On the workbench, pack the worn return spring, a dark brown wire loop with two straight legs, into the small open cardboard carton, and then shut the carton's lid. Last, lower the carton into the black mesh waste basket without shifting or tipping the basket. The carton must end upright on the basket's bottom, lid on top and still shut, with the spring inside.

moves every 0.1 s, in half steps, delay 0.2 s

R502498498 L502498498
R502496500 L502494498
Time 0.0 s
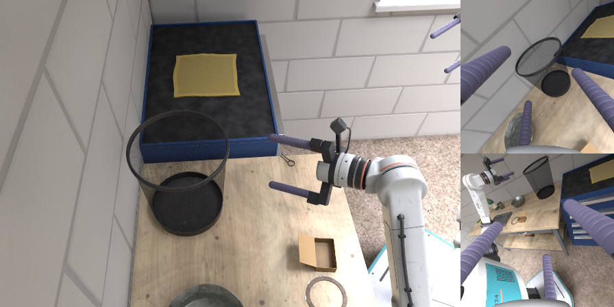C551 R653678478414530459450468580116e790706529 L521669383416525548554531578116e598728293

R502488500e500490500 L502486498e500488500
R504478499e500478500 L504476501e500478500
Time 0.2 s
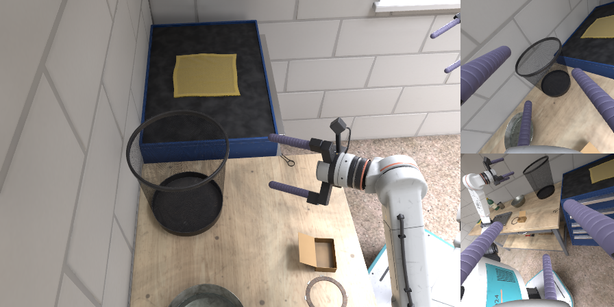C551 R652678478414530459450468580116e790706529 L521669383416525548554531578116e598728293

R504466499e500468500 L504466501e500468500
R502460500e498462502 L504458499e498462502
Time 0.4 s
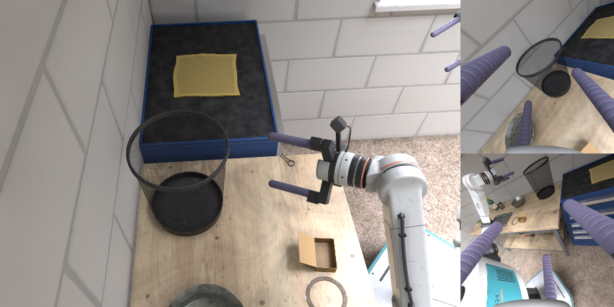C551 R652676478414530459450468580116e790705529 L521667383416525548554531578116e598727293

R502450498e496456501 L502452498e495456503
R502454498e498458502 L502452500e498456502
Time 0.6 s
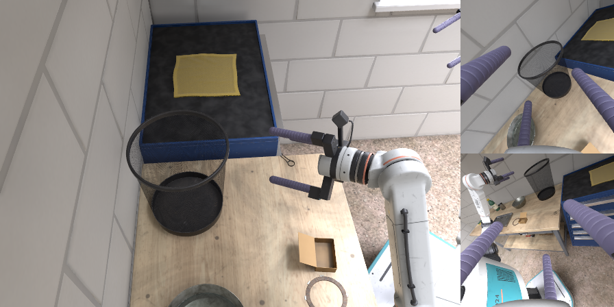C551 R653672478414530459450468580116e790701529 L521663383416525548554531578116e598723293

R504458499e500460500 L504458501e500458500
R504460501e500460500 L504456499e500460500
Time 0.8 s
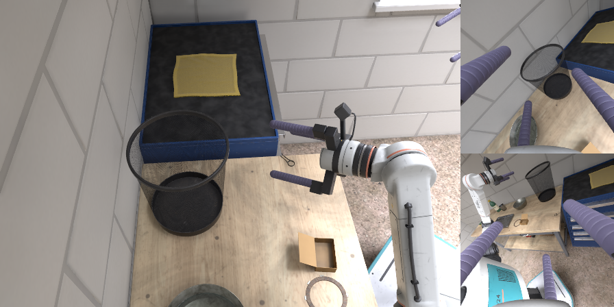C551 R652667478414530459450468580116e789696529 L521658383416525548554531578116e597718294

R504458501e500460500 L504458499e500460500
R502462500e500462500 L502460498e500462500
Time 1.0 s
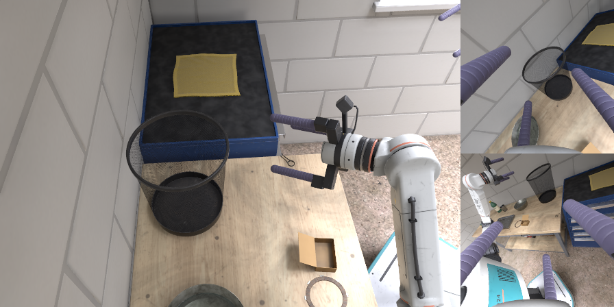C551 R653662478414530459450468580116e789692529 L521653383416525548554531578116e597714294

R502464498e500464500 L502464500e500464500
R502464498e500464500 L502462500e500464500
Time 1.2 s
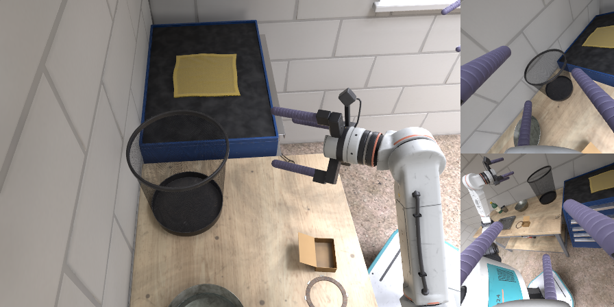C551 R653658478414530459450468580116e789687529 L521649383416525548554531578116e597709294

R502464498e500464500 L504462499e500464500
R504464499e498466502 L504462499e500464500
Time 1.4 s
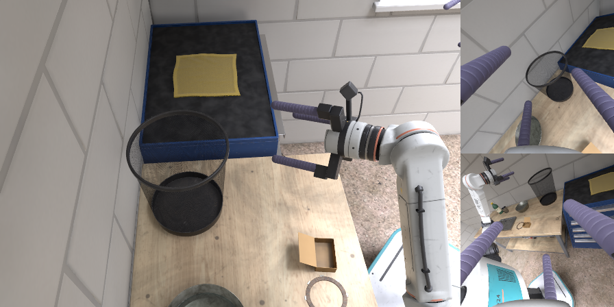C551 R652654478414530459450468580116e790683529 L521645383416525548554531578116e597705294

R504460499e500462502 L502460500e500462500
R502458500e500458500 L502456498e500458500
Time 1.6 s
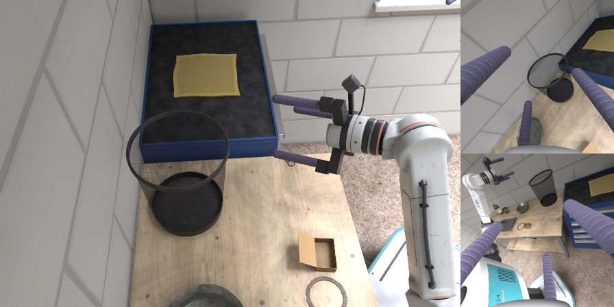C551 R652650478414530459450468580116e790679529 L521641383416525548554531578116e597701294

R502460500e500462500 L504460499e500462500
R504464499e500466500 L504464501e500466500
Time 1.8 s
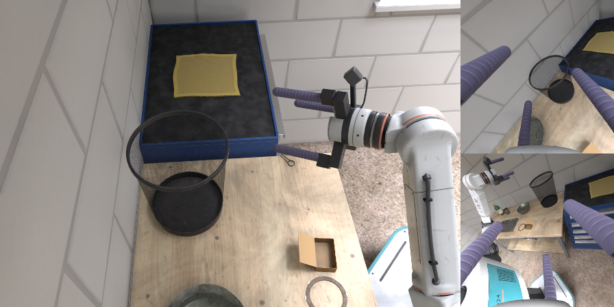C551 R653646478414530459450468580116e789675529 L521636383416525548554531578116e597697294

R504464499e500466500 L502462500e500464500
R502466500e500466502 L502464498e500466500
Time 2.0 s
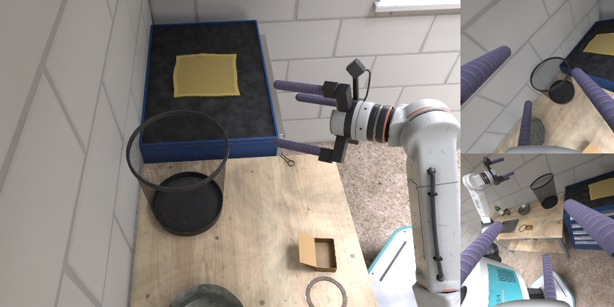C551 R652641478414530459450468580116e789671529 L521632383416525548554531578116e597693294

R502462500e500462502 L504462499e500464500
R502458498e500458500 L504456499e500458500
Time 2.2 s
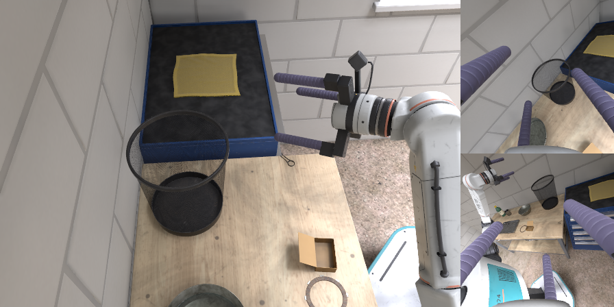C551 R653637478414530459450468580116e790667529 L521628383416525548554531578116e597689294

R504460499e500462500 L504460499e500462500
R504464499e500464500 L504464499e500464500
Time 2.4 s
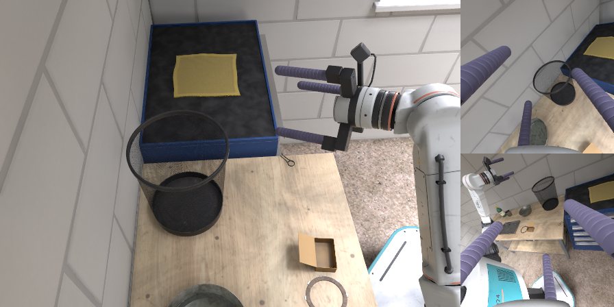C551 R652633478414530459450468580116e789662529 L521624383416525548554531578116e597685294

R502472500e502468500 L502470500e502468498
R502480498e502476500 L502480500e502478498
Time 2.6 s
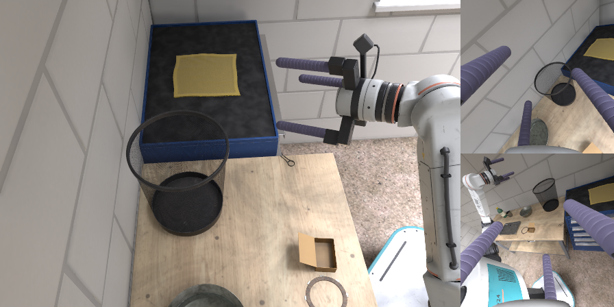C551 R653629478414530459450468580116e789658529 L521620383416525548554531578116e597680294

Le502490498
L504494499
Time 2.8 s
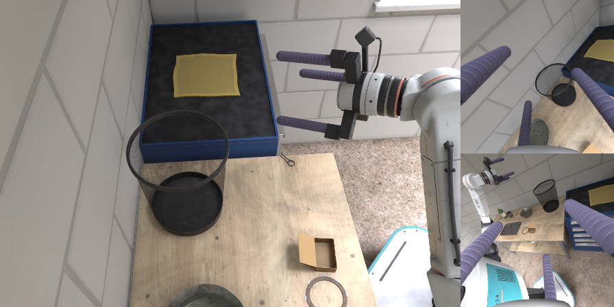C551 R652626478414530459450468580116e790654529 L521617383416525548554531578116e598677293

hold
hold
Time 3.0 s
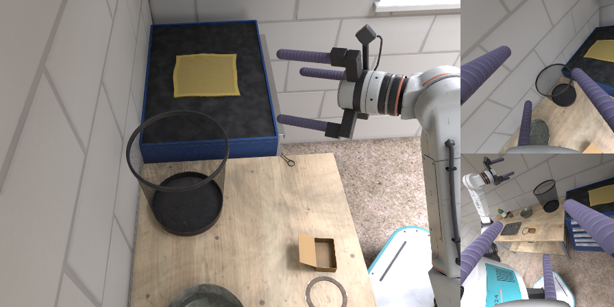C551 R652626478414530459450468580116e790653529 L521617383416525548554532578116e598676293

L502496498
L504498499500500500460
L509514508501498496460
L513534517500496490460
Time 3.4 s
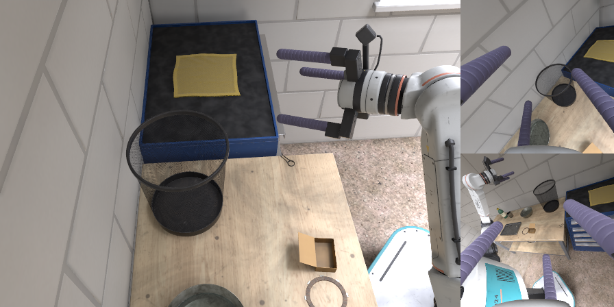C551 R652626478414530459450468580116e790653529 L521617383416525548554531578116e598675293

R504498501 L519558528499496484500
L527578538498494477500
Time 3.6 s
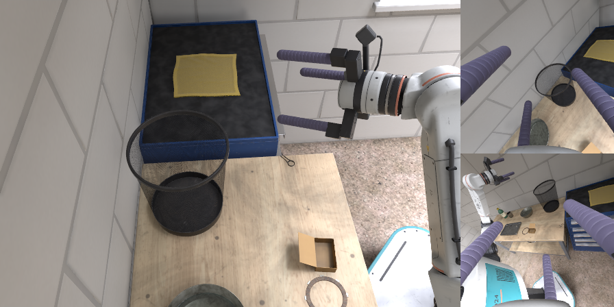C551 R652626478414530459450468580116e790653529 L521618383416526547553531579116e598676293

L531588541497492473460
L532590543498492471460
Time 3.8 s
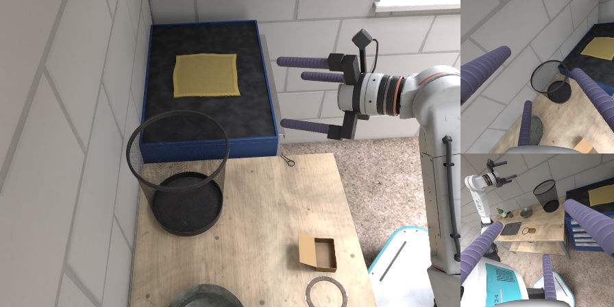C551 R652626478414530459450468580116e790653529 L523625386417531546554528580114e598676293

L530590545499492473464
L530592545499492473500
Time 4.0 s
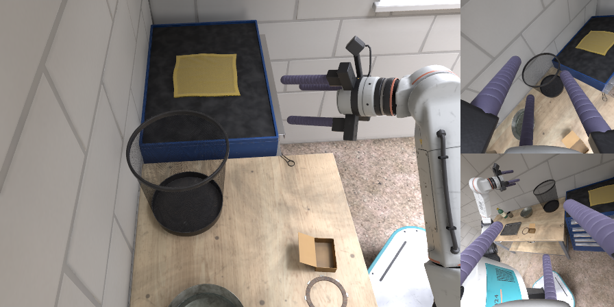C551 R652626478414530459450468580116e790653529 L526635391419540543554523581074e598675294

L532592543499492473500
L532590543499494473500
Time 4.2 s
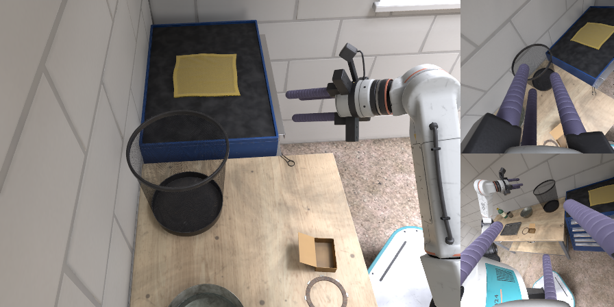C551 R652626478414530459450468580116e790653529 L529645396422548540553517583038e597674294

L532590543499494473500
L532590543499492473500
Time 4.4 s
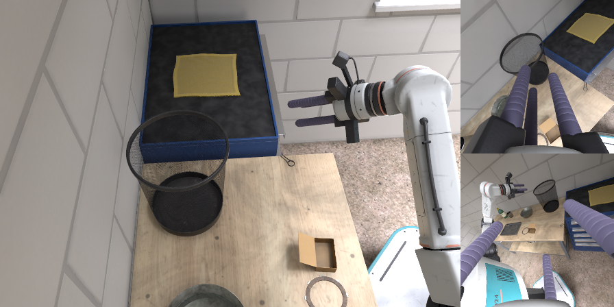C551 R652626478414530459450468580116e790653529 L532656401426556537552512585038e595672295

L532590543501492474500
L532588543501492474500
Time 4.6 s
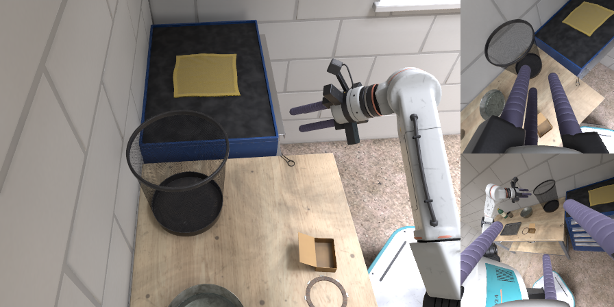C551 R653626478414530459450468580116e790653529 L536666406431563535551507586038e594670297

L532588543501494476500
L532588543503494476500
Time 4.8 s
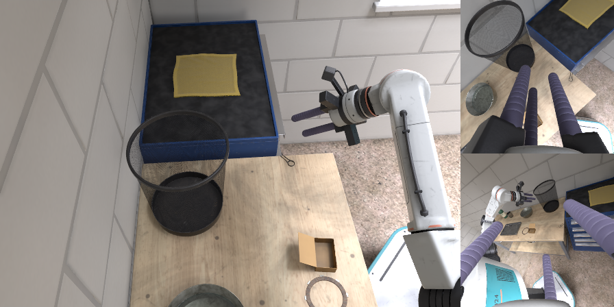C551 R653626478414530459450468580116e790653529 L539677411437570533548502588038e592667299

L532588543505492476500
L532588545502492478500
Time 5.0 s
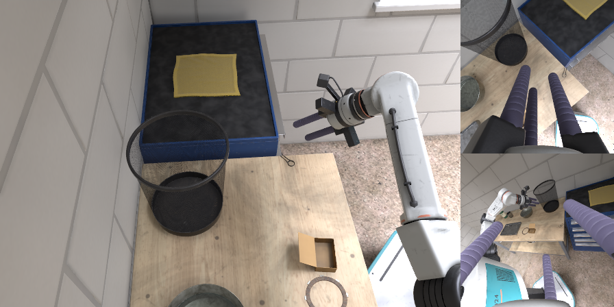C551 R653626478414530459450468580116e790653529 L542687416443576531546498589038e589665302

L530586545502494478500
L528586544501494476500
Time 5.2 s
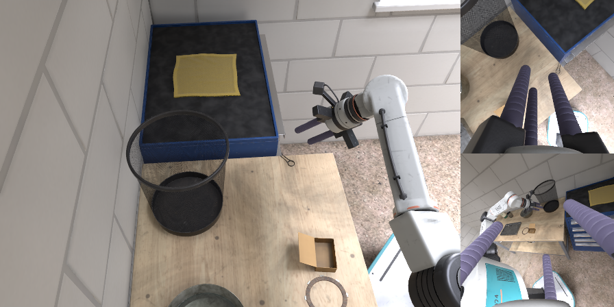C551 R653626478414530459450468580116e790653529 L546697421449580531542492590038e587662305

L522586541499494475500e467490553
L515584540494494476500
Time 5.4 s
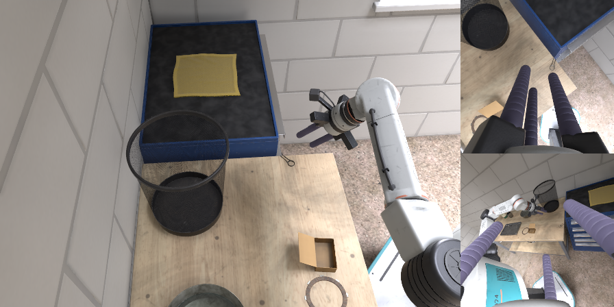C551 R653626478414530459450468580116e790653529 L549707426455584529539489592038e584660310

L507584538491494476500
L499580536487496475500
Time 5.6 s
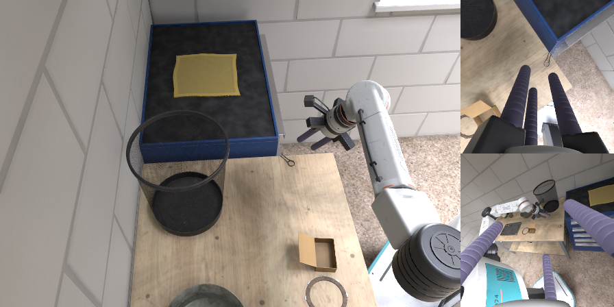C551 R653626478414530459450468580116e790653529 L551717431462588527535486593038e580658315

L495578534485498473500
L490574531483498472500
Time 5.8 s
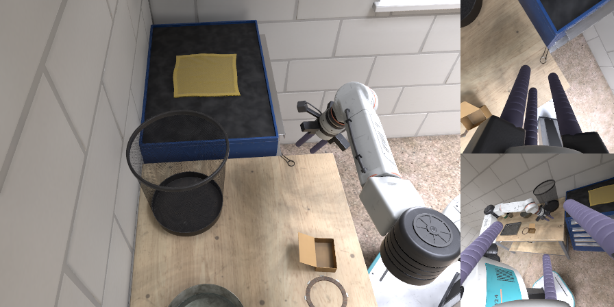C551 R653626478414530459450468580116e790653529 L552727436470593523531487594038e576657323

L487566526480498476500
L485558524482500478500
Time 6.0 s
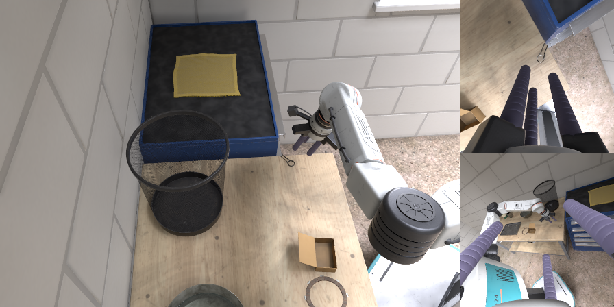C551 R653626478414530459450468580116e790653529 L551736440480597517529490595038e572656333

L486544518485500483500
L490528510490500488500
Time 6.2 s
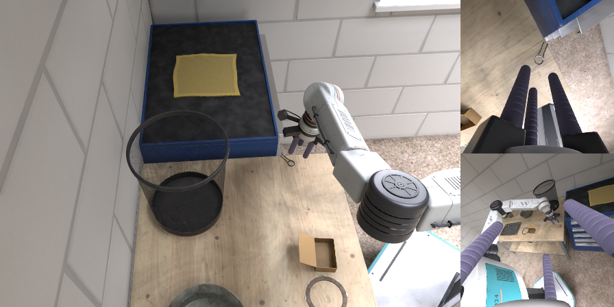C551 R653626478414530459450468580116e790653529 L550744443490599508527495596038e569656343

L495512503
L500500498500500500500
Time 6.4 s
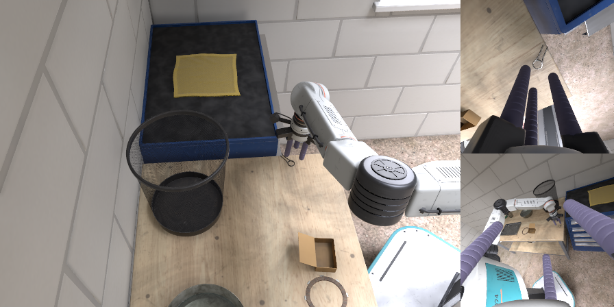C551 R652626478414530459450468580116e790653529 L548750445497600502527499596038e568657351

hold
hold
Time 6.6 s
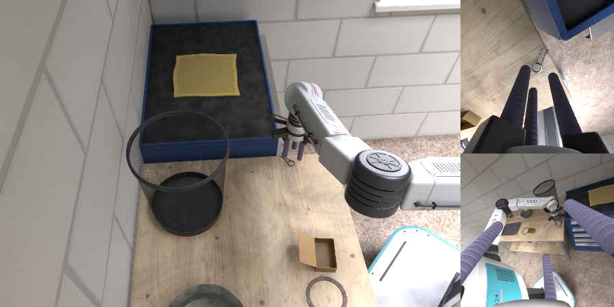C551 R653626478414530459450468580116e790653529 L547752446500600500527500596038e567658354

L500498500500500500500
hold
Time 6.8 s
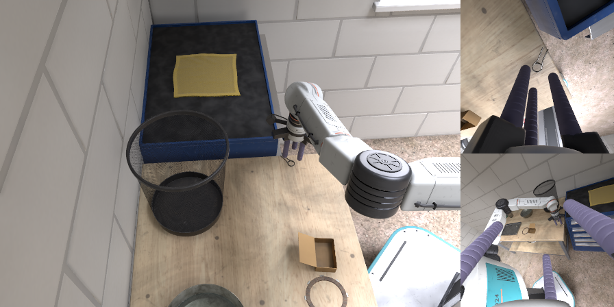C551 R653626478414530459450468580116e790653529 L547751446500600500527500596038e567658354

L500506498
L500520498
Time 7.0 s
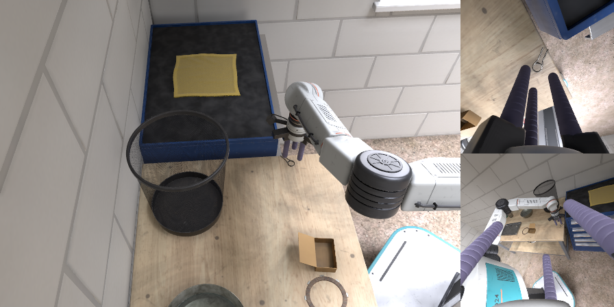C551 R653626478414530459450468580116e790653529 L547751446500600500527500596038e567658354

L500532498
L500538500
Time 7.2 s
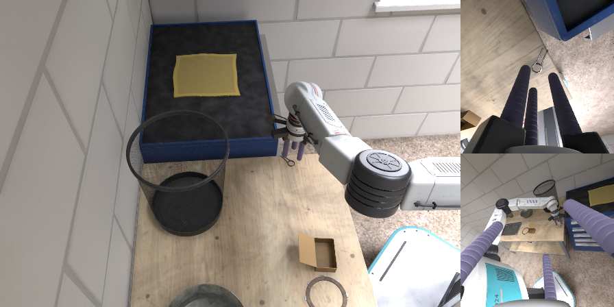C551 R653626478414530459450468580116e790653529 L547752446500600500527500596038e567658354

L498536500500502500500
L500528498
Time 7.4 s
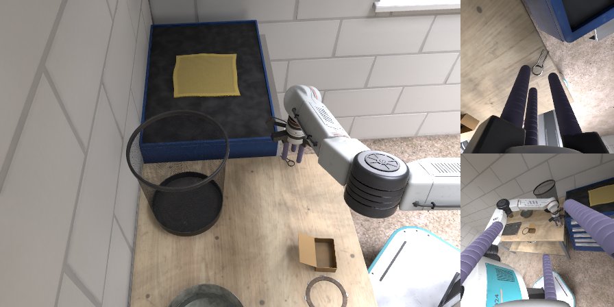C551 R653626478414530459450468580116e790653529 L547756446500600500527500596038e567659355

L502518498
L502516498
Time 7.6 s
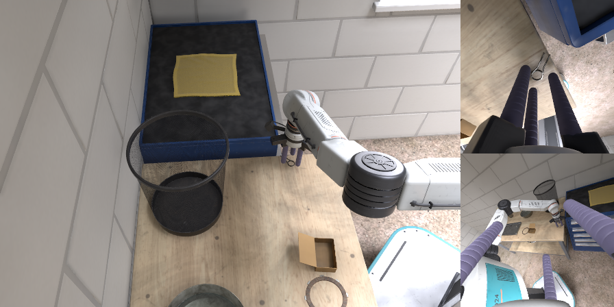C551 R653626478414530459450468580116e790653529 L547760446500600500527500596038e567661356

L500512498
hold
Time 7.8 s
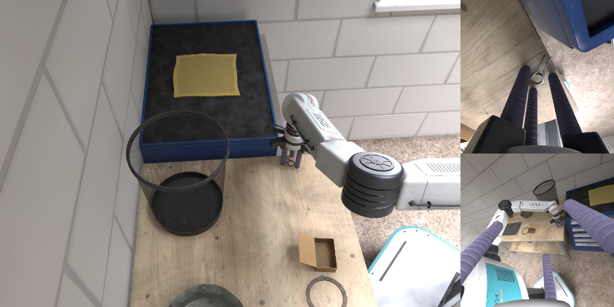C551 R653626478414530459450468580116e790653529 L547763446500600500528500596038e567662357

hold
hold
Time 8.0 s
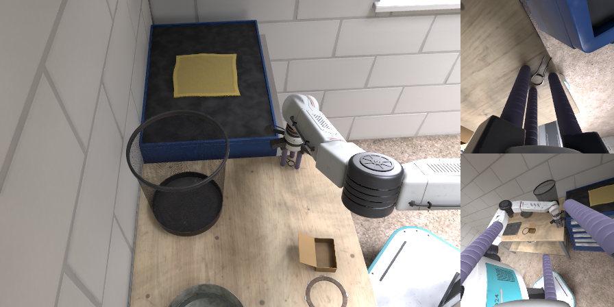C551 R653626478414530459450468580116e790653529 L547763446500600500528500596038e567663357

hold
L500508498500500500490
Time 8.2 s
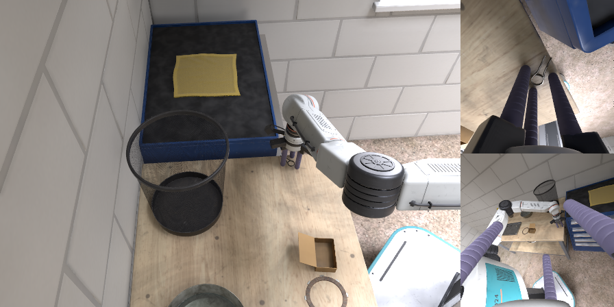C551 R653626478414530459450468580116e790653529 L547763446500600500528500596038e567663357

L500508498500500500490
L500508498500500500490
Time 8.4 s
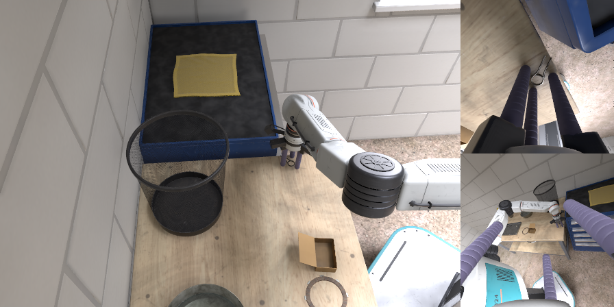C551 R653626478414530459450468580116e790653529 L547763446500600500528500596038e567663357

L500508498500500500490
L500508498500500500490
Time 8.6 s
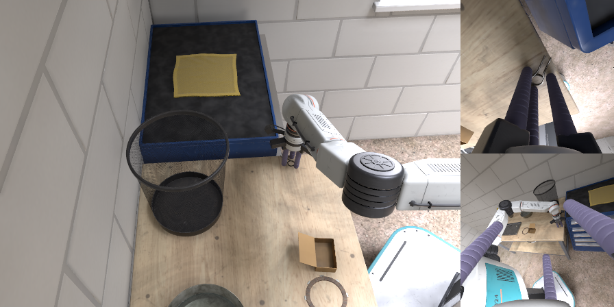C551 R653626478414530459450468580116e790653529 L547763446500600500528500596029e567663357

L501508496500500500490
L501508496500500500490
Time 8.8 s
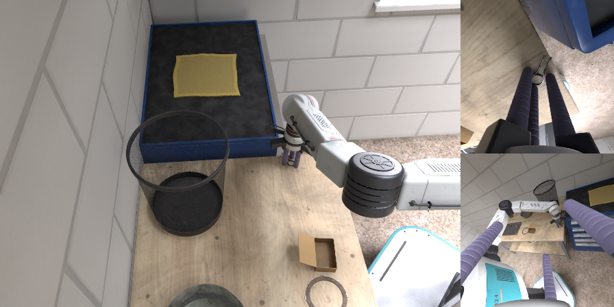C551 R653626478414530459450468580116e790653529 L547763446500600500528500596024e567663357

L501508496500500500490
L501508496500500500490
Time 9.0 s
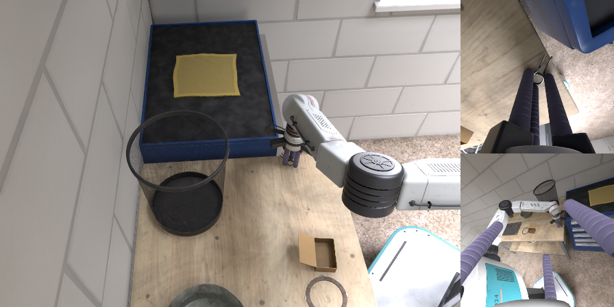C551 R653626478414530459450468580116e790653529 L547763446500600500528500596024e567663357

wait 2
L502488492500500502500
L501466484499502506500
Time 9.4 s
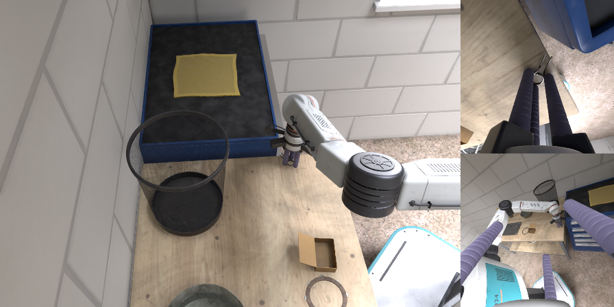C551 R653626478414530459450468580116e790653529 L547763446500600500528500596023e567663357

L504438468500504512500
L508426449499506516500
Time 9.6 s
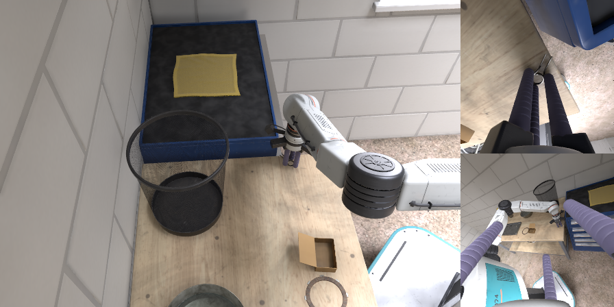C551 R652626478414530459450468580116e790653529 L547762445499600500528500596023e567662356

L509428433498508520500
L510438418496510522500
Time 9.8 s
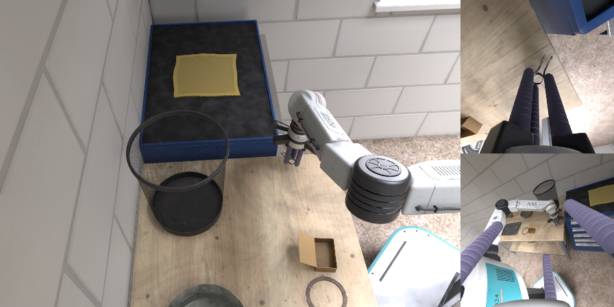C551 R652626478414530459450468580116e790653529 L547754441493600500530502595023e568659351

L510458406496510522500
L512480398496510520500e536520399
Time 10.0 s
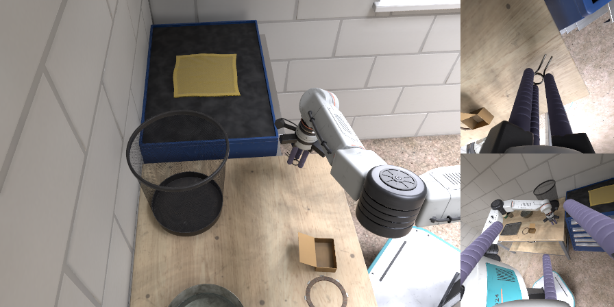C551 R653626478414530459450468580116e790653529 L548747433485599500533505594023e570655343

L514492401495510515500
L515496405496508511500
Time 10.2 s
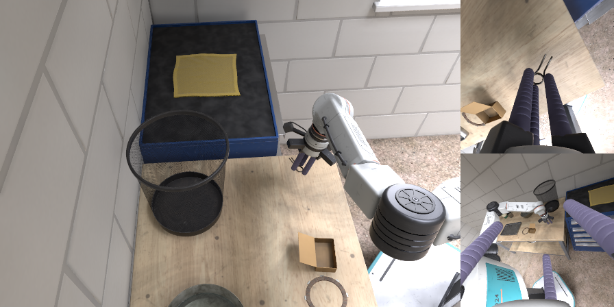C551 R653626478414530459450468580116e790653529 L549743423477597500536508593023e573654331

L515498411496508507500
L517500416496508501500
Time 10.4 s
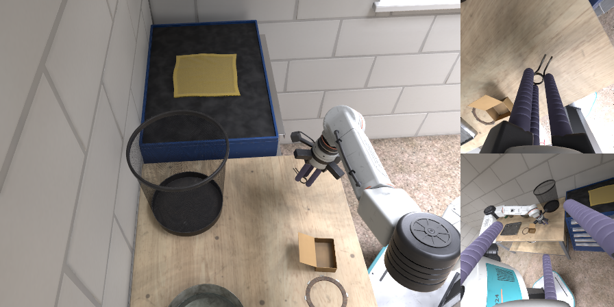C551 R653626478414530459450468580116e790653529 L550742412472596500539511591023e578658319

L518502418496506497500
L520502418496506491500
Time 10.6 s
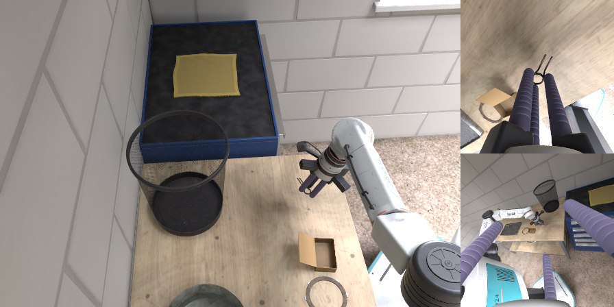C551 R653626478414530459450468580116e790653529 L552742403470595501542513590023e584664309

L521500414497508485500e569554440
L522500409496508481500e572542445
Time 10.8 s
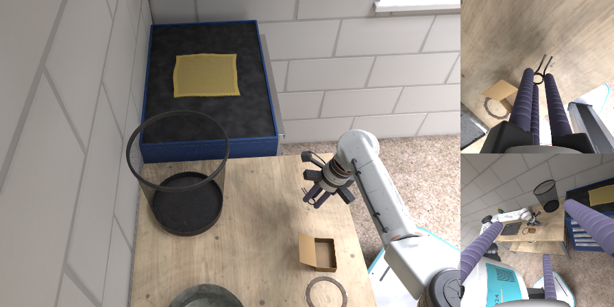C551 R653626478414530459450468580116e790653529 L554742394471596501544512589023e591672300

L525502393495510475500e580538446
L524510401497508473500e572532457
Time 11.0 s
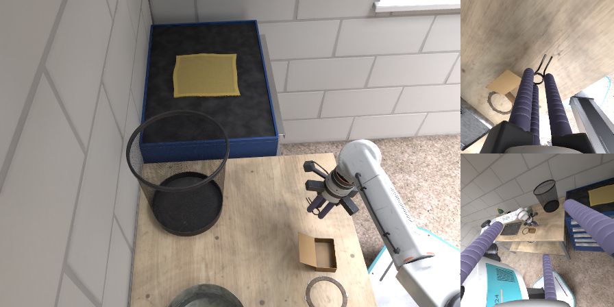C551 R653626478414530459450468580116e790653529 L556743386477597501548511587023e599679293

L523528417499508475500
L519540436498506481500
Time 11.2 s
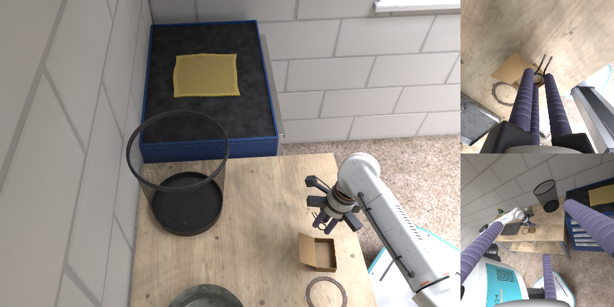C551 R653626478414530459450468580116e790653529 L559743374487599501552506585023e609684286

L510540459496504487500
L507530477
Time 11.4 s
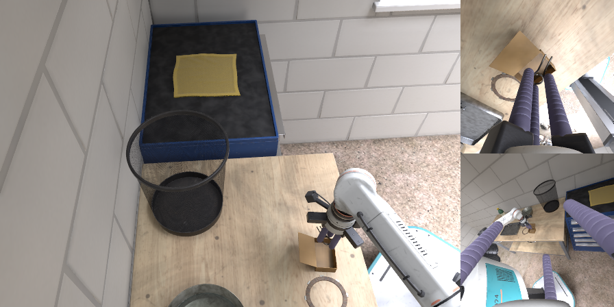C551 R653626478414530459450468580116e790653529 L561747365495600501555502584023e616687283

L504512491500502498500
hold
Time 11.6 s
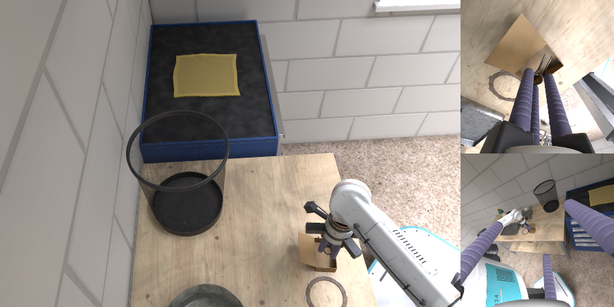C551 R652626478414530459450468580116e790653529 L561751361500600500556501583023e618687282

hold
hold
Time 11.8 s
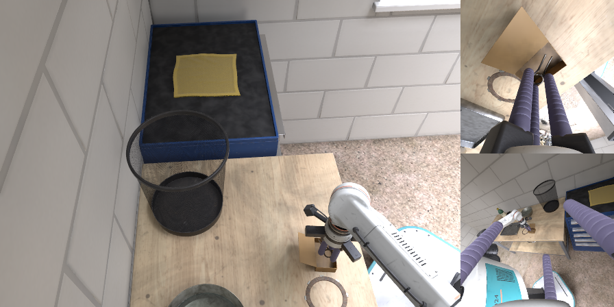C551 R652626478414530459450468580116e790653529 L562752361500600500556500583023e619688281

hold
hold
L504498501
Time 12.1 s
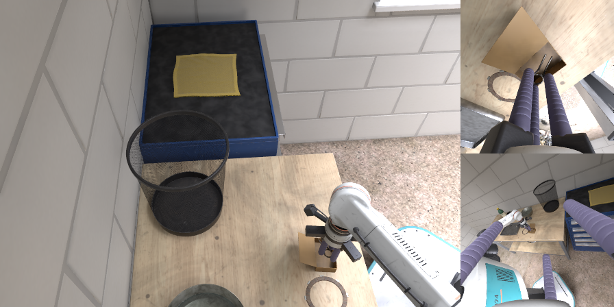C551 R652626478414530459450468580116e790653529 L562752361500600500556500583023e619688281

hold
hold
hold
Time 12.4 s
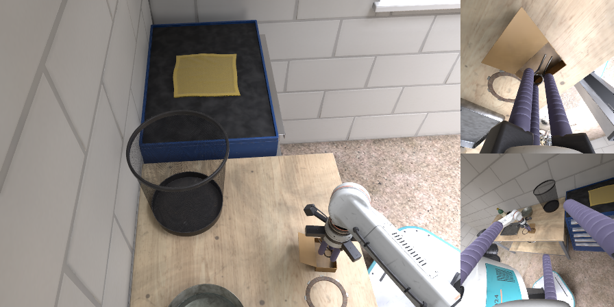C551 R652626478414530459450468580116e790653529 L562752361500600500556500583023e619688281

L502506498
L502514498
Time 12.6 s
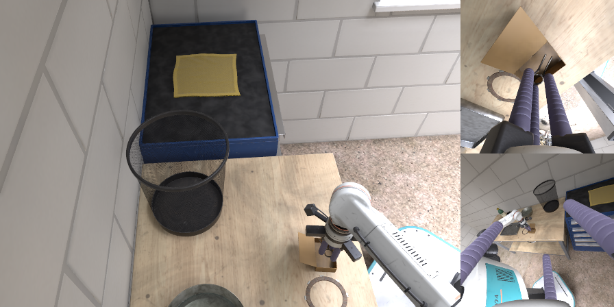C551 R653626478414530459450468580116e790653529 L562752361500600500556500583023e619688281

L502516498
L502518500
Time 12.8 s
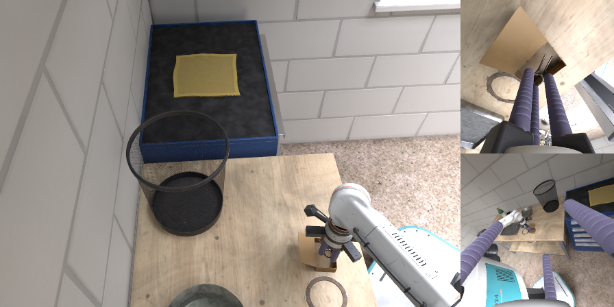C551 R653626478414530459450468580116e790653529 L562754361500600500556500583023e619688281

L502520500
L500520500
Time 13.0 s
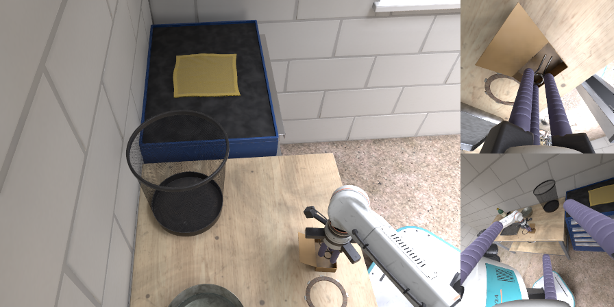C551 R652626478414530459450468580116e790653529 L562756361500600500556500583023e619688281

L502520498
L502520498
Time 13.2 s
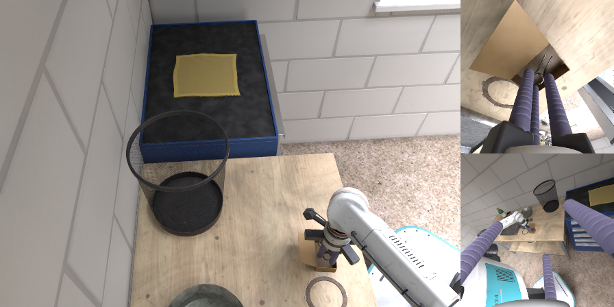C551 R652626478414530459450468580116e790653529 L562758361500600500556500583023e619688281

L502512500
hold
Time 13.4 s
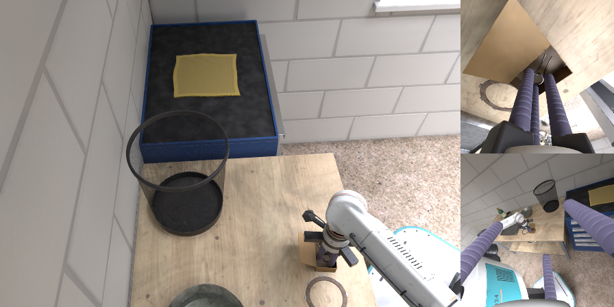C551 R652626478414530459450468580116e790653529 L562761361500600500556500583023e619688281

hold
L502498498
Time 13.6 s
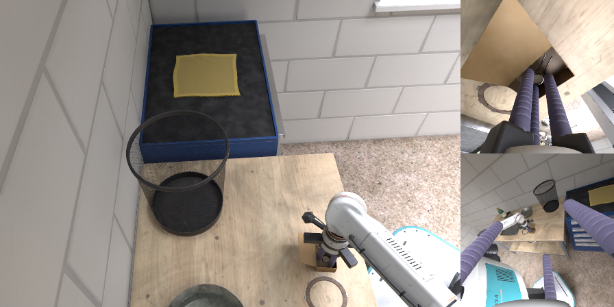C551 R652626478414530459450468580116e790653529 L562762361500600500556500583023e619689281

hold
hold
L502498500500500500510
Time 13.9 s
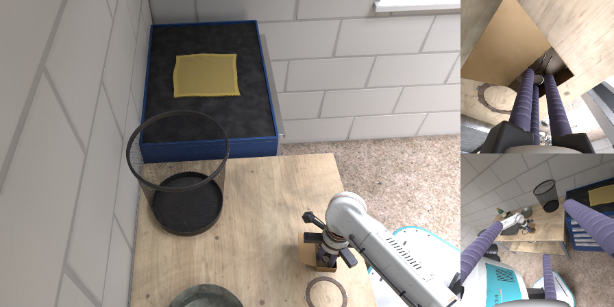C551 R652626478414530459450468580116e790653529 L562762361500600500556500583023e619689281

L502498500500500500503
hold
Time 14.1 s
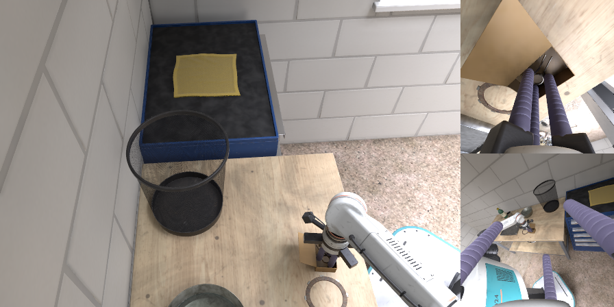C551 R652626478414530459450468580116e790653529 L562762361500600500556500583023e619689281

hold
hold
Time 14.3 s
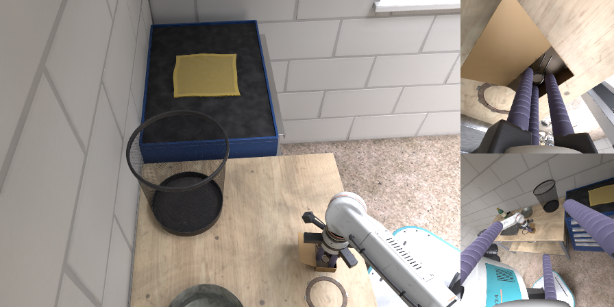C551 R652626478414530459450468580116e790653529 L562762361500600500556500583026e619689281

hold
L502482498500500500497
L502464498
L502456500
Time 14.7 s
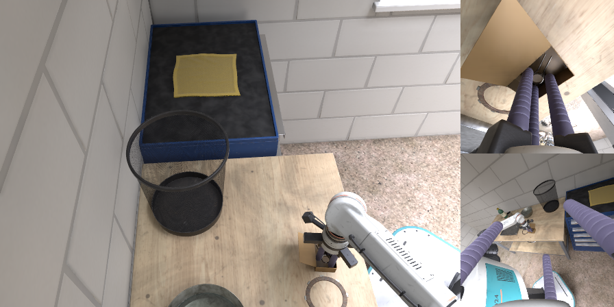C551 R652626478414530459450468580116e790653529 L562762361500600500556500583026e619689281

L498454502496500501500
L481456504485500501500
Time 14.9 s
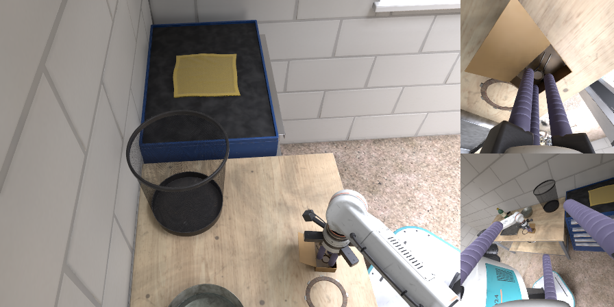C551 R652626478414530459450468580116e790653529 L562758361500600500556500583023e619688281

L464460507477500502500
L451466509471500500500
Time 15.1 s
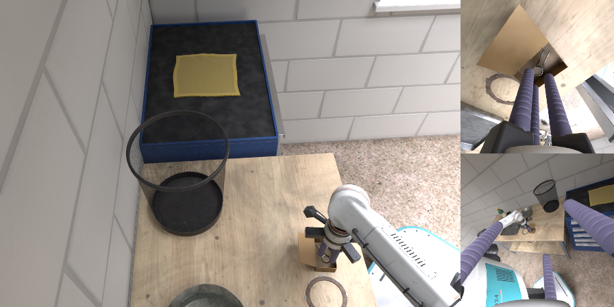C551 R653626478414530459450468580116e790653529 L561753361499600499556501583023e618687281

L447470510467500502500
L446476514467500504500
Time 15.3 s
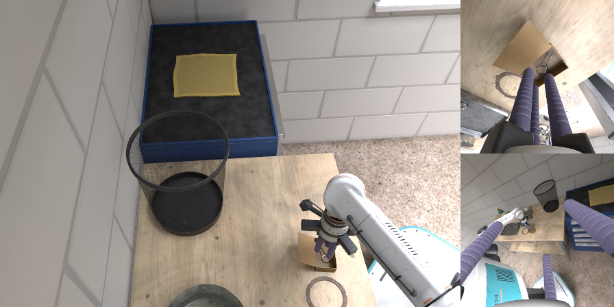C551 R653626478414530459450468580116e790653529 L557749362499600491556508582023e611683285

L448482516467500504500
L448488516469500502500
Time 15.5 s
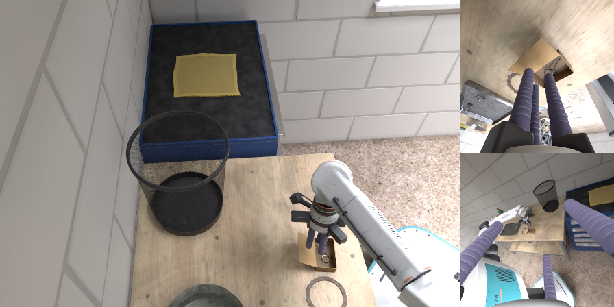C551 R652626478414530459450468580116e790653529 L551746363499598478556519581023e600677291

L452494515473500503500
L463496511479500502500
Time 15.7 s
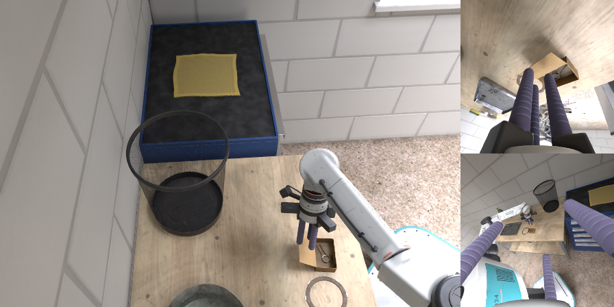C551 R652626478414530459450468580116e790653529 L545744365498594466556529578023e591672300

L476496508485500501500
L489496502493500503500
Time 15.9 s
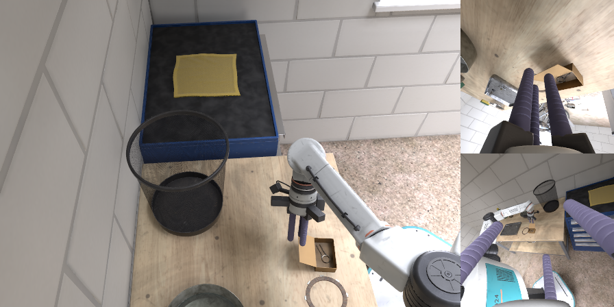C551 R652626478414530459450468580116e790653529 L539743367497590456556538574023e584668308

hold
hold
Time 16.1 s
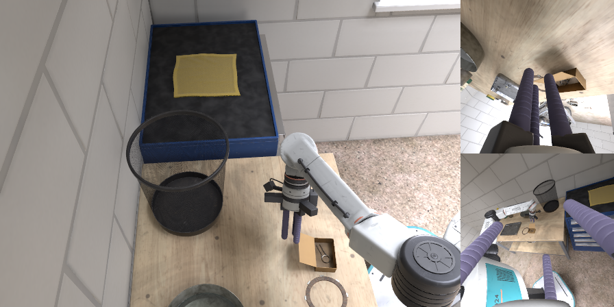C551 R652626478414530459450468580116e790653529 L536743368497587451555542572023e581666313

hold
hold
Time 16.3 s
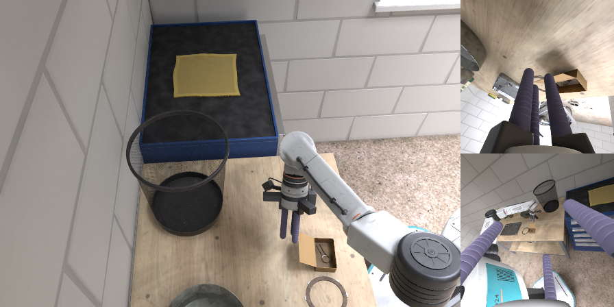C551 R652626478414530459450468580116e790653529 L536743368497587450555543571023e581666314

hold
hold
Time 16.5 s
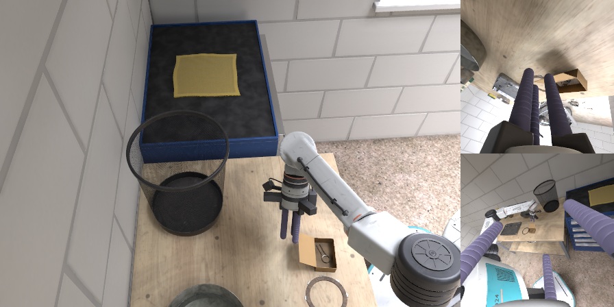C551 R653626478414530459450468580116e790653529 L536743368496587450555543571023e581666313

L502500498
hold
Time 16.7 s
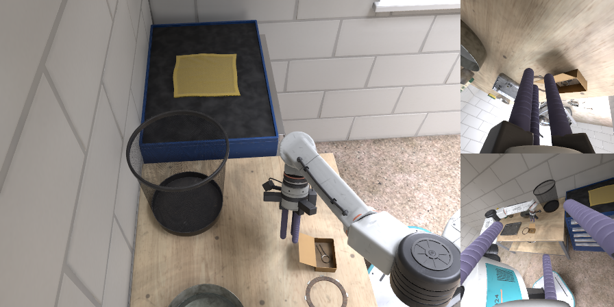C551 R652626478414530459450468580116e790653529 L536743368496587450555543571023e581666314

hold
hold
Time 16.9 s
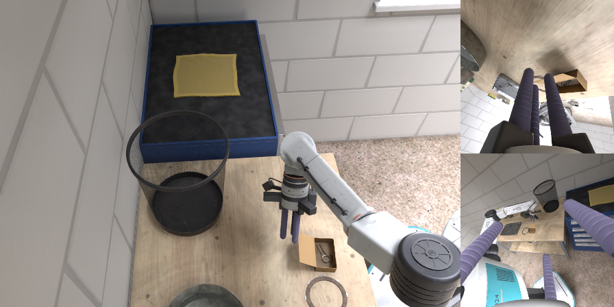C551 R652626478414530459450468580116e790653529 L536743368496587450555543571023e581666314

L502514490
L502534480
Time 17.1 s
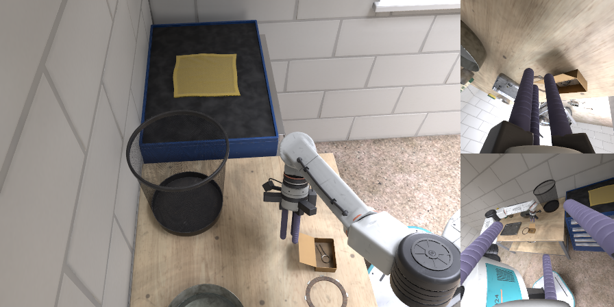C551 R652626478414530459450468580116e790653529 L536744368496587450555543571023e581666313

L502546472
L500548469
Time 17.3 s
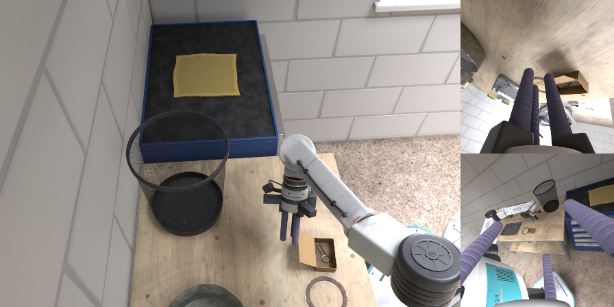C551 R653626478414530459450468580116e790653529 L536746366497587450555543571023e581666313

L505540474500500500500
L509526484
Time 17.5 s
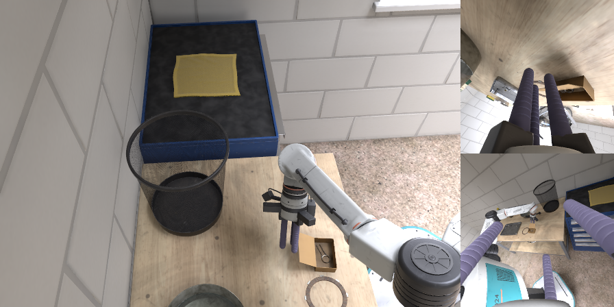C551 R652626478414530459450468580116e790653529 L536752363497587450555543571023e582668312

L514502493
L518482500
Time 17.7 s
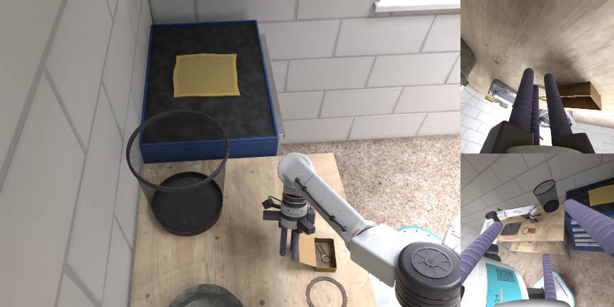C551 R652626478414530459450468580116e790653529 L536756361497586450555543571023e582669311

L522474502
L524474501
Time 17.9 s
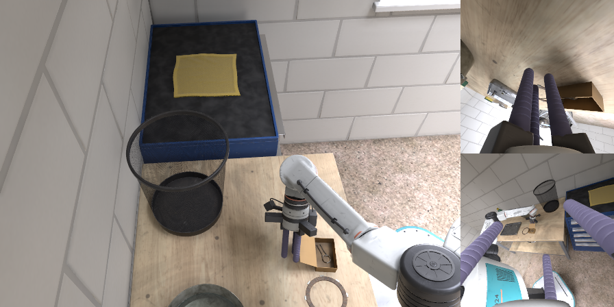C551 R652626478414530459450468580116e790653529 L537756360497587450555543571023e583670310

L526474501
L530472502
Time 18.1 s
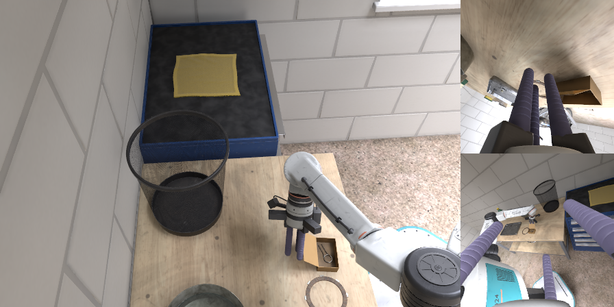C551 R653626478414530459450468580116e790653529 L540753360496587450555543571023e584670308

L538474501
L545478499
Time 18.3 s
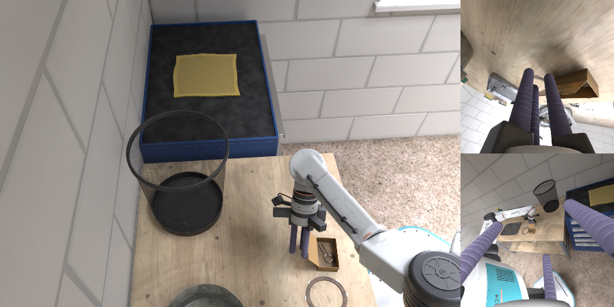C551 R652626478414530459450468580116e790653529 L543750361496587450555543571023e585670307

L548484493
L549492489
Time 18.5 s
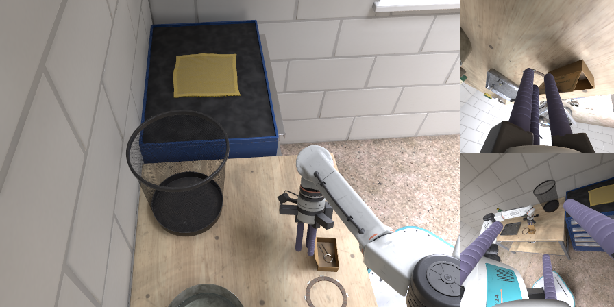C551 R652626478414530459450468580116e790653529 L547748361496587450555543571023e587670305

L547506489
L540518492
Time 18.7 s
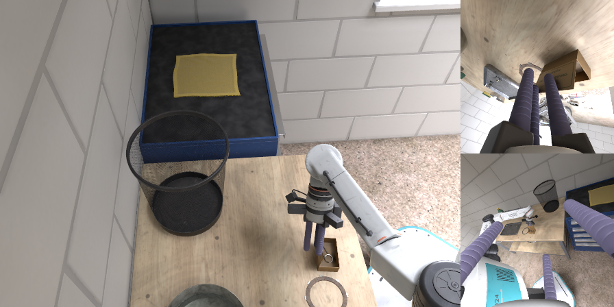C551 R653626478414530459450468580116e790653529 L552746360496587450555543571023e589671302

L528522493
L519522498
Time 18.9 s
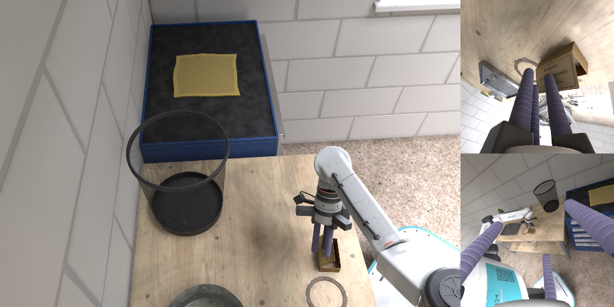C551 R653626478414530459450468580116e790653529 L557748359496587450555543571023e591672300

L514520501
L512514500
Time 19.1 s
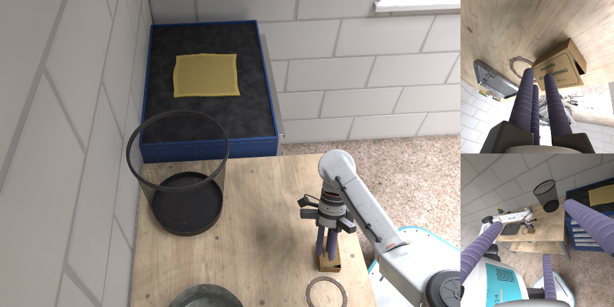C551 R653626478414530459450468580116e790653529 L560750358496586450555544571023e592673299

L508498500499494504500
L504484499500488508500
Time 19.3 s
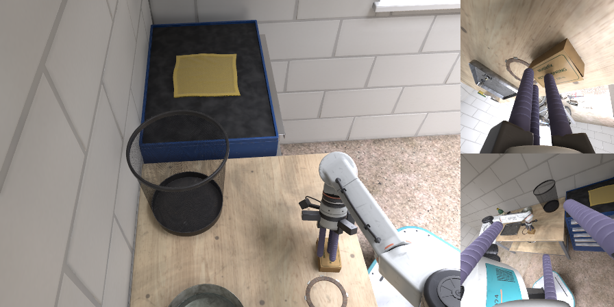C551 R652626478414530459450468580116e790653529 L561753359497586450555544571023e591673300

L502478502499482514500
L501478504499476516500
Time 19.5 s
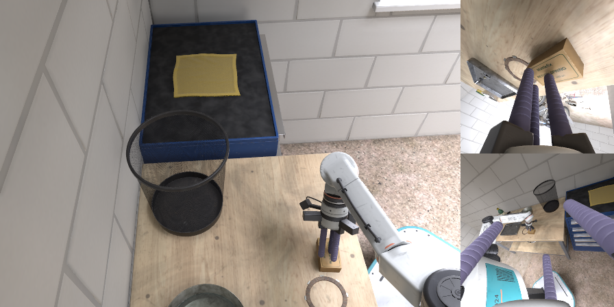C551 R652626478414530459450468580116e790653529 L561752359496586449552545573023e591673300

L500480508498474518500
L502484511498472520500
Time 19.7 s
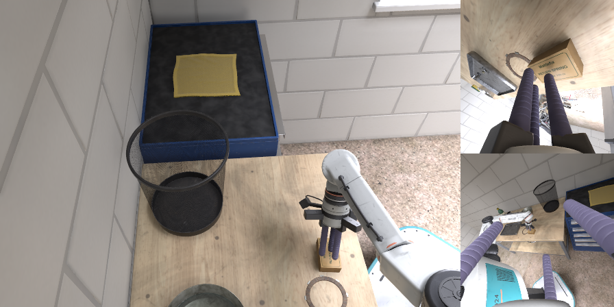C551 R653626478414530459450468580116e790653529 L561750359495586449543548576023e592673299

L504488513498472520500
L504490511498472520500
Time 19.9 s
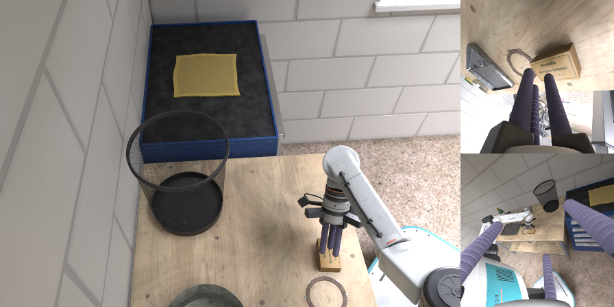C551 R653626478414530459450468580116e790653529 L561748360495585448531551580023e591672300

L504492511498472520500
L504494511500472520500
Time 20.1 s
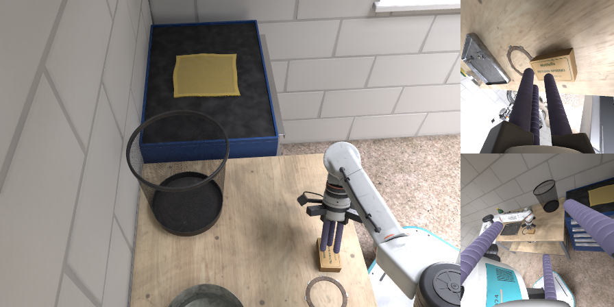C551 R652626478414530459450468580116e790653529 L562747362494585447518553583023e589671302

L502494511500472520500
L502494513498472520500
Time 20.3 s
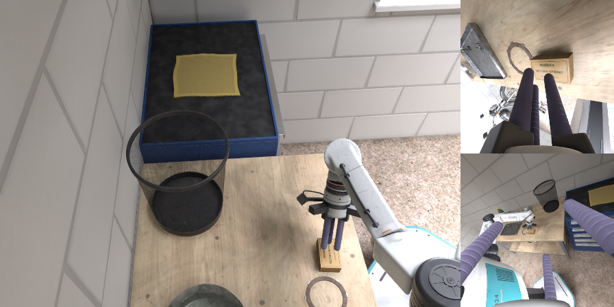C551 R652626478414530459450468580116e790653529 L562746363493584446505555584023e588671304

L504494513498472520500
L504494513498472520500
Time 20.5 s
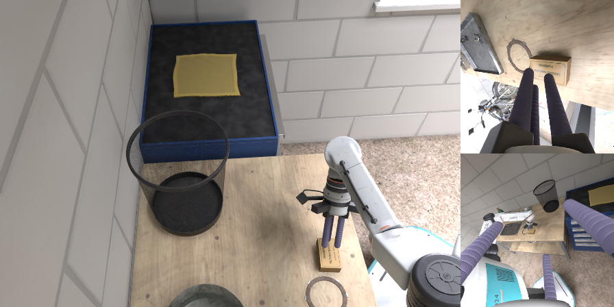C551 R653626478414530459450468580116e790653529 L562746364492583445491555583023e586670305

L504494511498472518500
L504494511500472518500
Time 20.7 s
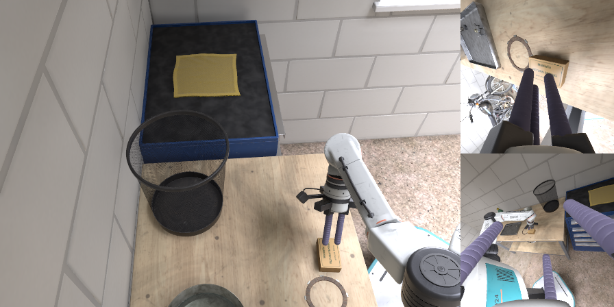C551 R652626478414530459450468580116e790653529 L562745366492582443478554581023e584669308

L504494511500472520500
L504494511498472520500
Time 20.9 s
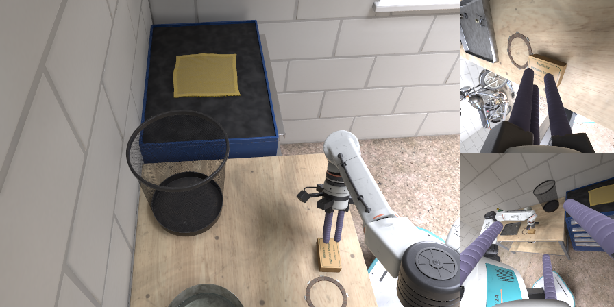C551 R652626478414530459450468580116e790653529 L562745367493581442466552578023e583668310

L504494511498472520500
L504496513498472520500e486502520
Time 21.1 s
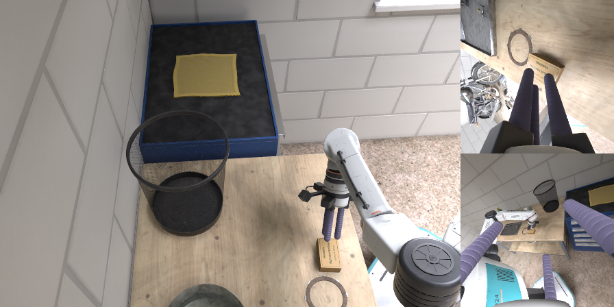C551 R653626478414530459450468580116e790653529 L562744369493580441453549573023e582668312

L504496513498472520500e486508520
L504494511500472518500e490502518
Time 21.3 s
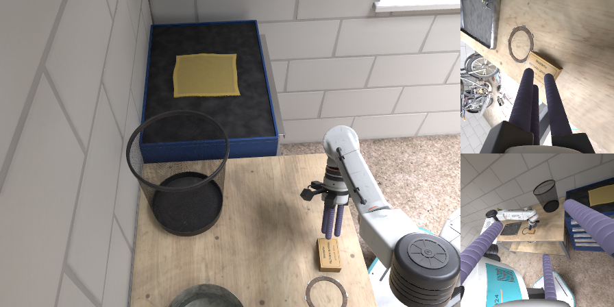C551 R653626478414530459450468580116e790653529 L563744370493579440442546567023e580667314

L504494511500472518500e491496516
L504494511498476518500e488502518
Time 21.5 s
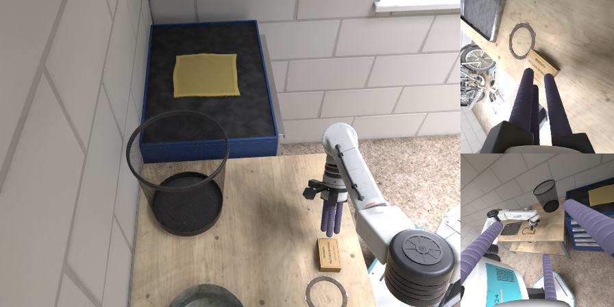C551 R653626478414530459450468580116e790653529 L563744372494579438431541560023e579668316

L504496509497482514500e491500516
L503498505500488508500
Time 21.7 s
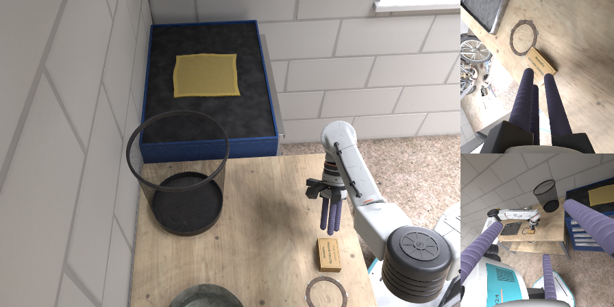C551 R653626478414530459450468580116e790653529 L563743373495578438423536552023e578668318

L502498502501494504500
hold
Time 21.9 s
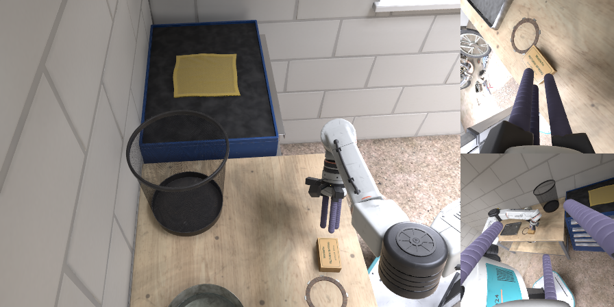C551 R653626478414530459450468580116e790653529 L563743374495577437418533547023e577668320

hold
hold
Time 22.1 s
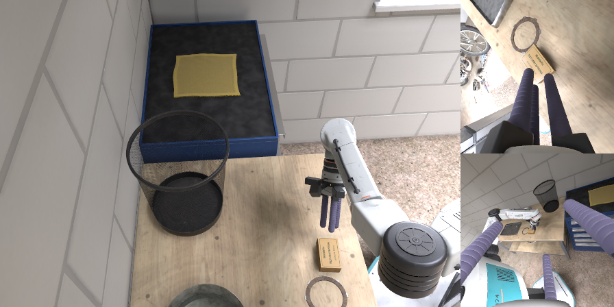C551 R653626478414530459450468580116e790653529 L563743374495578437417532546023e577668320

L501506494500498500540
L502514488500498500540
L505516487500498500540
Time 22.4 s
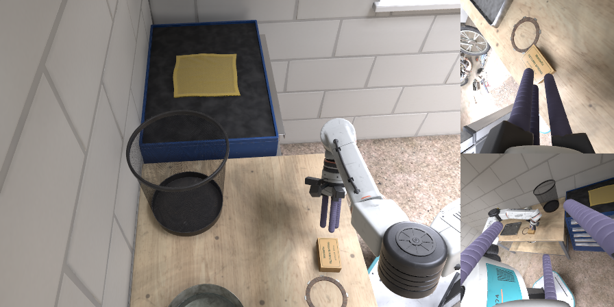C551 R653626478414530459450468580116e790653529 L563743374495578437417532546023e577668320

L505516487500498500540
L503516486500498500540
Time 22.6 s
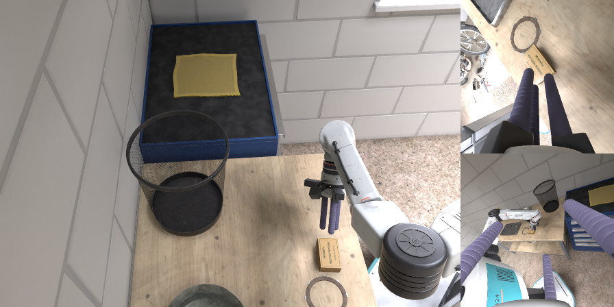C551 R653626478414530459450468580116e790653529 L563745373496578437416532545024e577669319

L503518486500498500526
L503522484
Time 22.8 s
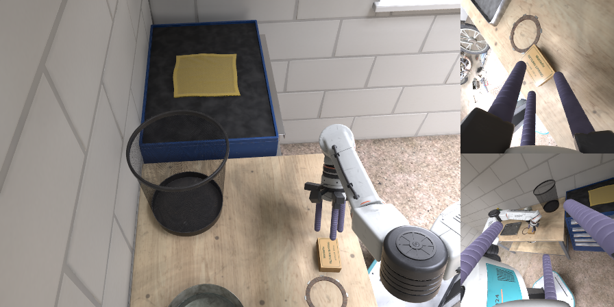C551 R653626478414530459450468580116e790653529 L564747372496578437416532544064e578670318

L502524482
L502526482
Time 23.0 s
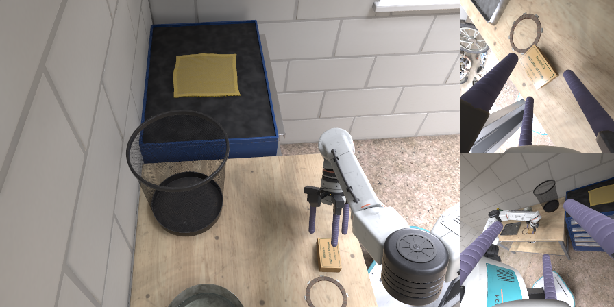C551 R653626478414530459450468580116e790653529 L564749370497577437416532543090e578670317

L501522484
L502512490
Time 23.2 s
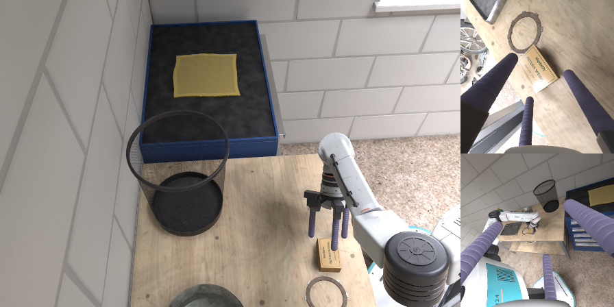C551 R653626478414530459450468580116e790653529 L564752368497577437416532543090e579671316

L501502496
hold
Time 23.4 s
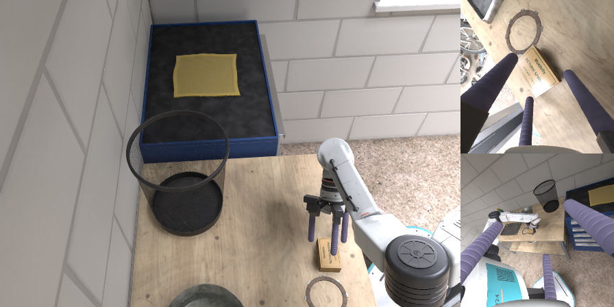C551 R653626478414530459450468580116e790653529 L564755367497577437416532543090e579672315

hold
L502498498500500500475
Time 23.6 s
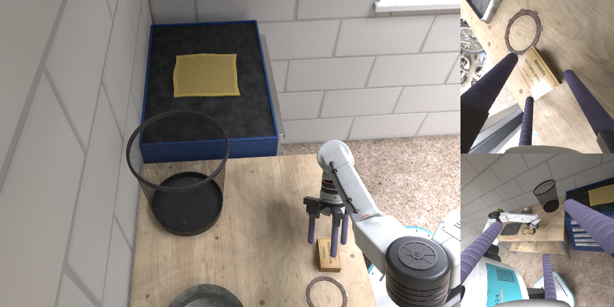C551 R653626478414530459450468580116e790653529 L564755366497577437416532543090e580673315

hold
hold
hold
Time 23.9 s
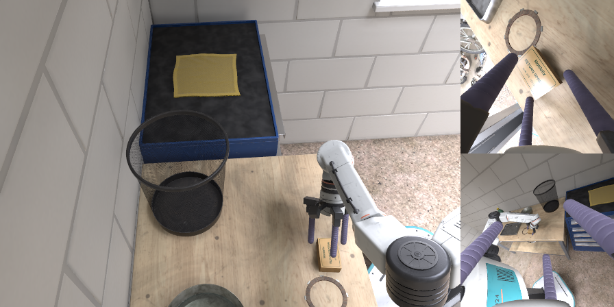C551 R653626478414530459450468580116e790653529 L564755366497577437416532543090e580673315

hold
hold
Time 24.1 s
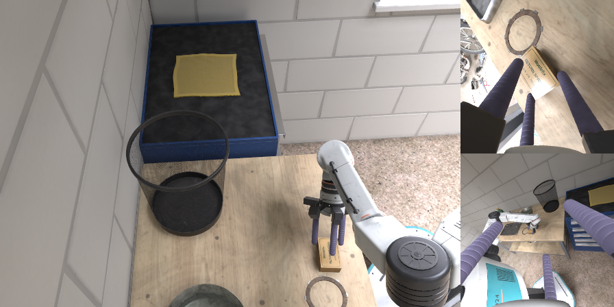C551 R653626478414530459450468580116e790653529 L564755366497577437416532543067e580673315

L502488500
L502468500
L502448500
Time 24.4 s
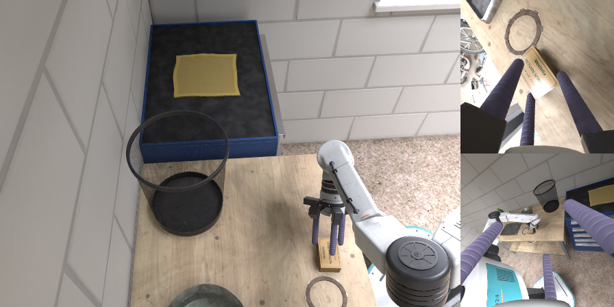C551 R653626478414530459450468580116e790653529 L564755366497577437416532543067e580673315

L502434498
L502436498
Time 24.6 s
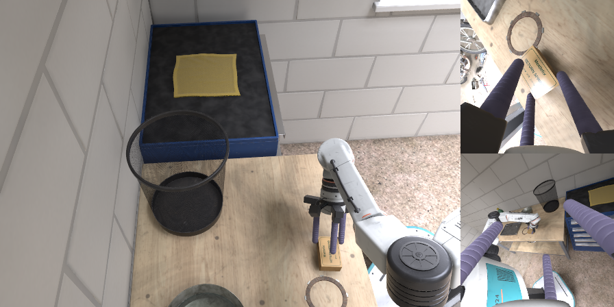C551 R652626478414530459450468580116e790653529 L564752366497578437416532543067e580672314

L502448500
L500468498
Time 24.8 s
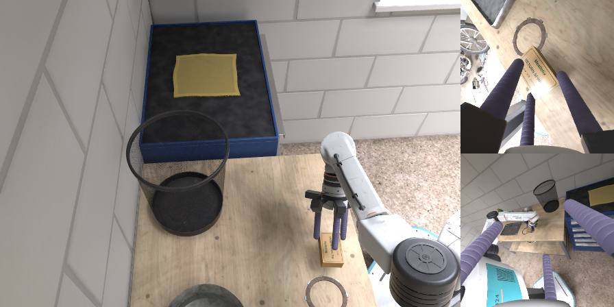C551 R653626478414530459450468580116e790653529 L564745366497578437416532543067e581670313

L500486498
hold
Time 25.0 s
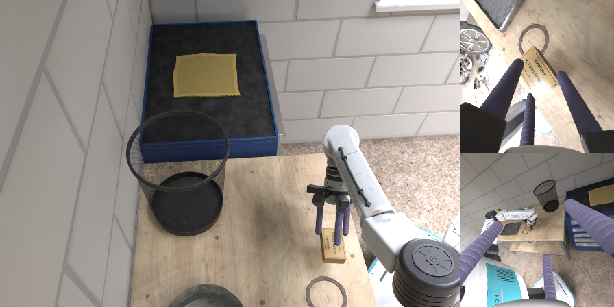C551 R653626478414530459450468580116e790653529 L564739366497578437416531544067e582668312

hold
hold
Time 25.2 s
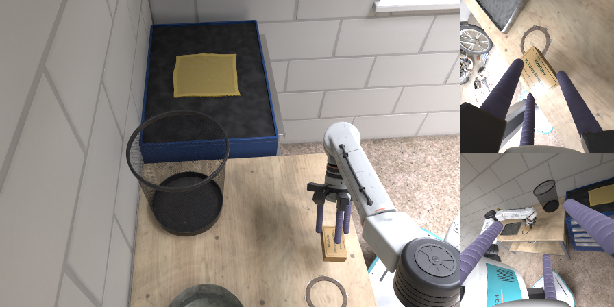C551 R653626478414530459450468580116e790653529 L564738366497578437416532543067e582667312

L493480503500508500500e500482502
L482460507502516498500e499474504
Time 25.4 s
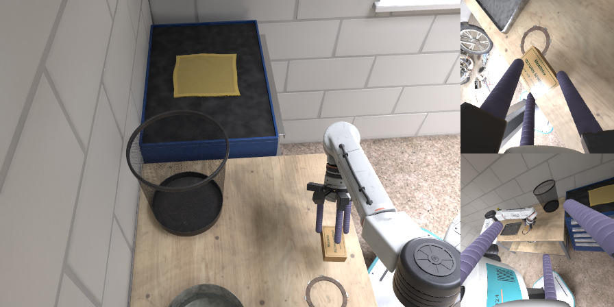C551 R652626478414530459450468580116e790653529 L564738366497578437416532543067e582667312

L471440511503522496500e502470500
L467432512503528496500e505468497
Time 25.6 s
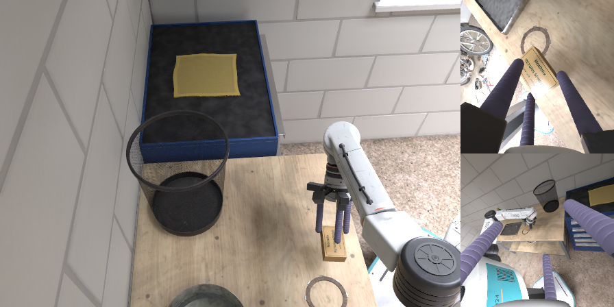C551 R652626478414530459450468580116e790653529 L563737366496578437417532545067e582666312

L465426513503532496500
L463422513503532496500
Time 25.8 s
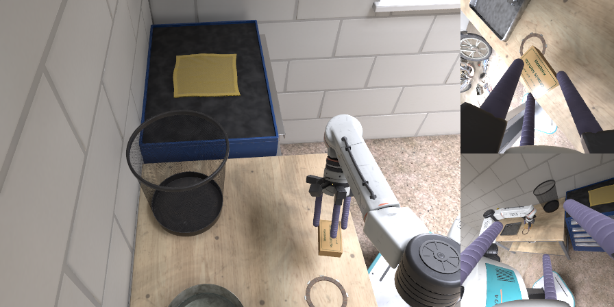C551 R652626478414530459450468580116e790653529 L560731368492578439421532552067e582663312

L463424513503532495500
L462422515503534495500
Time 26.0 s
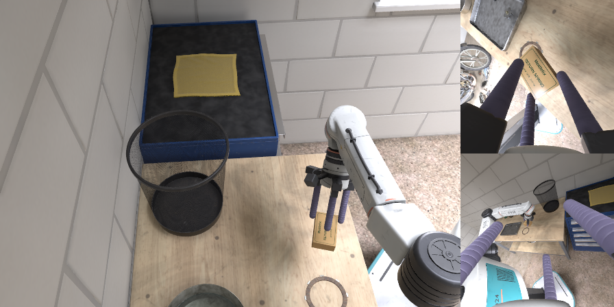C551 R653626478414530459450468580116e790653529 L556723369485580441429533562067e583660311

L460418515503534495500
L460416515503534496500
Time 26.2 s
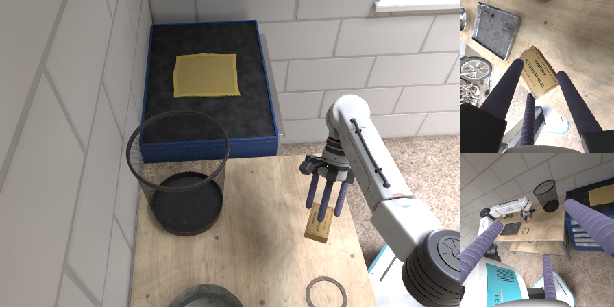C551 R653626478414530459450468580116e790653529 L551714371480581445438533571067e584656310

L460418517503536496500
L458420518503536495500
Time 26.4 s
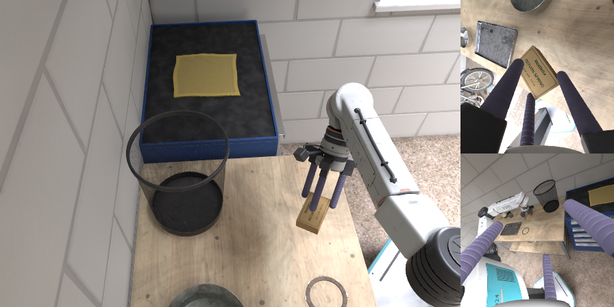C551 R653626478414530459450468580116e790653529 L547705373475582449448533579067e585653310

L453426519503536495500
L449432522505536497500
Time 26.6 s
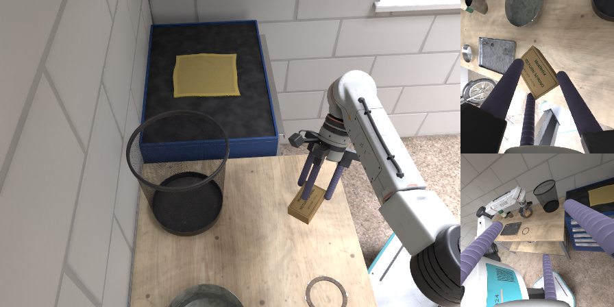C551 R653626478414530459450468580116e790653529 L542696375469583454460533586067e586650309

L444436524505536497500
L438442524505536495500
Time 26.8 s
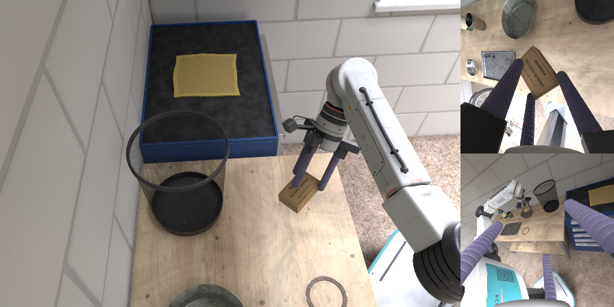C551 R653626478414530459450468580116e790653529 L536688377465585459474533591067e586648310

L431450529505536495500
L422458532503536496500
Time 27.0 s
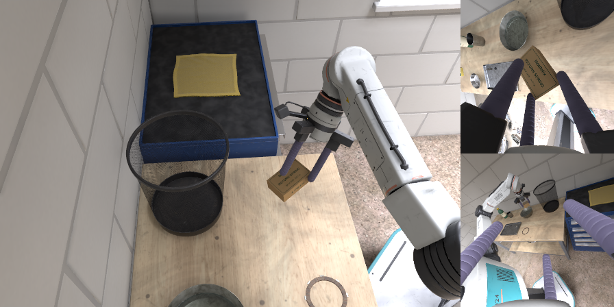C551 R653626478414530459450468580116e790653529 L530681380462586466487531594067e586646311

L416466534505536497500
L411476537505536497500
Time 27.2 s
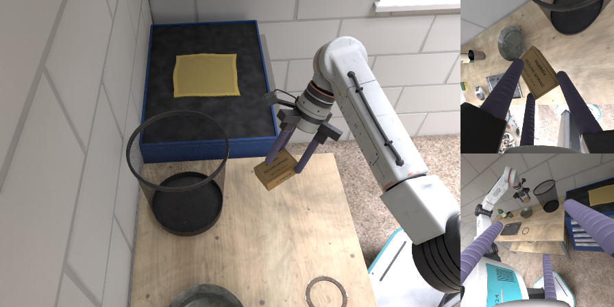C551 R653626478414530459450468580116e790653529 L522676383460588473501530595067e585644313

L407486539505534497500
L402494540505534497500e473498552
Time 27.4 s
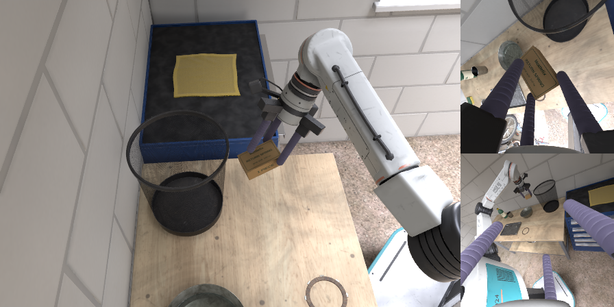C551 R653626478414530459450468580116e790653529 L513672387459589480515529595067e584642317

L403500538505532497500
L408504535505530497500
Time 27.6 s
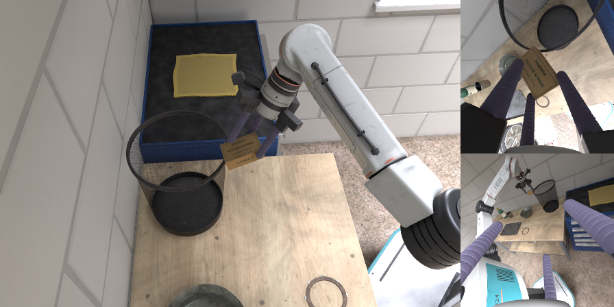C551 R652626478414530459450468580116e790653529 L502670392458590487528527592067e581640322

L416502534504528499500
L427500530504524501500
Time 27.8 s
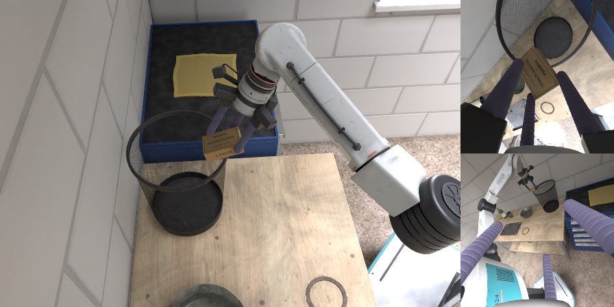C551 R652626478414530459450468580116e790653529 L491670396459591493540525588067e578640329

L436500526504522501500
L442500523504520499500
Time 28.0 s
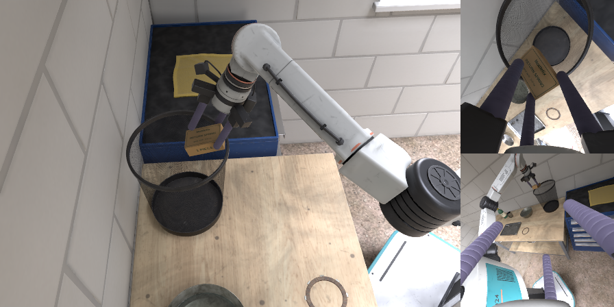C551 R652626478414530459450468580116e790653529 L481671400460592499550523584067e576639336

L451500519502516498500
L465500513500512500500
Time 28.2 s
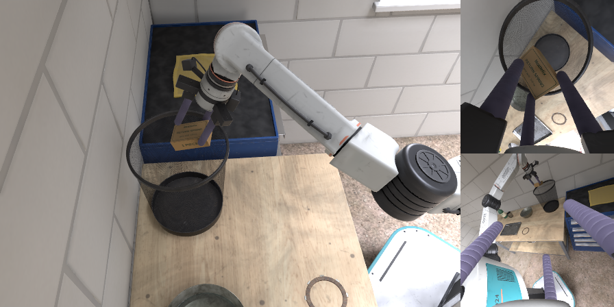C551 R652626478414530459450468580116e790653529 L473671404461592504557521579067e574639344

L484500507
hold
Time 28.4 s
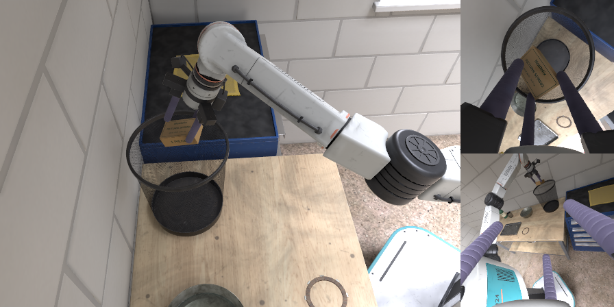C551 R652626478414530459450468580116e790653529 L468671406463592507563519576067e572639352

hold
hold
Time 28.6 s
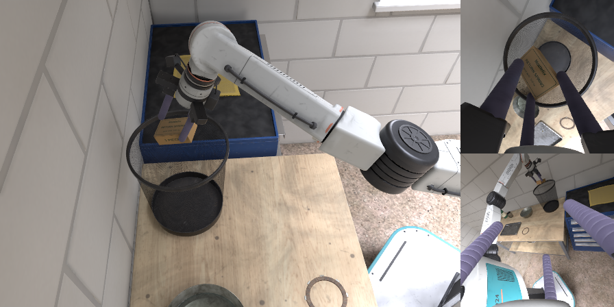C551 R652626478414530459450468580116e790653529 L465671407463593508565520574067e572639356

hold
hold
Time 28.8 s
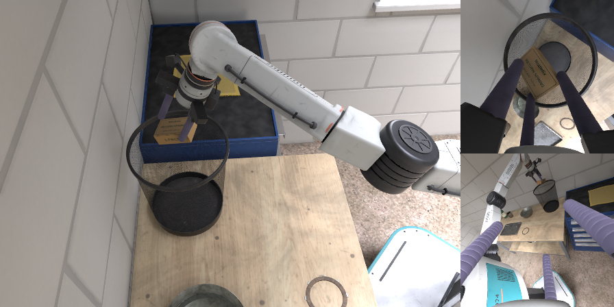C551 R653626478414530459450468580116e790653529 L465671407463592508564520574067e572639355

hold
Le505490507
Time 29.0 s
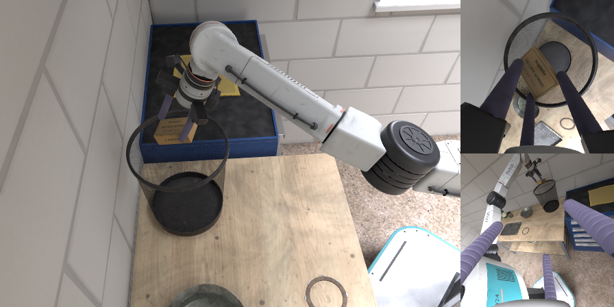C551 R653626478414530459450468580116e790653529 L465671407462592508564520574067e572639355

Le507482507
Le506484509
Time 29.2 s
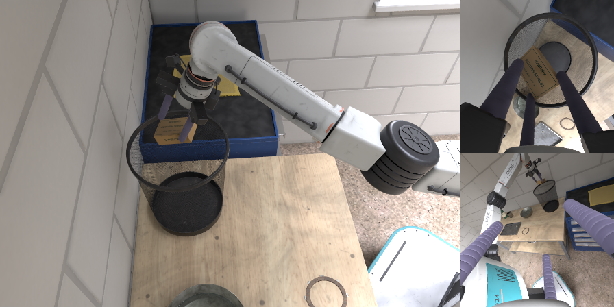C551 R652626478414530459450468580116e790653529 L465671407462592508564520574067e572639356

L505496497502500500500e504484509
Le506484509
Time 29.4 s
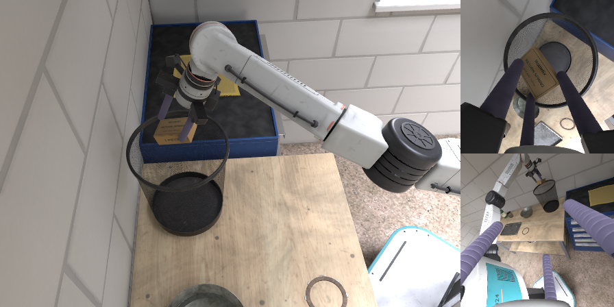C551 R652626478414530459450468580116e790653529 L465671407462592508564520574067e573637355

Le506484513
L504498501e505484515
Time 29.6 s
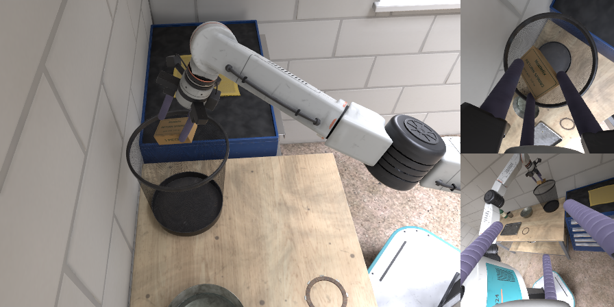C551 R653626478414530459450468580116e790653529 L465671407462592508564520574067e573635355

Le505484515
Le505486515
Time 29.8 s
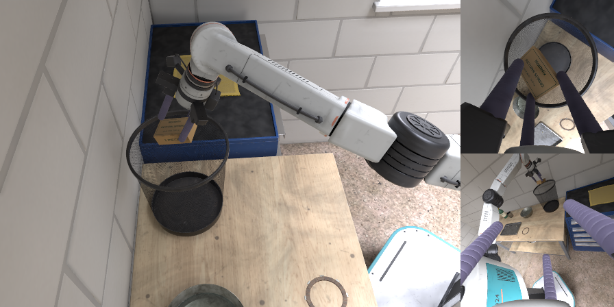C551 R652626478414530459450468580116e790653529 L465671407462592508564519574067e574633356

Le505486515
Le505486517
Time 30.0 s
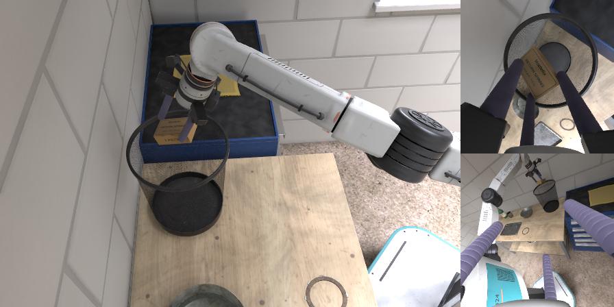C551 R652626478414530459450468580116e790653529 L465671407462592508564519574067e575631357

Le506486520
hold
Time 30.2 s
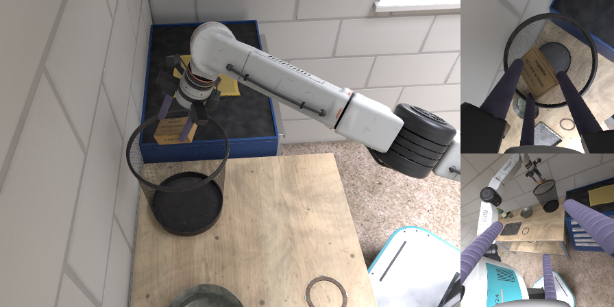C551 R653626478414530459450468580116e790653529 L465671407462592508564519574067e576629357

Le504488519
Le508484524
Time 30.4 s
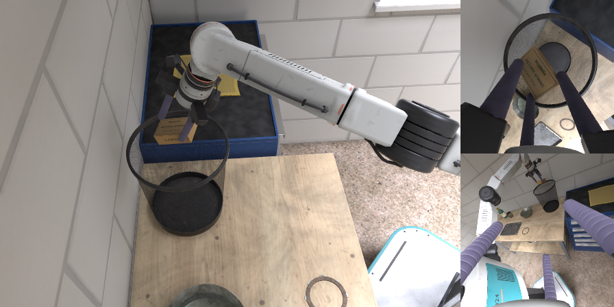C551 R652626478414530459450468580116e790653529 L465671407462592509564519574067e577627359

Le506486522
Le504490521
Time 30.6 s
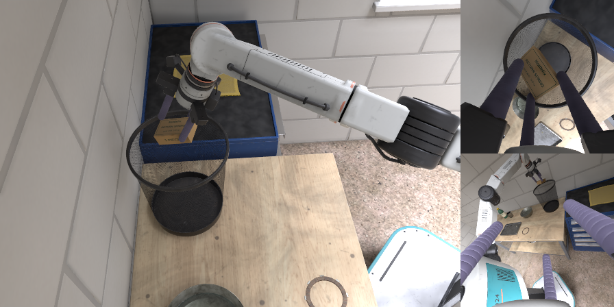C551 R652626478414530459450468580116e790653529 L465671407462592509564519574067e578626360

Le506490524
hold
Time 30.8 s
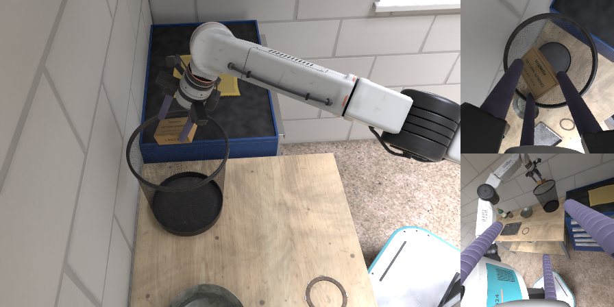C551 R652626478414530459450468580116e790653529 L465671407462592509564519574067e579624362

Le504494523
Le507490528
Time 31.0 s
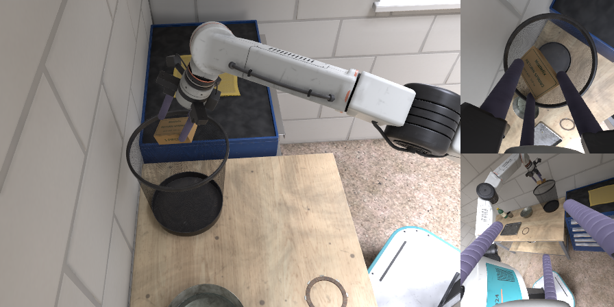C551 R653626478414530459450468580116e790653529 L465671407462592509564519574067e580622363

hold
hold
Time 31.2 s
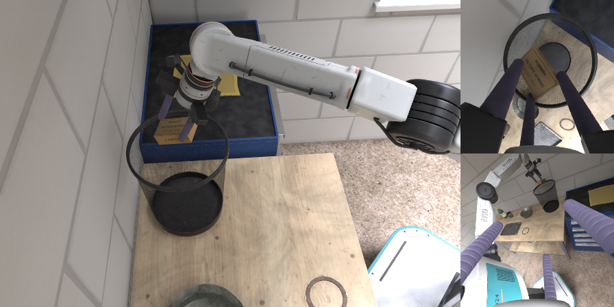C551 R652626478414530459450468580116e790653529 L465671407462592509564519574067e581621365

hold
L503502496
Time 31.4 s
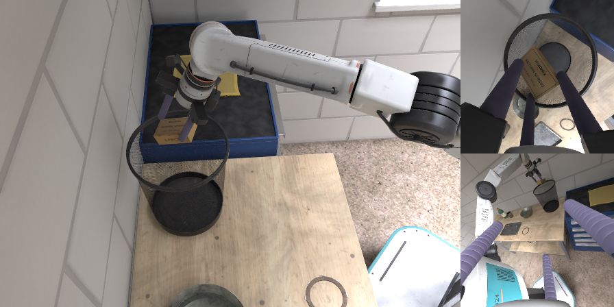C551 R653626478414530459450468580116e790653529 L465671407462592509564519574067e581620366

L501520496
L500542498498500498500
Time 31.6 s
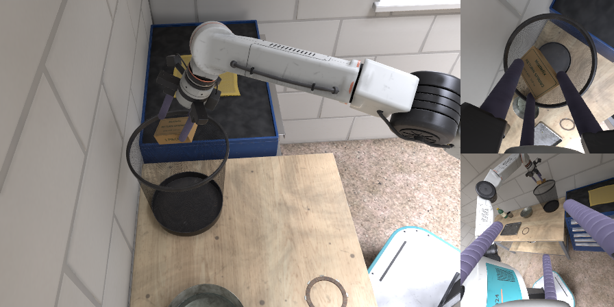C551 R653626478414530459450468580116e790653529 L465671407462592509564519574067e581620366

L498568500499500496500
L496588501499498494500
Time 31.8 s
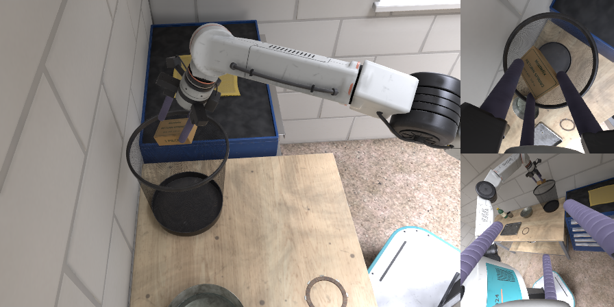C551 R653626478414530459450468580116e790653529 L465673407462592509564519574067e581620366

L498600500500498492500
L500602498498500491500e479546514
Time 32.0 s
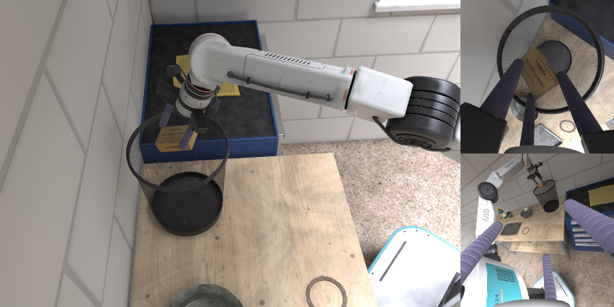C551 R653626478414530459450468580116e790653529 L465680407464593508565519574067e579623366

L504600499498500491500e478548518
L506598499498500491500e478552520
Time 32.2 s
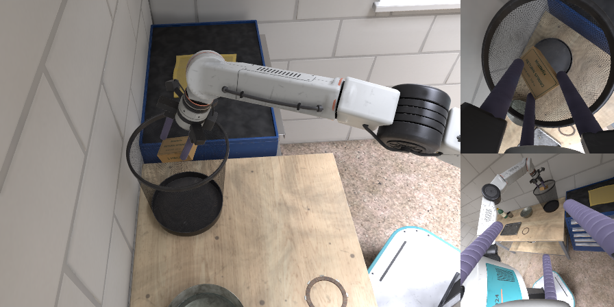C551 R652626478414530459450468580116e790653529 L464692407467594507564517575067e577627366

L507596497500500492500e476556520
L506594499500500492500
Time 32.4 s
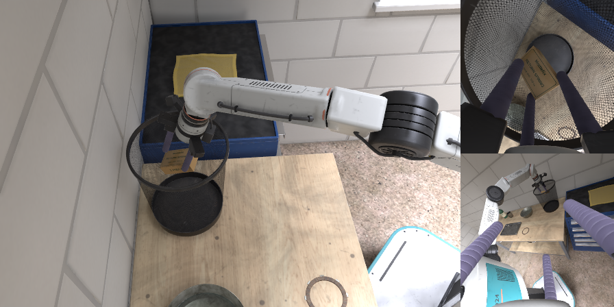C551 R652626478414530459450468580116e790653529 L464704407470595506565516574067e575632368

L507588497498500491500
L509580498498502491500
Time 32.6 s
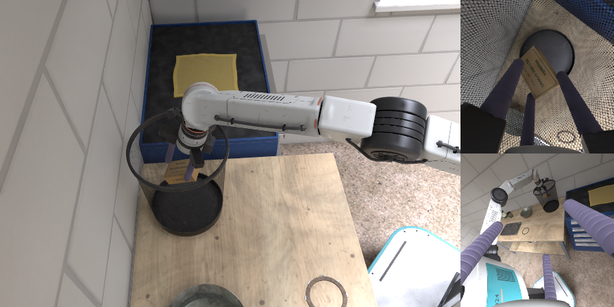C551 R653626478414530459450468580116e790653529 L464715407474596505566514574067e572638370

L511570498500502492500
L513560496500500492500
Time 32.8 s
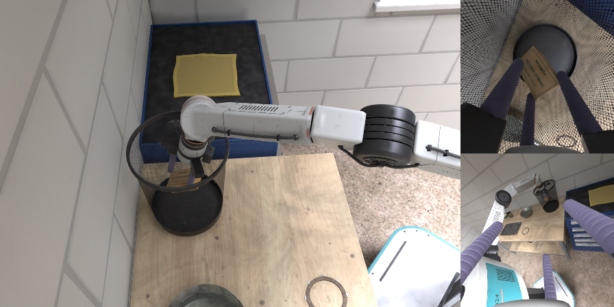C551 R653626478414530459450468580116e790653529 L465725407478597504566512574067e570644371

L515550495498498491500
L515542497499500494500
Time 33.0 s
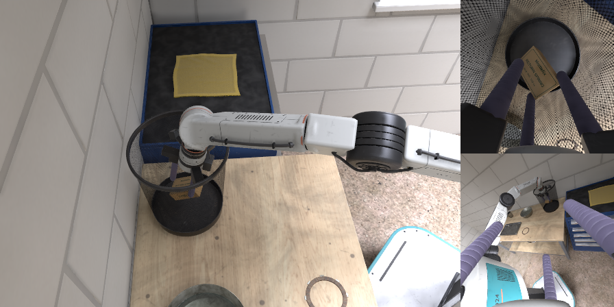C551 R652626478414530459450468580116e790653529 L465734407481598504567510574067e569650373

L515534499499500496500
L515528497499500496500
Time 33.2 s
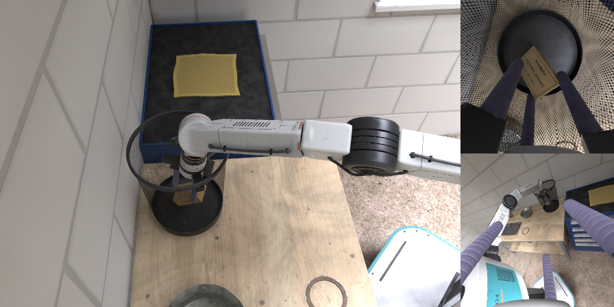C551 R652626478414530459450468580116e790653529 L466740406485599503567508574067e568655374

L515522497499500496500
L513518496499500496500
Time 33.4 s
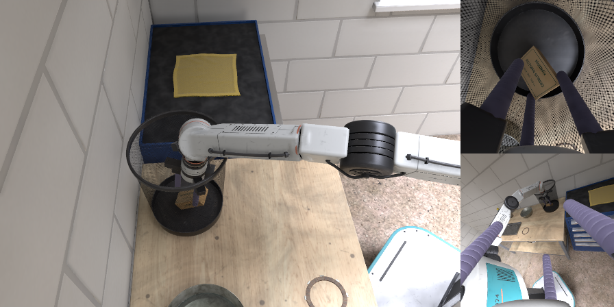C551 R652626478414530459450468580116e790653529 L468744406486599503567507574067e568657375

L509510498
hold
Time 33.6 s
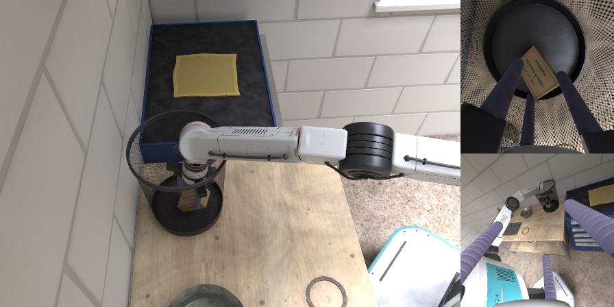C551 R653626478414530459450468580116e790653529 L469747406488599502567506574067e568659375

hold
hold
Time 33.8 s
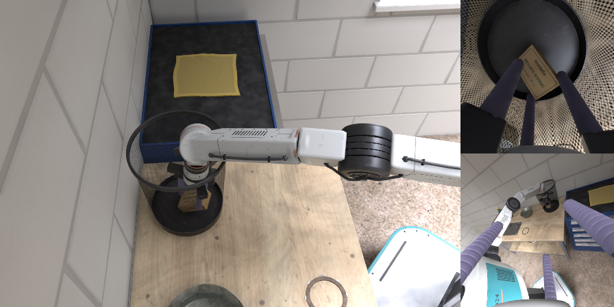C551 R653626478414530459450468580116e790653529 L469749406489599502567506574067e567661376

hold
hold
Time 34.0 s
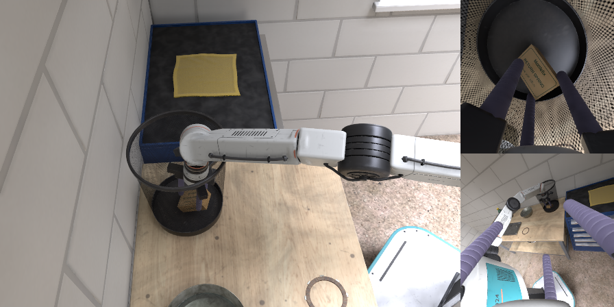C551 R652626478414530459450468580116e790653529 L469749406489599502567506574067e567661376

hold
L506494499
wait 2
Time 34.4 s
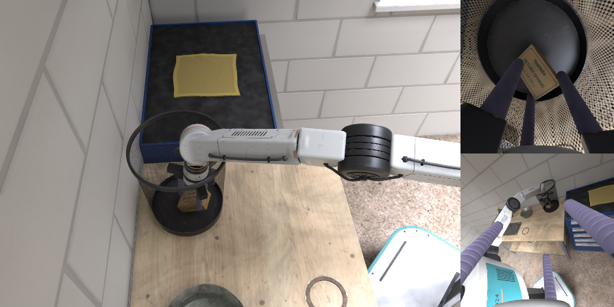C551 R652626478414530459450468580116e790653529 L469749406489599502567506574067e567661376

hold
L502498498500500500513
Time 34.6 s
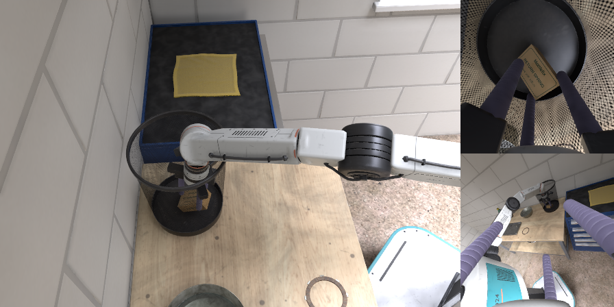C551 R652626478414530459450468580116e790653529 L470749406489599502567506574067e567660375

hold
hold
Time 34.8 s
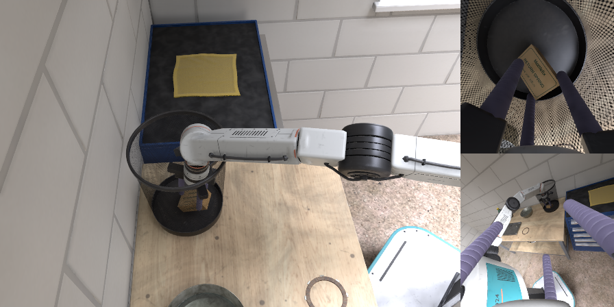C551 R653626478414530459450468580116e790653529 L470749406489599502567506574067e567660375

hold
hold
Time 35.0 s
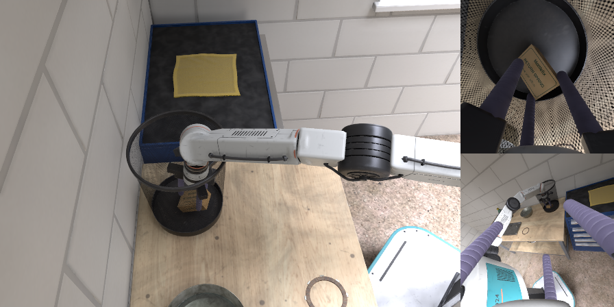C551 R652626478414530459450468580116e790653529 L469749406490599502567506574074e567660376

hold
L502488498
L496470499501500504500
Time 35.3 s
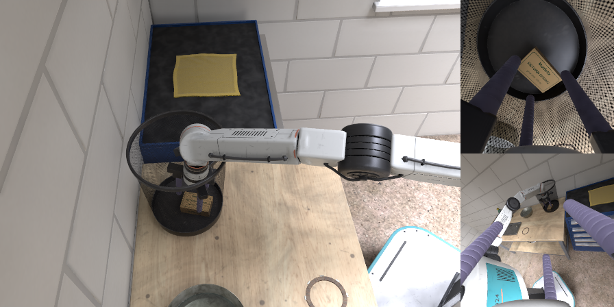C551 R653626478414530459450468580116e790653529 L470749406490599502567506574080e567660376

L489450502502500509500
L487434502502500511500
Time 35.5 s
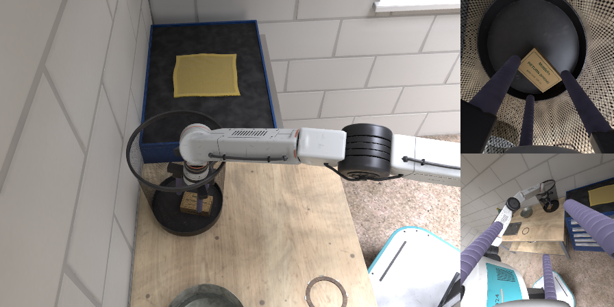C551 R652626478414530459450468580116e790653529 L469748406490599502567506574080e567660376

L489418502504500513500e507446493
L491406502504500513500
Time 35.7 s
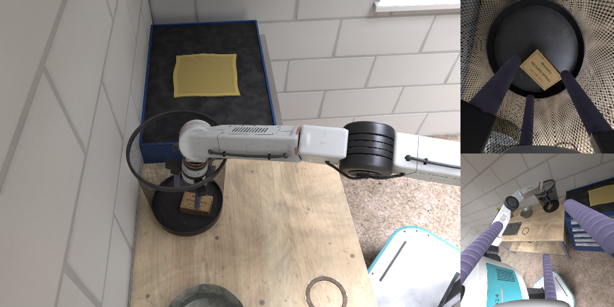C551 R652626478414530459450468580116e790653529 L468743406486599503567507574080e568656374

L493400503502500513500
L496400499502500511500
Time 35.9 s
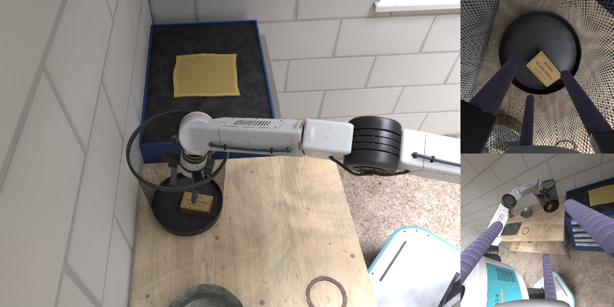C551 R652626478414530459450468580116e790653529 L466735406482598504567509574080e569650373

L500398500502500511500
L502400498502500511500
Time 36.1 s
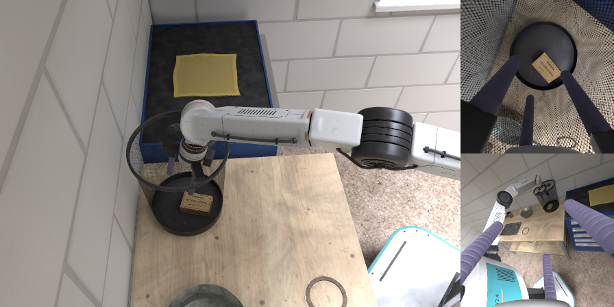C551 R653626478414530459450468580116e790653529 L465724407477597505566512574080e571642371

L502400498502500509500
L502400498502500509500e518462503
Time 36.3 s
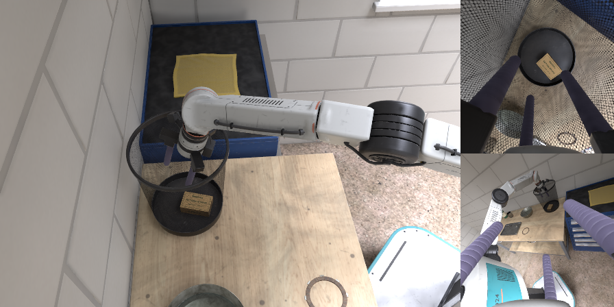C551 R652626478414530459450468580116e790653529 L464713407473596506566514574080e573636368

L502398500502500509500
L506398501500500508500
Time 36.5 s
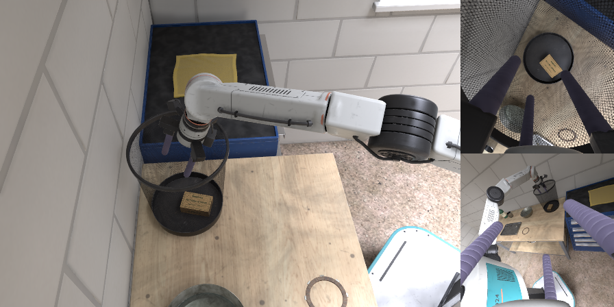C551 R653626478414530459450468580116e790653529 L464702407470595507565516574080e575631366

L515404497500500508500
L526414493500500508500
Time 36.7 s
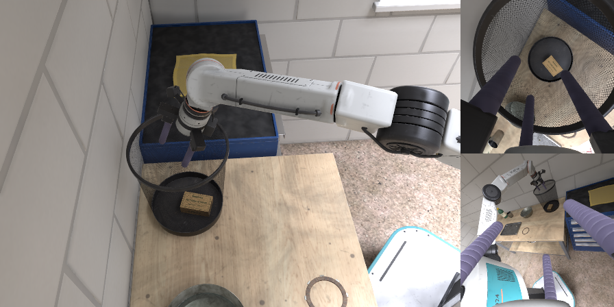C551 R652626478414530459450468580116e790653529 L464691407466594508565517574080e578626366

L530430492501500506500
L528450493
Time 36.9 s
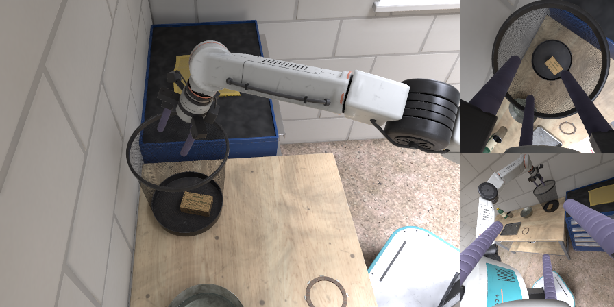C551 R652626478414530459450468580116e790653529 L465680407463593508564519574080e580621364

L519472496
L508490500500500500500
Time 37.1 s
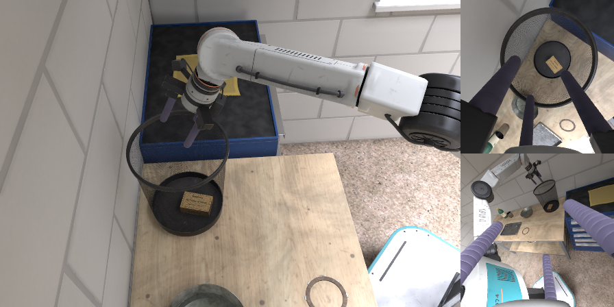C551 R653626478414530459450468580116e790653529 L468672406461592509564521574080e584616361

L502498500
hold
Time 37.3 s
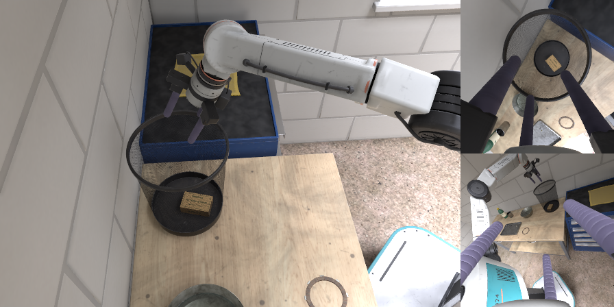C551 R653626478414530459450468580116e790653529 L471668406460591509564521574080e586614360

hold
hold
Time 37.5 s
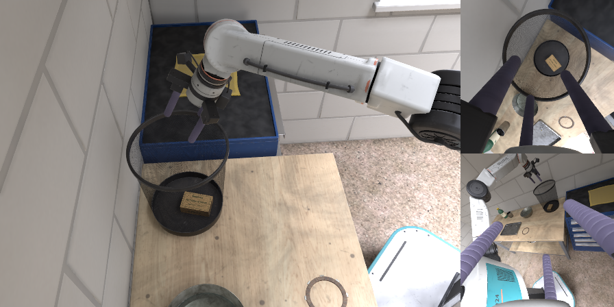C551 R652626478414530459450468580116e790653529 L470669406460591509564521574080e586614360

hold
hold
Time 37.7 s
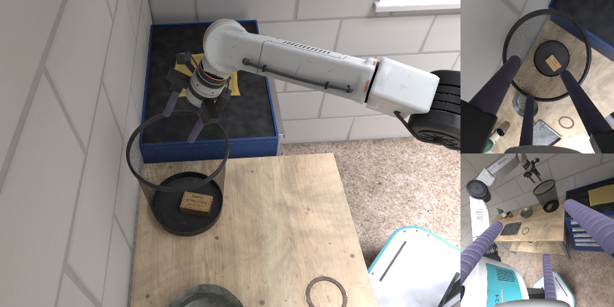C551 R652626478414530459450468580116e790653529 L470669406461591509564521574080e586614360

hold
hold
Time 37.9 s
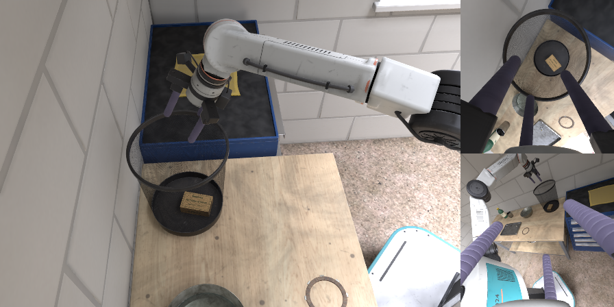C551 R653626478414530459450468580116e790653529 L470668406460591509564521574080e586613360

hold
hold
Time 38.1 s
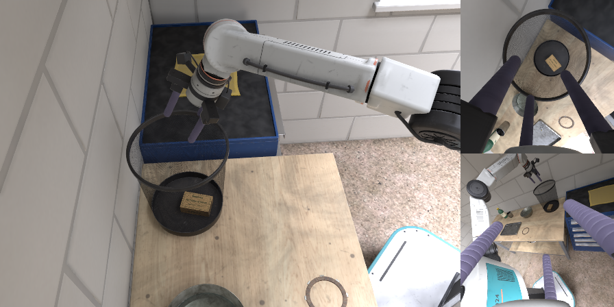C551 R653626478414530459450468580116e790653529 L470668406461591509564521574080e586614360

hold
hold
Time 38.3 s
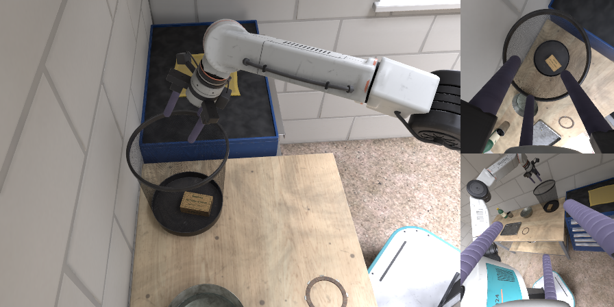C551 R652626478414530459450468580116e790653529 L470668406461591509564521574080e586614360

hold
hold
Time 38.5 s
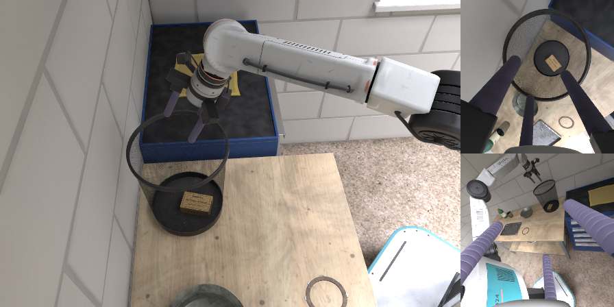C551 R653626478414530459450468580116e790653529 L470668406461591509564521574080e586614360

done
